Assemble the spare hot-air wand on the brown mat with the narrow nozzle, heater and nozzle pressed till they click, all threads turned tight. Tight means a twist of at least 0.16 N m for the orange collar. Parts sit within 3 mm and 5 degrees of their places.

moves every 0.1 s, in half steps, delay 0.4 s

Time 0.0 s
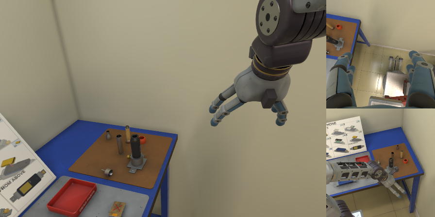C527 R548553354507587549600495493126t518426647i518574647m482574647r482426647e543455239

hold
R495500502500494496500t500504500i500496500m500496500r500504500
R486498507500484491500t500507500i500493500m500493500r500507500
R472502513497462479500t500510500i500490500m500490500r500510500
R459506520497440465500t500510500i500490500m500490500r500510500
R450512525496422454500t500509500i500490500m500490500r500510500
R448514526495410446500t500506500i500490500m500490500r500510500
R448516526494406444500t500505500i500489500m500489500r500511500
R451514523492404443500t500505500i500496500m500496500r500504500
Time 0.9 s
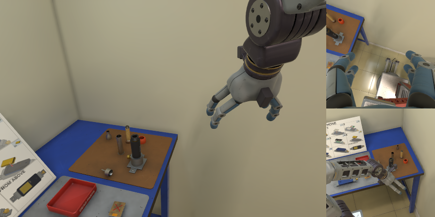C527 R542553356508587549597481518110t518437647i518563647m482563647r482437647e545455242

R454514522492404443500t500507500i500496500m500496500r500504500
R457514520493406441500t500499500i500494500m500494500r500506500
R460514519493406441500t500509501i500478499m500478499r500522499
R462514519491406440500t500499500i500499500m500499500r500501500
R462514519491406440500t500503500
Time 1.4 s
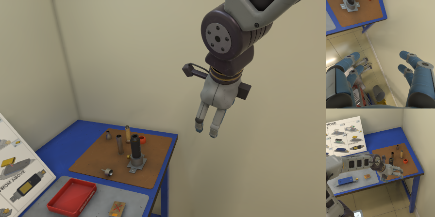C527 R530557363510585552534448579089t518447647i518552647m482552647r482448647e546453253

R462512519489406439500t500501499i500509500m500509500r500491500
R463512518490406438500t500501499i500505499m500505499r500495499
R463514518490408438500
R463514518490408438500
R465512519488408437500i500501500m500501500r500499500
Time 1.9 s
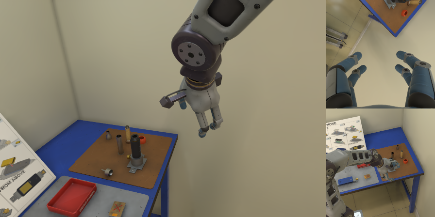C527 R519560368512583554440463570081t518450647i518547647m482547647r482453647e543453263

R465512517489408435500
R464512516489410435500
R463514518487410434500
R463514518487410434500
R465514519485410433500
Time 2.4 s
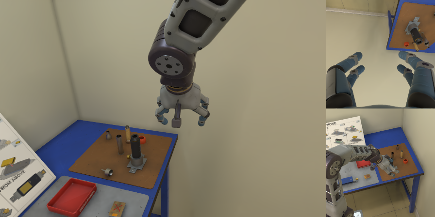C527 R510563372513581557401516500083t518450646i518550646m482550646r482451646e538453272

R463512518485410433500
R462516519485412433500
R460516519485412433500
R459516520486412431500
R457516521486412431500
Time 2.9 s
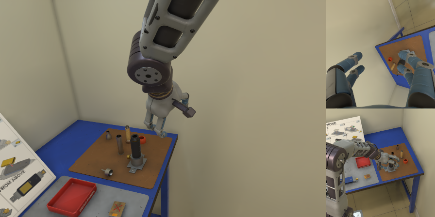C527 R502567377515580559446556437083t518450646i518550646m482550646r482450646e532455279

R454518522484412431500
R451520523483414430500
R446522525483414430500
R440526529484416431500
R439528531488434446500
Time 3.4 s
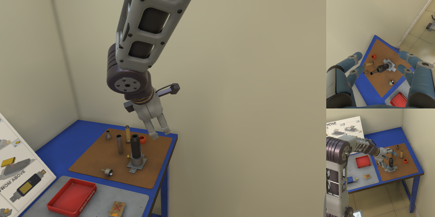C527 R489571382517577561550547427083t518450646i518550646m482550646r482450646e522459289

R442530528492462470500
R459522520498486490500
R477516511501496498500
R489508504
hold
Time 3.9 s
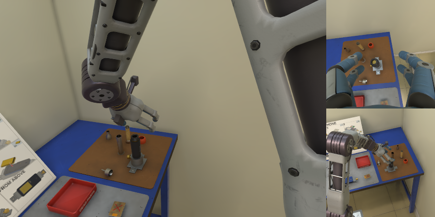C527 R475578389518576563596501471083t518450646i518550646m482550646r482450646e510465299

R500500500
hold
hold
R498498504
R497496507
R491502524
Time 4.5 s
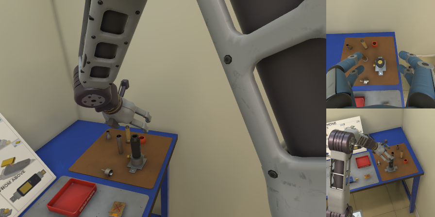C527 R472580391518575563596500473083t518450646i518550646m482550646r482450646e507467301

R481512544500502500500
R468530571500504500500
R461542590500506500500
R458554602500506500500
R456558601500504500500
R461556586500502500500
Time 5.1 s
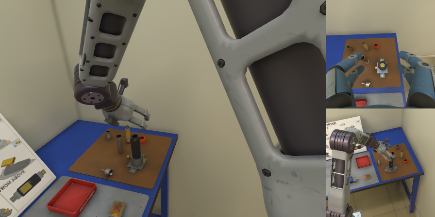C527 R469581397519575563596500472083t518450646i518550646m482550646r482450646e503472308

R472546564
R483530541502500501500
R490520522502500501500
R496510509
hold
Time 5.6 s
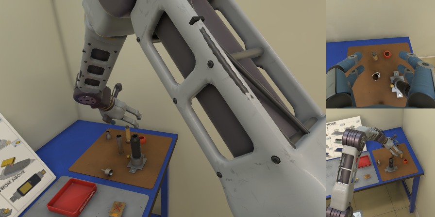C527 R459595421522576561595499467083t518450646i518550646m482550646r482450646e492491325

hold
Rt500501500i500499500m500499500r500501500
R500506500t500504500i500496500m500496500r500504500
R500516500t500508500i500492500m500492500r500508500
R501536503t500510500i500490500m500490500r500510500
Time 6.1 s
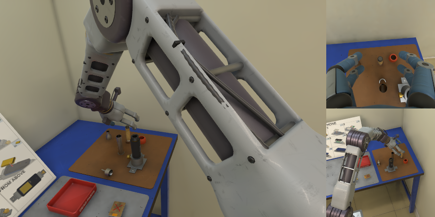C527 R457599425522576562594500467083t518450646i518550646m482550646r482450646e491494328

R501552503t500509500i500489500m500489500r500511500
R499566502t500507500i500488500m500488500r500511500
R500564500t500507500i500488500m500488500r500512500
R500554500t500509500i500488500m500488500r500512500
R500536500t500510500i500488500m500488500r500512500
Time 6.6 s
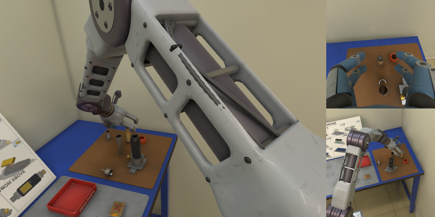C527 R457605426522576562595500467063t518461646i518540646m482540646r482460646e489498330

R500520500t500511500i500488500m500488500r500512500
R500510500t500511500i500488500m500488500r500512500
R500506500t500511500i500488500m500488500r500512500
Rt500511500i500495500m500495500r500505500
Rt500505500i500495500m500495500r500505500
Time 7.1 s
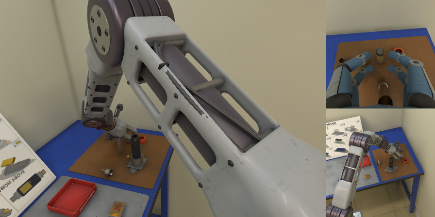C527 R457617426522576562594500467032t518474647i518522647m482522647r482477647e486504333

R500500500t500504498i500491496m500493497r500507497
Rt500513493i500474487m500478489r500522489
Rt500523488i500464479m500469481r500531481
Rt500525486i500464477m500472481r500528481
R500492500t500526486i500464477m500472481r500528481
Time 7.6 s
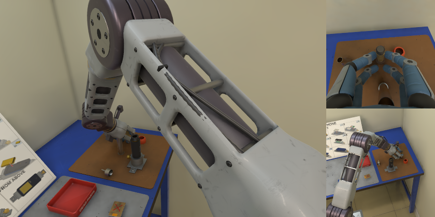C527 R457618426522576562595500467014t518484647i518515647m482511646r482489646e486505334

R500480500t500527486i500463477m500471481r500529481
R501452498i500462476
R503426495
R512402470502498501500
R520396443502496501500
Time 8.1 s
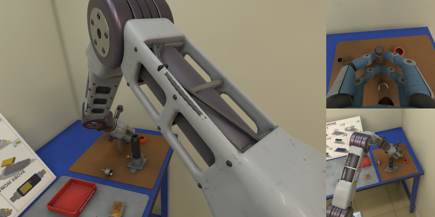C527 R457617426521576562595500467011t518485646i518512646m482505643r482495643e486505334

R531400417500496500500
R536412406498496499500
R543424396500496500500
R542438394500496500500
R538466407
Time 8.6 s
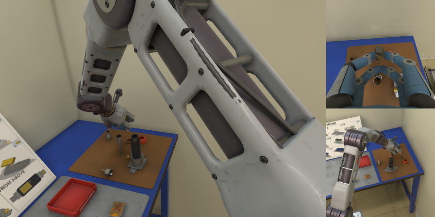C527 R461593415519575563595501470011t518485646i518512646m482505643r482495643e495485321

R529492430498498499500
R515510459
R506512483
R502510496
hold
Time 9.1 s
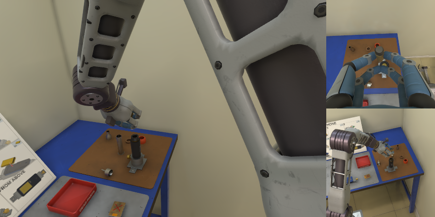C527 R470581392517575564596501473011t518485646i518512646m482505643r482495643e506468302

hold
hold
R500502504
R499506506
R501512507
R501516507
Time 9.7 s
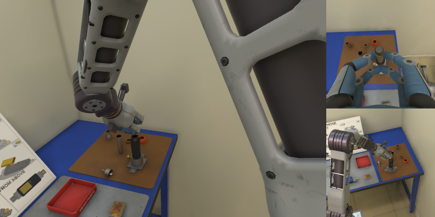C527 R471582389517575564596501473011t518485646i518512646m482505643r482495643e506468302

R500518504
R499514502
R500508500
R500504500
hold
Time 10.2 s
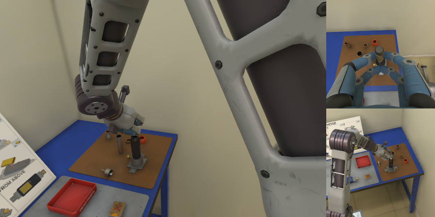C527 R471586391517575563596501473011t518485646i518512646m482505643r482495643e505469304

hold
hold
R500506500
R500512500
R500514500
R500514500
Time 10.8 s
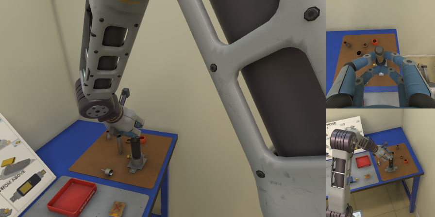C527 R471587391517575564596501473011t518485646i518512646m482505643r482495643e504470304

R500514500
R500516500
hold
hold
R502508501
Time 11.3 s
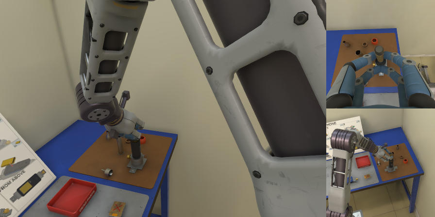C527 R471589391517575564596501473011t519485646i518512646m482505643r482495643e503471306

R502504501497500501500
R500500500
R500496500
hold
hold
hold
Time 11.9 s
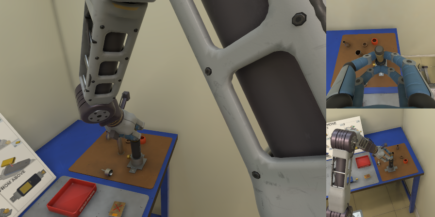C527 R471589391517575564596501473011t519485646i518512646m482505643r482495643e503471305

Rt500514494i500479490m500484492r500516492
Rt500499500i500499500m500499500r500501500
Ri500501500m500501500r500499500
hold
Rt500500499i500500499m500500499r500500499
Rt500499499m500500499r500500499
Rt500495500i500504500m500504500r500496500
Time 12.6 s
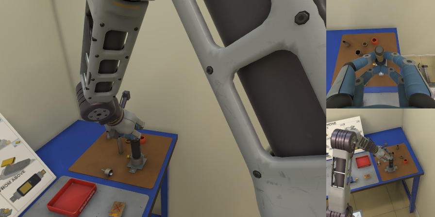C527 R471589391517575563596501473012t518484646i518513646m482505644r482494644e503471305

Rt500490501i500510500m500513502r500487502
Rt500488501i500514500m500518503r500482503
Rt500488500i500513500m500519502r500481502
R500498500t500489500i500512500m500517501r500483501
R500492500t500489500i500511500m500515501r500485501
R500472500500502500500t500489500i500511500m500514500r500487500
R500448500500506500500t500489500i500512500m500513500r500487500
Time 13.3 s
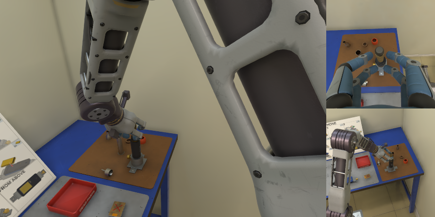C527 R471589391517575563596501473037t518472646i518525646m482520646r482479646e503471305

R492420507501514498500t500489500i500512500m500512500r500488500
R481398516502526496500t500490500i500511500m500511500r500489500
R459416529504536495500t500494500
R435468549506542496500t500498500r500496500
R425536560507540495500t500501500m500502500r500498500
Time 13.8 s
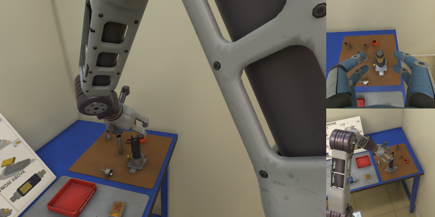C527 R471583391518575563596501471068t518457646i518540647m482540646r482460646e505469303

R434580555507532495500
R447604541507520495500
R461612530
R474602521
R488580512
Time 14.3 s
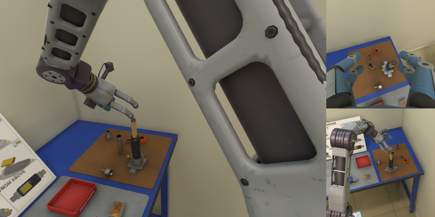C527 R459573401540572556581500442087t518448646i518551647m482551647r482449647e490482312

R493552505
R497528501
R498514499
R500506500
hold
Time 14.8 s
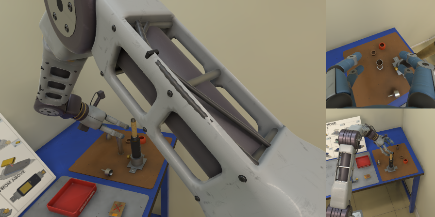C527 R451597407545570555578500437086t518449646i518551647m482551647r482449647e479498321

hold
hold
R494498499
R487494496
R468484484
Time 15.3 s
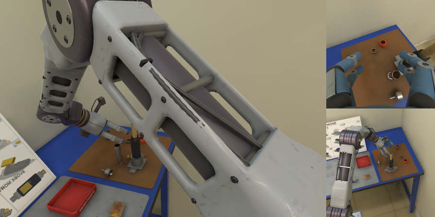C527 R451600407545570556578500437086t518449646i518551647m482551647r482449647e479499321

R458476471500502500500
R476478444500504500500
R508486424499504502500
R534504439
R541522469498502499500
R533526491498502499500
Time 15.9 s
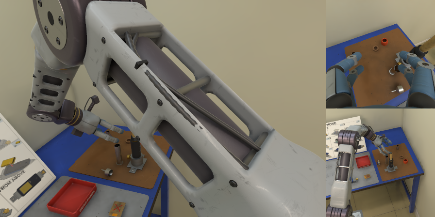C527 R444596403545570555577500437086t518449646i518551647m482551647r482449647e476498317

R519516498
hold
hold
R500500500
hold
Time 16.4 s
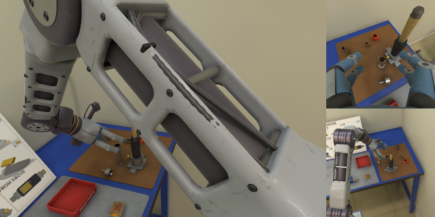C527 R452599393546570554576500435086t518449646i518551647m482551647r482449647e479492314

Rt500503500i500498500m500498500r500502500
R500508500t500506500i500495500m500495500r500505500
R500518500t500509500i500491500m500491500r500509500
R499536502t500510500i500489500m500489500r500511500
R499552502t500508500i500488500m500489500r500511500
R500564500t500505500i500488500m500489500r500512500
R500566500t500505500i500488500m500488500r500512500
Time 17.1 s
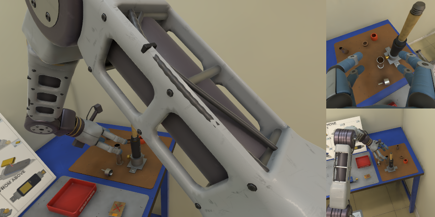C527 R452601393546571554576500435076t518454646i518547647m482547647r482453647e478493315

R500554500t500507500i500488500m500488500r500512500
R500536500t500510500i500488500m500488500r500512500
R500520500t500511500i500488500m500488500r500512500
R500512500t500511500i500488500m500488500r500512500
R500506500t500511500i500488500m500488500r500512500
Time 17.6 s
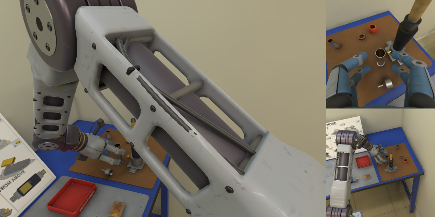C527 R452616393546570554576500435048t518465646i518529647m482530647r482470647e473502319

Rt500511500i500495500m500495500r500505500
R500502500501500498500t500511500m500495500r500505500
Rt500508496i500484493m500487494r500513494
R500500500500500500500t500516491i500467482m500473485r500527485
R500500500t500521487i500458474m500468479r500532479
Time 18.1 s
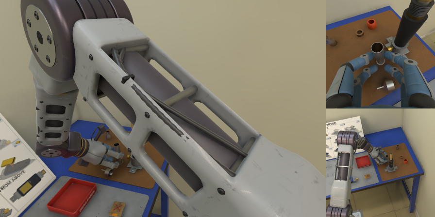C527 R452619393546571554576500435018t518481647i518515648m482514647r482487647e473504319

R500498500t500525487
R500494500t500528486m500471481r500529481
R500482500
R500458500500496500500i500462476
R503430499499490502500
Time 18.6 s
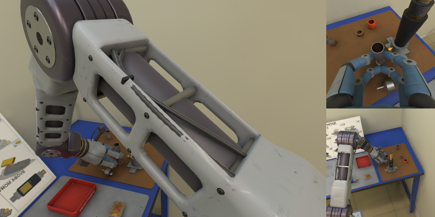C527 R452619393546570554576500435015t518482646i518512646m482505643r482495643e472504319

R505400498496480503500
R509382500496474503500
R514374498499470502500
R521376497500466500500
R529376496500464500500
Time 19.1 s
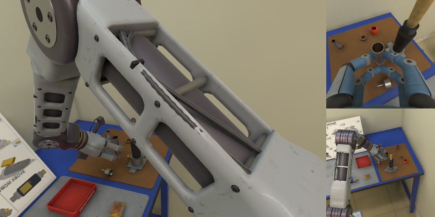C527 R452605393541571557581500441015t518482646i518513646m482505643r482495643e478494315

R537380496500466500500
R554390495503470499500
R565410493503476499500
R562456492503484499500
R547504494
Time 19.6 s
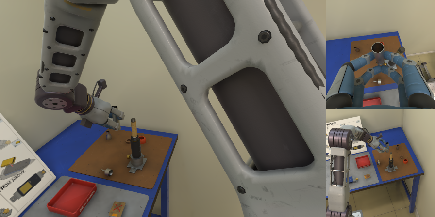C527 R457576392524572565594501465015t518482646i518513646m482505643r482495643e495474304

R528524498
R511518501500500500500
hold
hold
hold
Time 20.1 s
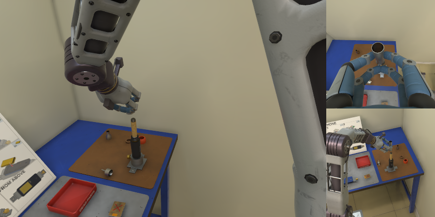C527 R470564391514570570598500480015t518482646i518513646m482505643r482495643e513462293

hold
R500502500
R503506499501500503500
R504514500
R504522500502500505500
R504540500
R503552499
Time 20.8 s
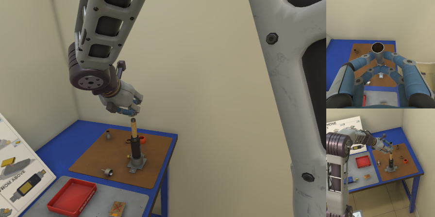C527 R471566391514570570598501480015t518482646i518513646m482505643r482495643e513462294

R500562500
R500562500
R500554500
R500542500
R500530500
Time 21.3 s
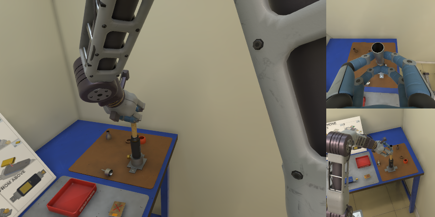C527 R472575391512570570598503480015t518482646i518513646m482505643r482495643e509465298

R500520500
R500510500
R500506500
hold
hold
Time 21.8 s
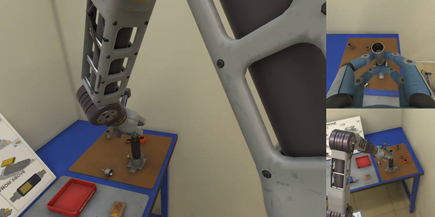C527 R472586391512570570598503480015t518482646i518513646m482505643r482495643e505469303

hold
Rt500515494i500479491m500484492r500515492
R500502500t500499500i500499500m500499500r500501500
Ri500501500m500501500r500499500
hold
Rt500500499i500500499m500500499r500500499
Rt500499500
Rt500495500i500504500m500504500r500496500
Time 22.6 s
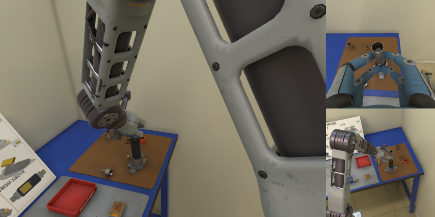C527 R472587391512570571598503480018t518480646i518514647m482507644r482494644e504469304

Rt500490500i500512500m500514502r500486502
R500498500t500488500i500516500m500519503r500480503
Rt500489500i500515500m500520502r500479502
Rt500490500i500512500m500518501r500482501
R500492500t500489501i500511501m500515501r500485501
R500478500t500489501i500511501m500514501r500486501
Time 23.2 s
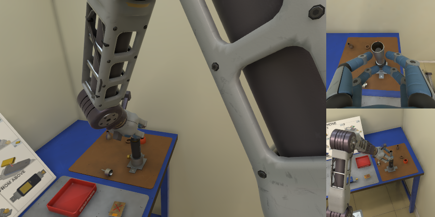C527 R472587391512570570598503480033t518472646i518522646m482515644r482486644e504469304

R500448500t500490500i500511500m500512500r500488500
R500420504t500494500m500508500r500492500
R501392512t500498500
R500384527499502502500t500501500
R501400558496510509500t500502500
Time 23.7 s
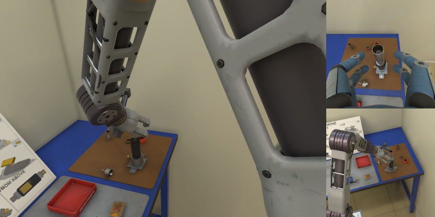C527 R472584391512570570598503480069t518455647i518541647m482540647r482460647e505469303

R501440587491522523500t500502500
R505506602480546542500
R505558600471566557500
R503596592463580560500
R503606577456584554500
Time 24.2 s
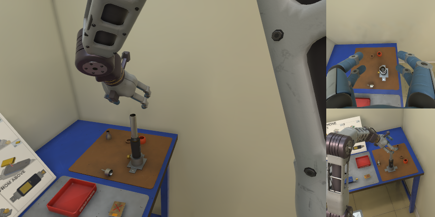C527 R472558402512573567596510472077t518453647i518546647m482546647r482454647e515463297

R500618564452584546500
R501620554451584537500
R500624542456580528500
R501618531463570518500
R501594521475548510500
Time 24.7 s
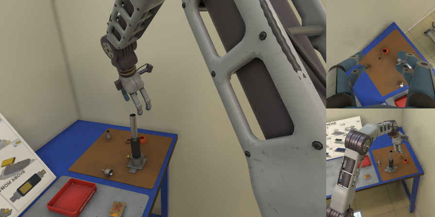C527 R473581423507595531545525414077t518454647i518546647m482546647r482454647e509482327

R500566509487526505500
R501536503495510502500
R500522500
R500508500
R500504500500500500500
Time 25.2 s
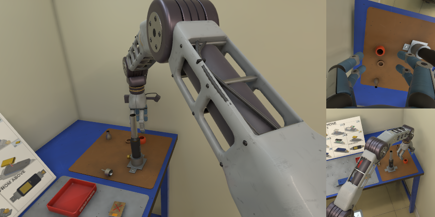C527 R473606429500600501494501400077t518454647i518546647m482546647r482454647e507506347

hold
hold
R499506502t500502500i500498500m500498500r500502500
R501518503t500505500i500494500m500494500r500506500
R501538503502502501500t500508500i500491500m500491500r500509500
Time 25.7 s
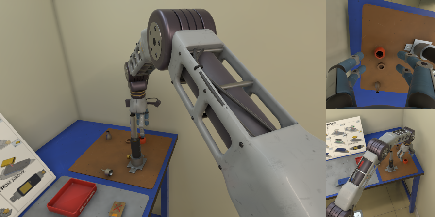C527 R473610429500600499492499400077t518454647i518546647m482546647r482454647e507510349

R501550503t500510500i500489500m500489500r500511500
R499552502t500511500i500488500m500489500r500511500
R500542500t500511500i500488500m500488500r500512500
R500524500t500511500i500488500m500488500r500512500
R500514500t500511500i500488500m500488500r500512500
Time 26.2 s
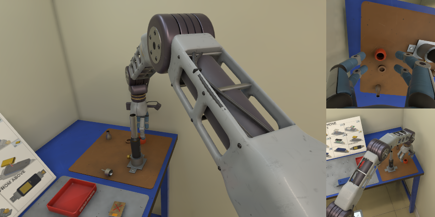C527 R473617430500600500491500400061t518461647i518538647m482538647r482462647e506513351

R500506500t500511500i500488500m500488500r500512500
R500504500t500511500i500488500m500488500r500512500
Rt500508500i500492500m500496500r500504500
Rt500505498i500494498m500494498r500506498
Rt500508496i500488495m500488495r500512495
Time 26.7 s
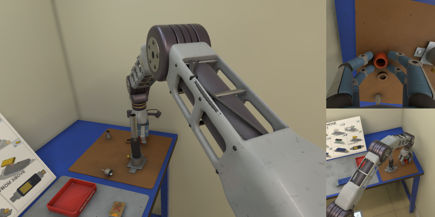C527 R473623430500600500491500400026t518479647i518521647m482521647r482479647e506517352

Rm500488495
Ri500490496
R500494500i500490496
R500484500
R500462500500504500500i500489496
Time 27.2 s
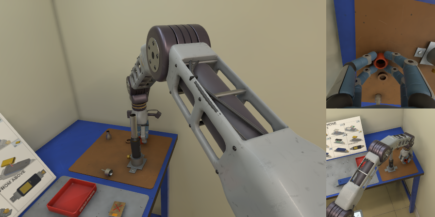C527 R473623430500600500491500400014t519485646i518515646m482515646r482485646e506517352

R499438497501512498500i500489495r500512495
R497410492501524498500t500507497m500489495
R496390485498534499500i500488495m500488495
R497382474498540499500t500508497
R494382466498544499500i500487495m500488495r500513495
R493386455500546500500t499510496i500486494m500486494r500515494
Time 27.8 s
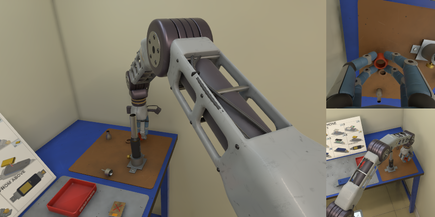C527 R473616430500600501487501401014t519485646i518515646m482515646r482485646e506513351

R493392446498544499500
R489400435498538499500
R486414431498532499500
R488436437498522499500
R491460449
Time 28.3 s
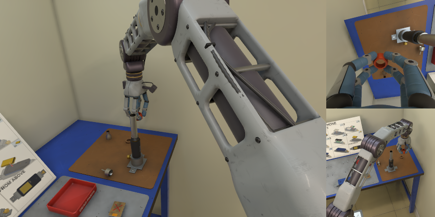C527 R472585421500600501450501413013t519485646i518515646m482514646r482485646e509491337

R495484469
R497496483500500500500
hold
R499500497
hold
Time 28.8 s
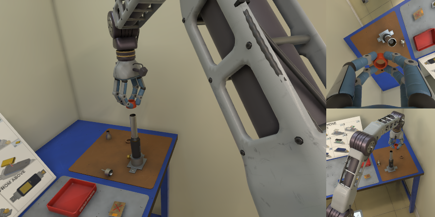C527 R469568407501600500434500425013t518485646i518515646m482514646r482485646e511480326

hold
R502500496
R504502491
R509504477
R511506468
R514510460
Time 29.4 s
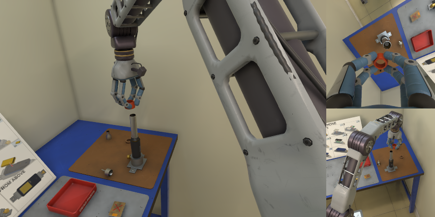C527 R469567404501600500434500425013t518485646i518515645m482514646r482485646e511479324

R516518461499500502500
R510526474
R504530491
R500526500
R500516500
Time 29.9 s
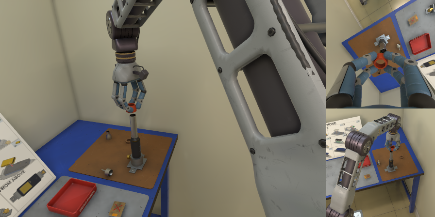C527 R472569397500600500434500425013t518485646i518515645m482514646r482485646e514474318

R500510500
R500508500i500487495m500487496
R500508500
hold
hold
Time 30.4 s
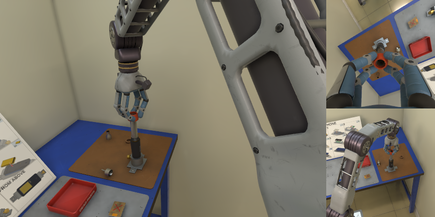C527 R472575395499600500434500425013t518485646i518514645m482514645r482485646e513474319

R501500498
R501494498
R498494499
hold
R498500499
R500502500
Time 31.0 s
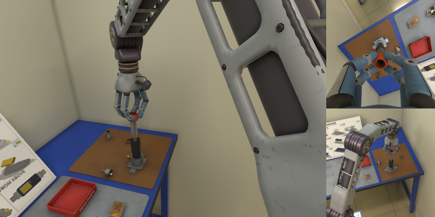C527 R472574395499600500434499425013t518485646i518514645m482514646r482485646e514474319

R500504500
R500506500
R500508500
R500508500
R500508500
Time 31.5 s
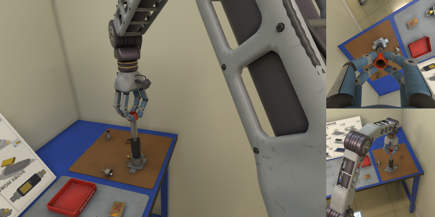C527 R472574395500600500434500425013t518485646i518515646m482514646r482485646e513474319

Rm500486494
hold
hold
R500500500
R500494500
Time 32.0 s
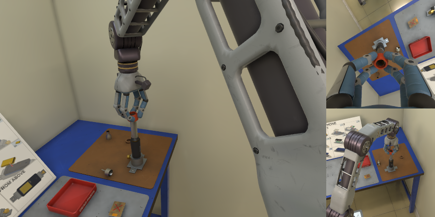C527 R472575395500600500434500425013t518486646i518515646m482514646r482486646e513474319

hold
R502496501
R502500501
hold
R500504500
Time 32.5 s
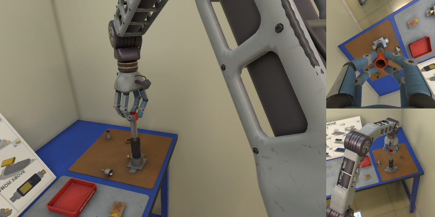C527 R472574395500600500434500425013t518485646i518515646m482514646r482486646e513474319

R500506500
R500508500
R500506500
R500504500
hold
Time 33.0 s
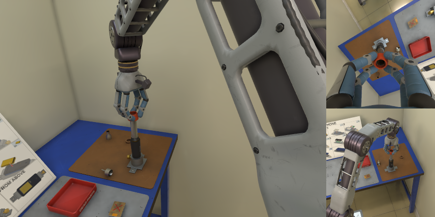C527 R472574395500600500434500425013t518485646i518515646m482514646r482486646e513474319

hold
R500506500
R500516500
R500534500
R500552500
R500564500501500498500
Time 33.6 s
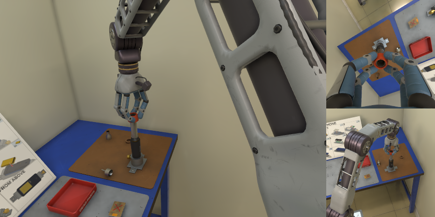C527 R472575395500600500434500425013t518485646i518515646m482514646r482486646e513475319

R500566500
R498554499
R500538500502500501500
R500520500
R500510500500506500500
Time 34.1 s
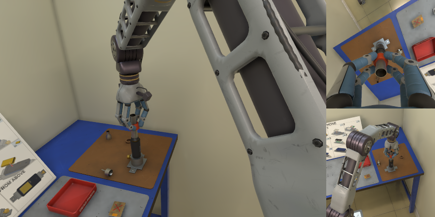C527 R472585395500600500434500425013t518485646i518515646m482514646r482486646e511477322

R500504500500536500500
R500504500500570500500
R500502500501598498500
R500504500501612498500
R500504500500618500500
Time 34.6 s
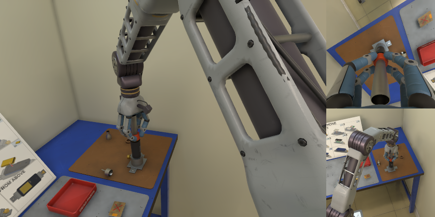C527 R472594395500600500431500428013t518485646i518515646m482514646r482486646e510480325

R500502500500620500500
R500502500498620499500
R498504499498620499500
R498504499500620500500
R498502499501620498500
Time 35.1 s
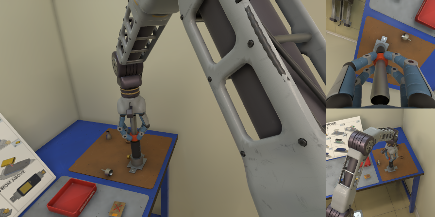C527 R472594395500600500400500509013t518485646i518515646m482514646r482486646e510480325

R498502499501620498500
R498504499500618500500
R498504499500618500500
R497502501500620500500
R497502501500620500500
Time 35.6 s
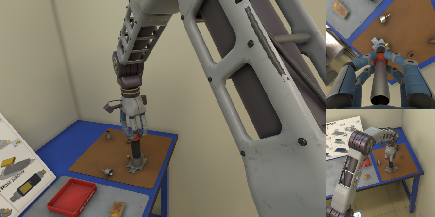C527 R472594395500600500450500587013t518485646i518515645m482514646r482486646e510480325

R497502501500620500500
R497504501500620500500
R497504501500620500500
R497502501500618500500
R499502502500618500500
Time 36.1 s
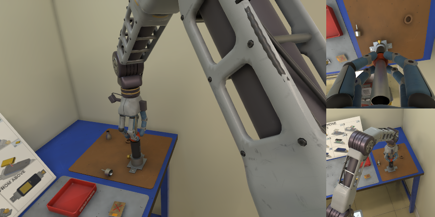C527 R472594395500600500559500581013t518485646i518515645m482514646r482486646e510480325

R499504502501620498500
R499502502501618498500t500509497i501486495m501485494r501514494
R499502502500608500500
R499504502500592500500
R499502502500556500500
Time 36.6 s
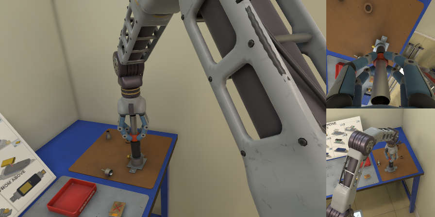C527 R472594395499600500599501489013t518485646i518515646m482515646r482486646e510480325

R499502502500522500500
hold
hold
R500500500500500500500
hold
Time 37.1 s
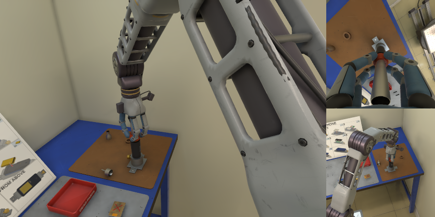C527 R472594395500600501566501425013t519486646i518515646m482515646r482486646e510480325

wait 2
R499502502500496500500t499507497i501488496m501487495r501512496
R499504502500494500500t500503499i500495498m500494498r500505498
R499504502500492500500t500499500i500499500m500500501r500499500
R499504502500488500500i500501500m500501500
R500504500500460500500t500499500
R500504500500428500500t500499500m500501500r500499500
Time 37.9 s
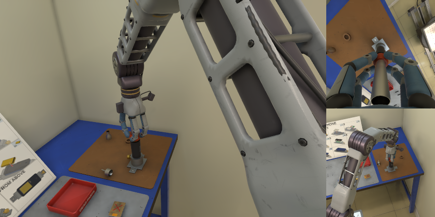C527 R472594395500600500567501425014t519486646i518515646m482515646r482486646e510480325

R503502499498400499500t500497500i500501500m500502500r500498500
R503502499498384499500t500493500i500506500m500507500r500494500
R502502501499378502500t500491500i500508500m500509500r500492500
R500500500499378502500i500505500r500493500
R500500500499380502500t500498500m500503500r500497500
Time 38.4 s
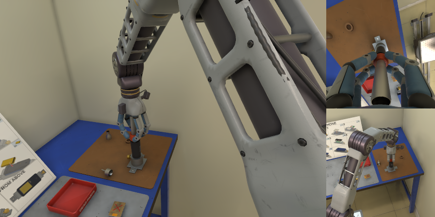C527 R472594395500600500593500462018t519483646i518518646m482517646r482483646e510480325

R498500499500380500500
R500500500500378500500m500499500
R500500500499378502500
R502500501499380502500
R500500500499380502500
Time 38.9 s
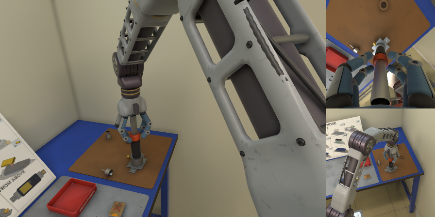C527 R473595395500600500577500563032t519476646i518524646m482525646r482475646e510480325

R498500499499378502500
R500500500499378502500
R500500500500378500500
R500500500502380501500
R500500500499380502500
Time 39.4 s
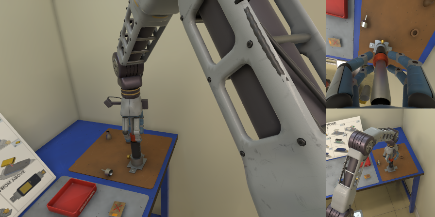C527 R472595395500600500481500598032t519476646i518524646m482524646r482476646e510480325

R502500501499380502500
R500500500500378500500
R500500500500378500500
R500500500500378500500
R500500500499380502500
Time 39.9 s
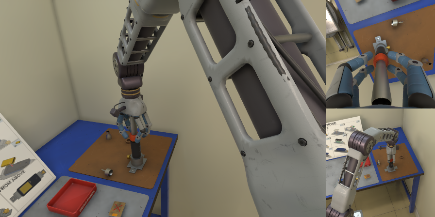C527 R473595395500600500405500530032t519476646i518524646m482524646r482476646e510480325

R500498500499380502500
R500500500500380500500
R500500500500390500500
R498500499500408500500
R500500500499444502500
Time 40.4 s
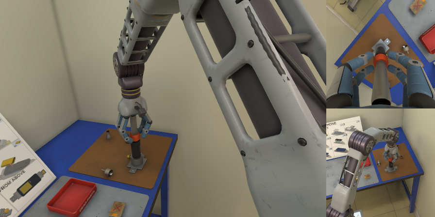C527 R473595395500600500428499431032t519476646i518524646m482524646r482476646e510480325

hold
R500500500500496500500
hold
Ri500499500m500499500
R500500500500504500500t500504500i500495500m500496500r500504500
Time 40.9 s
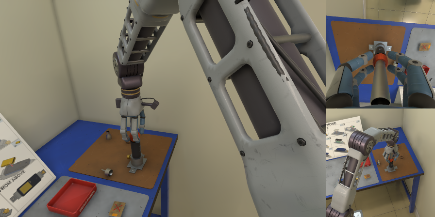C527 R473595395500600499485499401032t519476646i518524646m482524646r482476646e510480325

R499500502500512500500t500507500i500492500m500492500r500508500
R499500502500540500500t500510500i500489500m500490500r500510500
R500502500500572500500t500510500i500490500m500490500r500511500
R500500500501600498500t500501499i500496498m500497498r500503498
R500500500501614498500t499503497i500492495m500492495r500507496
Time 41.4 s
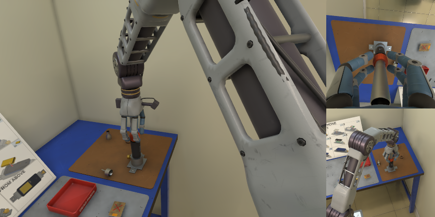C527 R472595395500600500483500401028t519478646i518522646m482522646r482477646e510480325

R500502500500620500500t499506496i500487493m500487493r500512494
R500500500500622500500t500508497
R499498502501622498500m500489496
R499498502501622498500
R500498500500622500500r500512495
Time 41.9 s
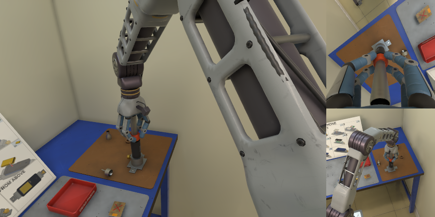C527 R472595395500600500420500440015t519484645i518515645m482515645r482484645e510480325

R500498500500622500500
R500498500500622500500
R500498500500622500500
R500498500500622500500
R500498500501622498500
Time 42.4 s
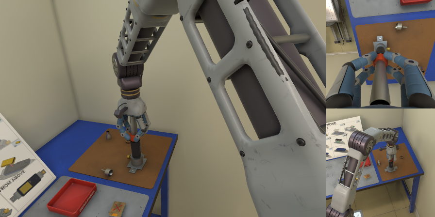C527 R472595395500600500414500552013t519485645i518514645m482514645r482484645e510480325

R500498500501624498500
R500498500500624500500
R500498500500622500500
R500498500500622500500
R500498500501622498500
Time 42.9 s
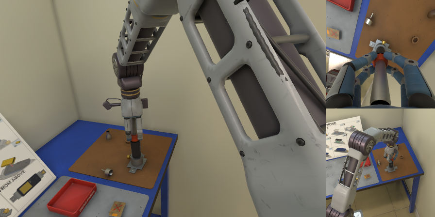C527 R472595395500600500505500600013t519486645i518514645m482514645r482484645e510480325

R500498500501622498500
R498498499500622500500i500489496
R498498499500622500500
R500498500498622499500
R500498500499620497500
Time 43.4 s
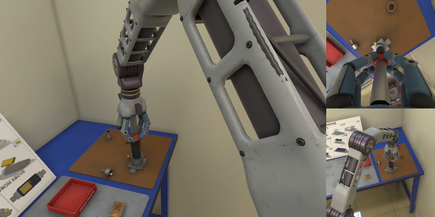C527 R472595395500600500586500552013t519486645i518514645m482514645r482484645e510480325

R500498500501610498500
R498498499501594498500
R500498500500558500500
Rt499504498i500491496m500492497r500510496
Rt499505498i500489496m500490497r500511496
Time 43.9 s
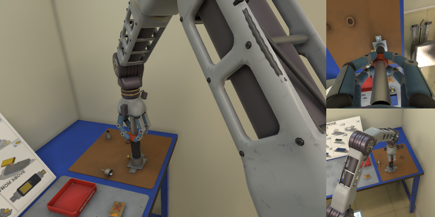C527 R472595395500600500582500443013t519486645i518515645m482515645r482485645e510481326

Rt499502499i500493498m500494499r500507498
Rm500494498
hold
Rr500508497
R497498501
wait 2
R500498500500498500500t500503499r500507498
R500498500500494500500t500501499i500498499m500498499r500502499
R500498500500492500500t500499500i500501500m500501500r500499500
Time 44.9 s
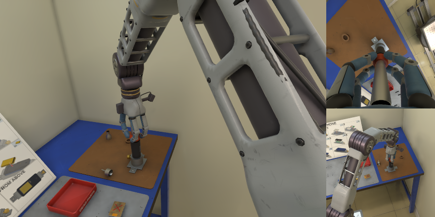C527 R472595395500600500565499424014t519485645i518515646m482515646r482484645e510481326

R499498502500488500500
R500498500499460502500t500499500i500501500m500501500r500499500
R500500500499428502500t500498500m500501500
R500500500500402500500t500496500i500502500m500503500r500497500
R500500500502388501500t500495501i500504500m500505500r500496500
R500500500499380502500t500497500i500504499m500505500r500497500
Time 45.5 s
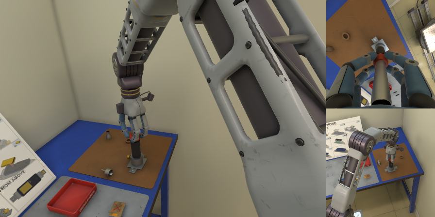C527 R472595395500600500571499429017t519484645i518518646m482517646r482483646e510481326

R500500500499378502500i500503500m500504500
R500500500500380500500t500499500i500502500r500498500
R501500498500380500500t500498501
R500500500499380502500i500501500
R500500500499378502500t500498501m500501501r500499501
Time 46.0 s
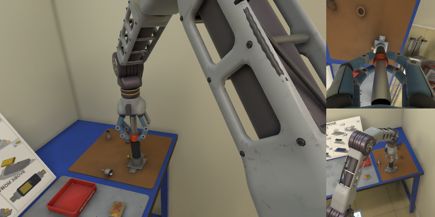C527 R472595395500600500599500514026t519479645i518521646m482521646r482479646e510481326

R500500500499378502500r500499501
R500500500500380500500
R500500500499380502500
R500500500499380502500
R500500500499378502500
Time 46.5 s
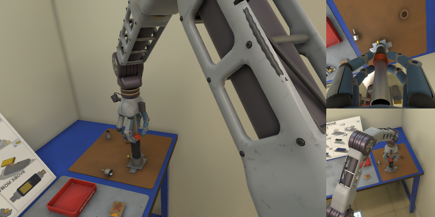C527 R472595395500600500535500594030t519477646i518523646m482524646r482477646e510480325

R500500500500378500500
R500500500500380500500
R500500500499380502500
R500500500499380502500
R500500500499380502500
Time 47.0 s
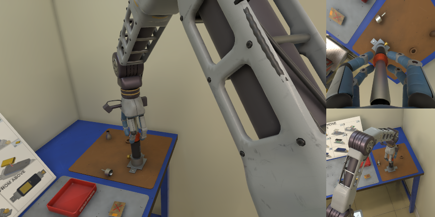C527 R472595395500600500435500576030t519477647i518523646m482524647r482476647e510480325

R500500500500378500500
R500500500502378501500
R500500500501380503500
R500500500499382502500
R500500500500390500500
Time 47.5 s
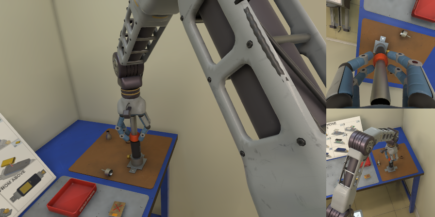C527 R472595395500600500401500490030t519477647i518523646m482524647r482476647e510480325

R500500500500408500500
R500500500500444500500
R500500500500478500500
hold
R500500500
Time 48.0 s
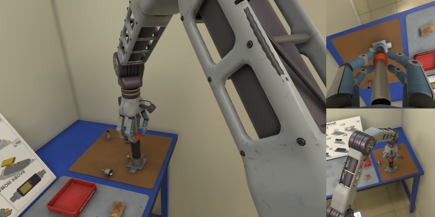C527 R472595395500600500466500406030t519477647i518523646m482524647r482476647e510480325

hold
hold
hold
R500502500
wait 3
R500500500500502500500t500502500i500499501m500498500r500502500
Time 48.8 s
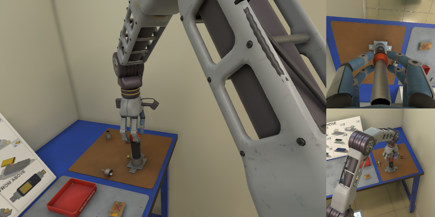C527 R472595395500600500482500402030t519477647i518523646m482524647r482476647e510480325

R500500500500510500500t500505500i500496501m500494500r500506500
R500500500500540500500t500508500i500492500m500491500r500509500
R500500500500574500500t500510500i500490500m500489500r500511500
R500500500501600498500t500505500i500494500m500494500r500506500
R500500500501612498500t500501499i500498499m500498499r500502499
R500500500500618500500t499505497i500492496m500492496r500508496
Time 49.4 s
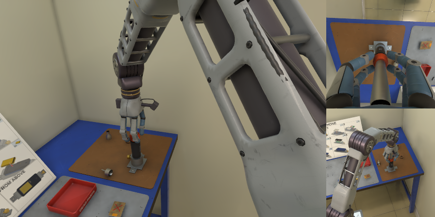C527 R472595395500600500471500404022t519481647i518520647m482519647r482481647e510480325

R500500500500622500500t499510496i500486494m500486494r500515494
R500500500500622500500t500512495i500483493m500484493r500518492
R500500500500622500500r500517493
R500498500500622500500r500516493
R498498499498622499500t499510496
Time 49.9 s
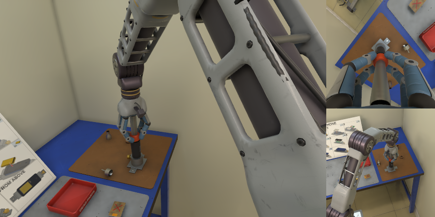C527 R472595395500600500405500470015t519485646i518516646m482515646r482485647e510480325

R498498499498622499500
R498498499501622498500
R498498499501620498500
R498498499500620500500
R498498499500622500500
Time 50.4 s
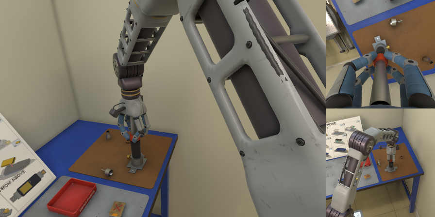C527 R472595395500600500429500570014t519485646i518515646m482513646r482486646e510481326

R498498499501622498500
R497498501501622498500
R497498501501622498500
R497498501500622500500
R497498501500622500500
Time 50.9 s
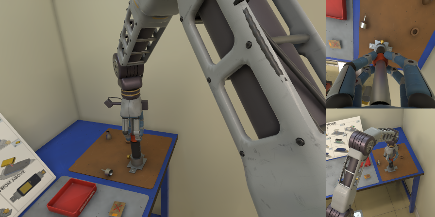C527 R472595395500600500527500596014t519486646i518515646m482513646r482486646e510481326

R497498501501622498500
R497498501501620498500
R499498502501620498500
R499498502500620500500
R499498502500610500500
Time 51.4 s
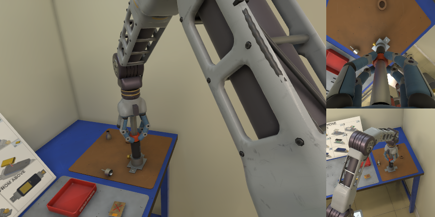C527 R472595395500600499598500521014t519486646i518515646m482513646r482486646e509481326

R499498502500592500500
R499498502501556498500
R499498502500524500500
R500498500500504500500
hold
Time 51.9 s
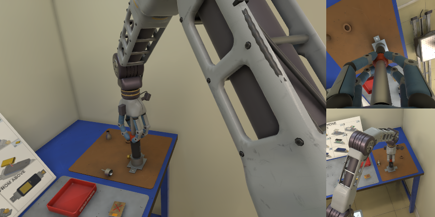C527 R472596395500600499573500431014t519486646i518515646m482514646r482486646e510481326

Rt500507497i500488495m500490496r500512495
R499498502500496500500t500503499i500496499m500497499r500504499
R499498502500494500500t500499500i500501500m500501500r500499500
R500498500500494500500
R500500500500488500500t500499500r500499500
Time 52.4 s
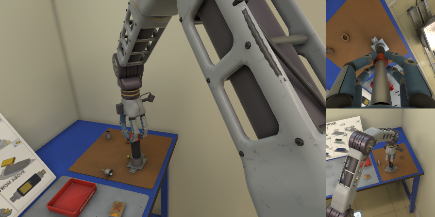C527 R472596395500600500565500424014t519486646i518515646m482513646r482486646e509481326

R500500500500460500500t500499500i500500499m500500499
R500500500499428502500t499497500i500502500m500503500r500497500
R500500500499402502500t499492500i500506500m500508500r500492500
R502500501499388502500t499490500i500507500m500510500r500491499
R500500500500382500500t500494500i500505500m500509500r500495500
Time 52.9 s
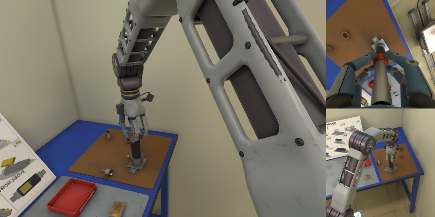C527 R472595395500600500575499434018t520484646i518518647m482515646r482484647e509481326

R500500500500380500500t500499500i500501500m500503500
R498500499499380502500
R500500500499380502500m500498500
R500500500499380502500
R500500500499380502500
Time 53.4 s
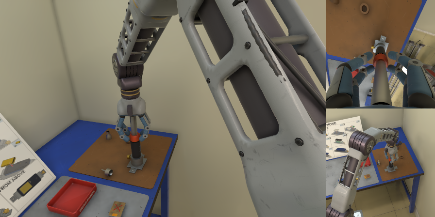C527 R472595395501600500597499524034t519475646i518525647m482526646r482476646e509481326

R500500500499380502500
R502500501501380503500
R500500500501380503500
R500500500500380500500
R500500500500380500500
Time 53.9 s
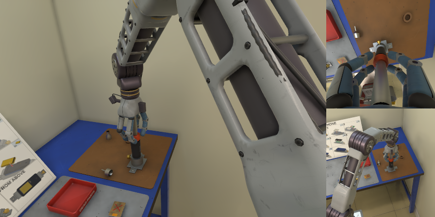C527 R472595395500600500526500597032t519476646i518524646m482524646r482476647e509481326

R500500500500380500500
R500500500499380502500
R500500500500380500500
R502500501500380500500
R500500500500380500500
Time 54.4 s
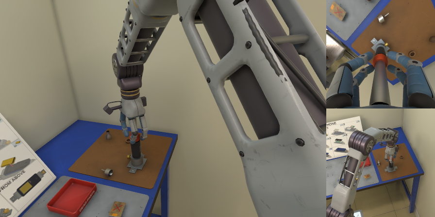C527 R472595395500600500428500570032t519476646i518524646m482524646r482476647e510481325

R500500500499380502500
R500500500499380502500
R500500500500380500500
R498500499500382500500
R500500500500392500500
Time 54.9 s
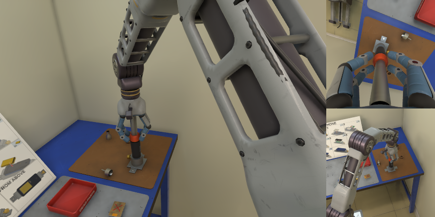C527 R472595395500600500402500481032t519476646i518524646m482524646r482476647e510481325

R500500500499410502500
R500500500500444500500
R500500500500478500500
hold
hold
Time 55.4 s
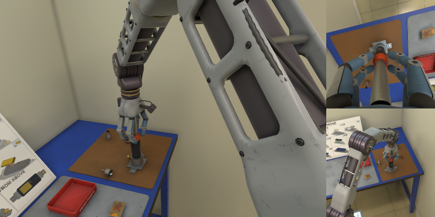C527 R472595395500600500463500407032t519476646i518524646m482524646r482476647e510481326

R500500500500504500500i500498500r500502500
R500500500500512500500t500504500i500495500m500496500r500505500
R500500500500538500500t500508500i500492500m500492500r500509500
R500500500500568500500t500510500i500490500m500489500r500511500
R500500500501594498500t500509500i500495500m500490500r500505500
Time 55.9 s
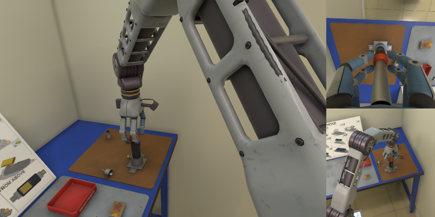C527 R472595395500600500479500402032t519476646i518524646m482524646r482476647e510481326

R500500500501608498500t500499500i500501500m500499500r500500499
R500502500500614500500t500503498i500493497m500495497r500507497
R500502500500616500500t500508496i500486494m500489495r500514494
R500500500500616500500t500512495i500482493m500484493r500518493
R500500500501616498500i500484494r500516494
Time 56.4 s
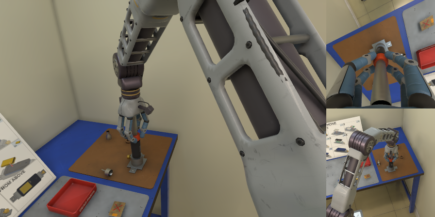C527 R472595395500600500425500434018t519483647i518517647m482516647r482484647e510481325

R500498500500616500500
R500498500500616500500
R500498500500616500500i500485494
R498498499501616498500
R498498499500616500500
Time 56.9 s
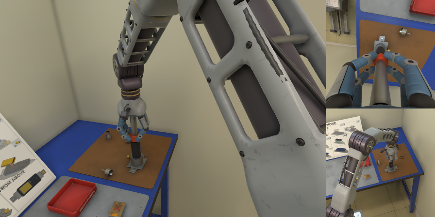C527 R472596395500600501404500529013t519485645i518515646m482514645r482486646e510481325

R498498499500616500500
R500498500500616500500
R498500499500616500500
R498498499500616500500
R498498499500616500500
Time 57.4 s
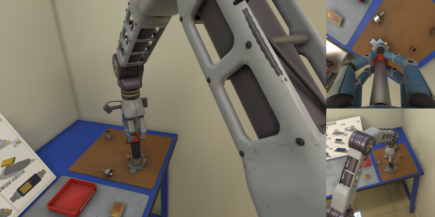C527 R472596395500600500476500597013t519485645i518514646m482514645r482486646e510481326

R498498499501606498500
R498498499500592500500
R498498499500574500500
R499498502500560500500
R497498501500552500500
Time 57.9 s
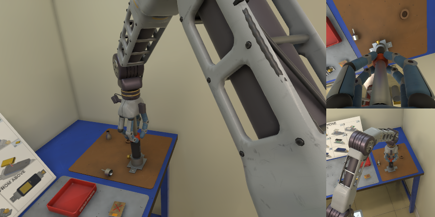C527 R472596395500600500569500573013t519486645i518515646m482514645r482486646e509481326

R497498501500550500500
R498498499500550500500
R499498502500550500500
R499498502500550500500
R499498502500550500500
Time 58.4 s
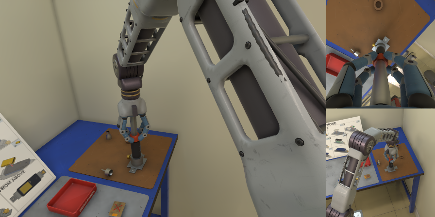C527 R472596395500600500597500526013t519486645i518515646m482514645r482486646e510481326

R497498501501550498500
R498498499501550498500
R500498500500550500500
R499498502500552500500
R499498502500552500500
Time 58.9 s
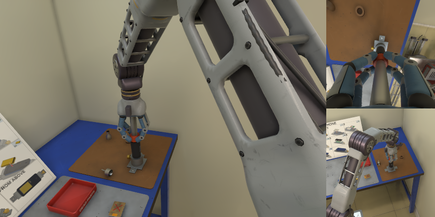C527 R472596395500600500598500482013t519486645i518515646m482514645r482487646e509481326

R500498500500550500500
R500498500500538500500
R500500500500488500500
Rt499511496i500484493m500489496r500512494
hold
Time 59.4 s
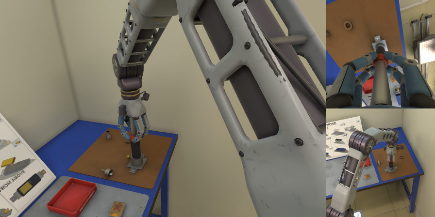C527 R472596395500600500581500442014t519485645i518515646m482513645r482488646e509481326

hold
hold
Rt499506498i500488496m500494498r500509497
R501498503t500502499i500497499m500498499r500502499
Rt500499500i500501500m500501500r500499500
hold
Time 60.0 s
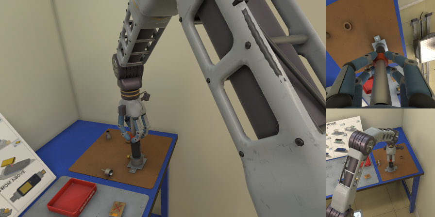C527 R472596395500600500584500446015t520485646i518517646m482512645r482487646e509481326

Rt500499500m500501500r500499500
Rt500499500i500501500m500501500
Rt500496500i500503500m500504500r500496500
Rt499491501i500508500m500511501r500488500
Rt498485501i500512500m500517501r500482500
Rt499486501i500512500m500520501r500481500
Rt499488500i500511500
Rt500490500i500511500m500511500r500490500
R501498498t500490500i500511500m500509500r500491500
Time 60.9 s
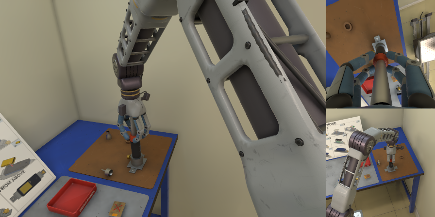C527 R472595395500600500584500446034t519475647i518525647m482523646r482477646e510481326

R501492498t500489500i500512500m500510500r500490500
R500476500t500492500i500509500m500509500r500491500
R497452501499496497500
R498424499496486494500
R495396497493464488500
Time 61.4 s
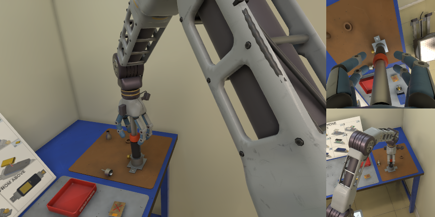C527 R472595395500600500584500446069t519457647i518542647m482542646r482459646e510480325

R488380497486442482500
R475378488477426478500
R460406477470416475500
R437466461464410474500
R427530454458408478500
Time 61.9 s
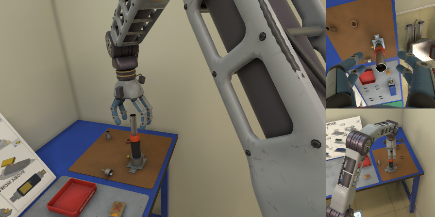C527 R471574394508600496594491467078t519452647i518547647m482547646r482453646e510477321

R431582458450410479500
R447610468447414481500
R458626476445422485500
R469622481447434490500
R477620487455448492500
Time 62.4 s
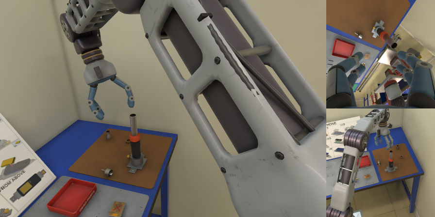C527 R458569385537591482584474547079t519452647i518547647m482548646r482453646e493490325

R485608490467464495500
R494582495481482498500
R497554496
R498530499
R500518500
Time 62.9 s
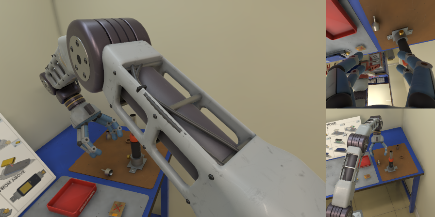C527 R451599380558577473544498590079t519452647i518547647m482548646r482453646e476518333

hold
hold
hold
R500508500t500503500i500498500m500497500r500503500
R500520500t500507500i500494500m500493500r500507500
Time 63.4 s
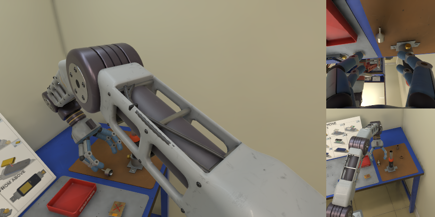C527 R450608380559576472542500591079t519452647i518547647m482548646r482453646e474523335

R500540500500498500500t500510500i500491500m500490500r500510500
R500552500t500511500i500489500m500489500r500511500
R500552500t500511500i500488500m500488500r500511500
R500542500t500511500i500488500m500488500r500512500
R500528500t500511500i500488500m500488500r500512500
R500514500502500501500t500511500i500488500m500488500r500512500
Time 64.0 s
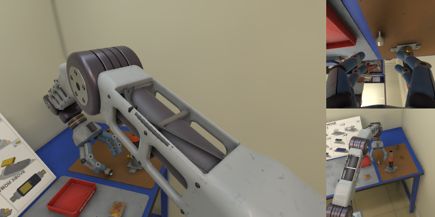C527 R450613380559576473542500591064t519460647i518541647m482540646r482460646e473527335

R500506500t500511500i500488500m500488500r500512500
R500504500t500511500i500488500m500488500r500512500
Rt500503500i500494500m500495500r500505500
Rt500510495i500484493m500487494r500513494
Rt500520489i500470483m500475486r500525486
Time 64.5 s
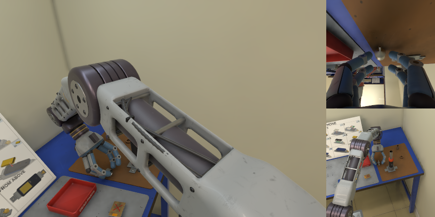C527 R450621380559576473542500591029t519478647i518523647m482523647r482477647e472531336

Rt500528485i500461477m500468480r500532480
Rt500527486i500463479m500477486r500523486
R500492500t500528486i500462478m500477486r500524486
R500482500497496501500
R500464500489476508500
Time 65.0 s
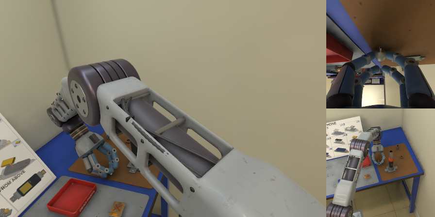C527 R450621380559576473541500591019t518483646i518517646m482505641r482495641e472531336

R500452500478454518500
R504446500466428526500
R506452501457410530500
R506456501455400529500
R508460502457396526500
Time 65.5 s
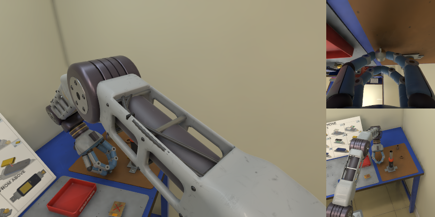C527 R451616380559577476531506595018t518483646i518517646m482505641r482495641e473524334

R508464502457394520500
R508464502459392516500
R507468503462390511500
R508466502462390506500
R506470501464390501500
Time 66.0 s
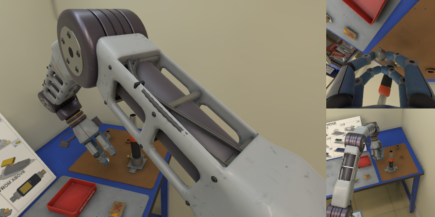C527 R452605381553585493449538577018t518483646i518517646m482505641r482495641e478505326

R508468502467390495500
R508470502469388490500
R508470502469388485500
R510470503471390482500
R510468503474390476500
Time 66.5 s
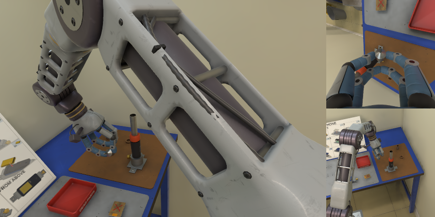C527 R454598382546588511412546497018t518483646i518517646m482505641r482495641e483493320

R510468503476390471500
R508468502478390467500
R510468503480392464500
R512464503482394458500
R513462504485396453500
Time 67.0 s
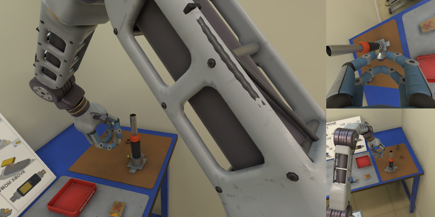C527 R456589383537587532475543413018t518483646i518517646m482505641r482495641e491480310

R513458504487400452500
R514454507489418457500
R516454508494440466500
R514468507496466480500
R511480505
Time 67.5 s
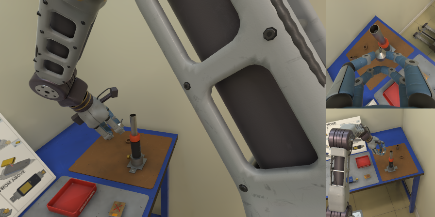C527 R458580385529581550568519430018t518483646i518517646m482505641r482495641e498471302

hold
hold
hold
R509502504503500499500
R519502511
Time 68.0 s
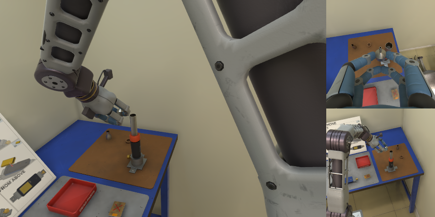C527 R462571386525578557592500460018t518483646i518517646m482505641r482495641e503468299

R531504519
R535504524
R534508523
R526510515
R514512509
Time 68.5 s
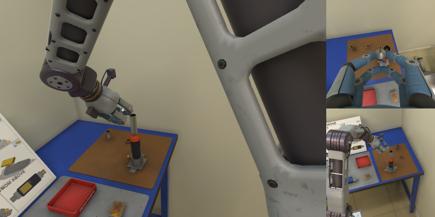C527 R465572388525577558591500460018t518483646i518517646m482505641r482495641e505467299

R504512502
R498510499
R498504495
R498502495503500499500
R498504495505500498500
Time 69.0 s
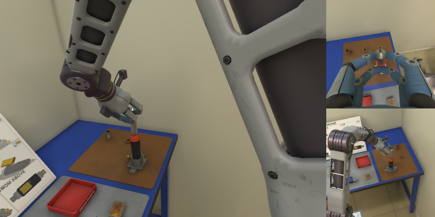C527 R470574392525577558591500460018t518483646i518517646m482505641r482495641e506468301

R499508497512500494500
R500508500517500493500
R500510500520500490500
R501508503520500490500
R500506500514500493500
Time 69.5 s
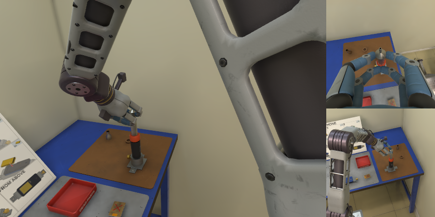C527 R470575391527574561591501459018t518483646i518517646m482505641r482495641e505468301

hold
hold
hold
R500502500
R500504500502500501500
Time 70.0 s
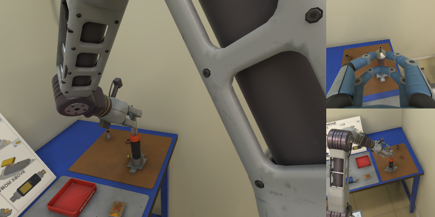C527 R470576391531564570591501459018t519483646i518517646m482505641r482495641e501470302

R500506500
R500510500
hold
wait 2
R501508503
R501512503
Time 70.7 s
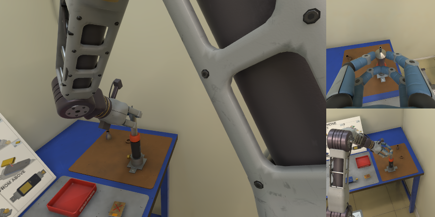C527 R470577391531563571591501459018t519483646i518517646m482505641r482495641e500471302

R501516503
R502518501
R502518501
hold
hold
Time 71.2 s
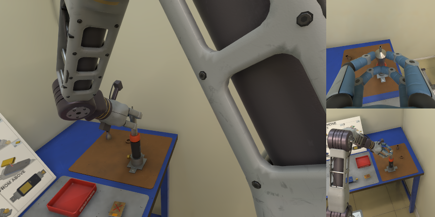C527 R470578392531563571591501459018t519484646i518518646m482505641r482495641e499471302

R500504500
R500500500
R500498500
R500494500
hold
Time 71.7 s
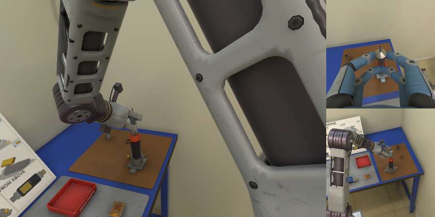C527 R470579391531563571591501459018t519483646i518518646m482505641r482495641e499471303

hold
hold
R500498500t500521490i500470485m500482490r500518490
Rt500507497i500489496m500493497r500507497
R500500500t500499500i500500501m500500501r500500501
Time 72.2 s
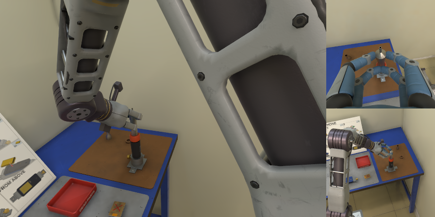C527 R470579391531564571591501459019t518483646i518518646m482506642r482495642e500471302

Ri500501500m500501500r500499500
hold
Rt500500499i500500499m500500499r500500499
Rt500497499i500502499m500502499r500498499
Rt500493500i500506500m500510502r500490502
R499498497t500489501i500510500m500517504r500482504
R497494492t500488501i500512500m500520504r500479504
R492482480t500488500i500512500m500519502r500480502
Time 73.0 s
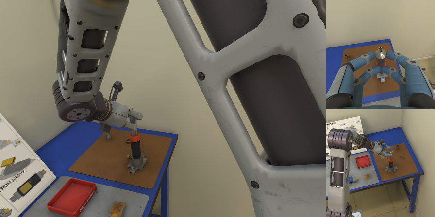C527 R470579391531563571591501459024t518480646i518521646m482508642r482493642e500471302

R483464461t500489500i500511500m500516501r500483501
R474448443t500489500i500511500m500515500r500485500
R469438430t500489500i500512500m500514500r500487500
R471442435t500489500i500512500m500513500r500487500
R482458454t500489500i500512500m500512500r500488500
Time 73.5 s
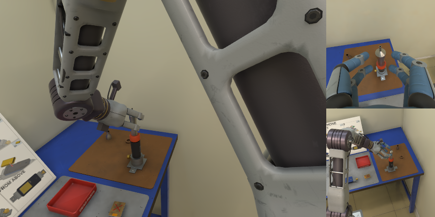C527 R468575387531563571591501460056t518463646i518536646m482532646r482467646e501469299

R491480478m500509500r500490500
R495492491
Rt500499500
Rr500499500
hold
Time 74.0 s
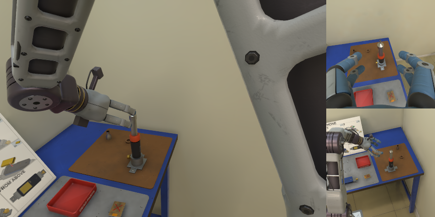C527 R463563374530563571591501460089t518447646i518552647m482551646r482448646e505464288

hold
hold
hold
hold
hold
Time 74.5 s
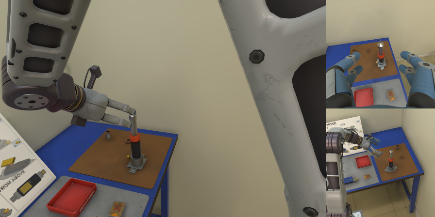C527 R462563374531563571591501459092t518446647i518554646m482553646r482446646e505464288

hold
hold
hold
hold
hold
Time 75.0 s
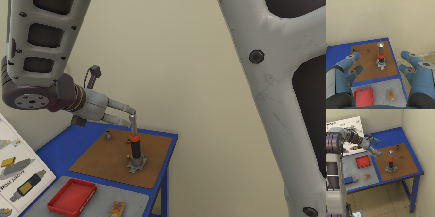C527 R462563374531563571591501459092t518446647i518554646m482553646r482446646e505464288

done
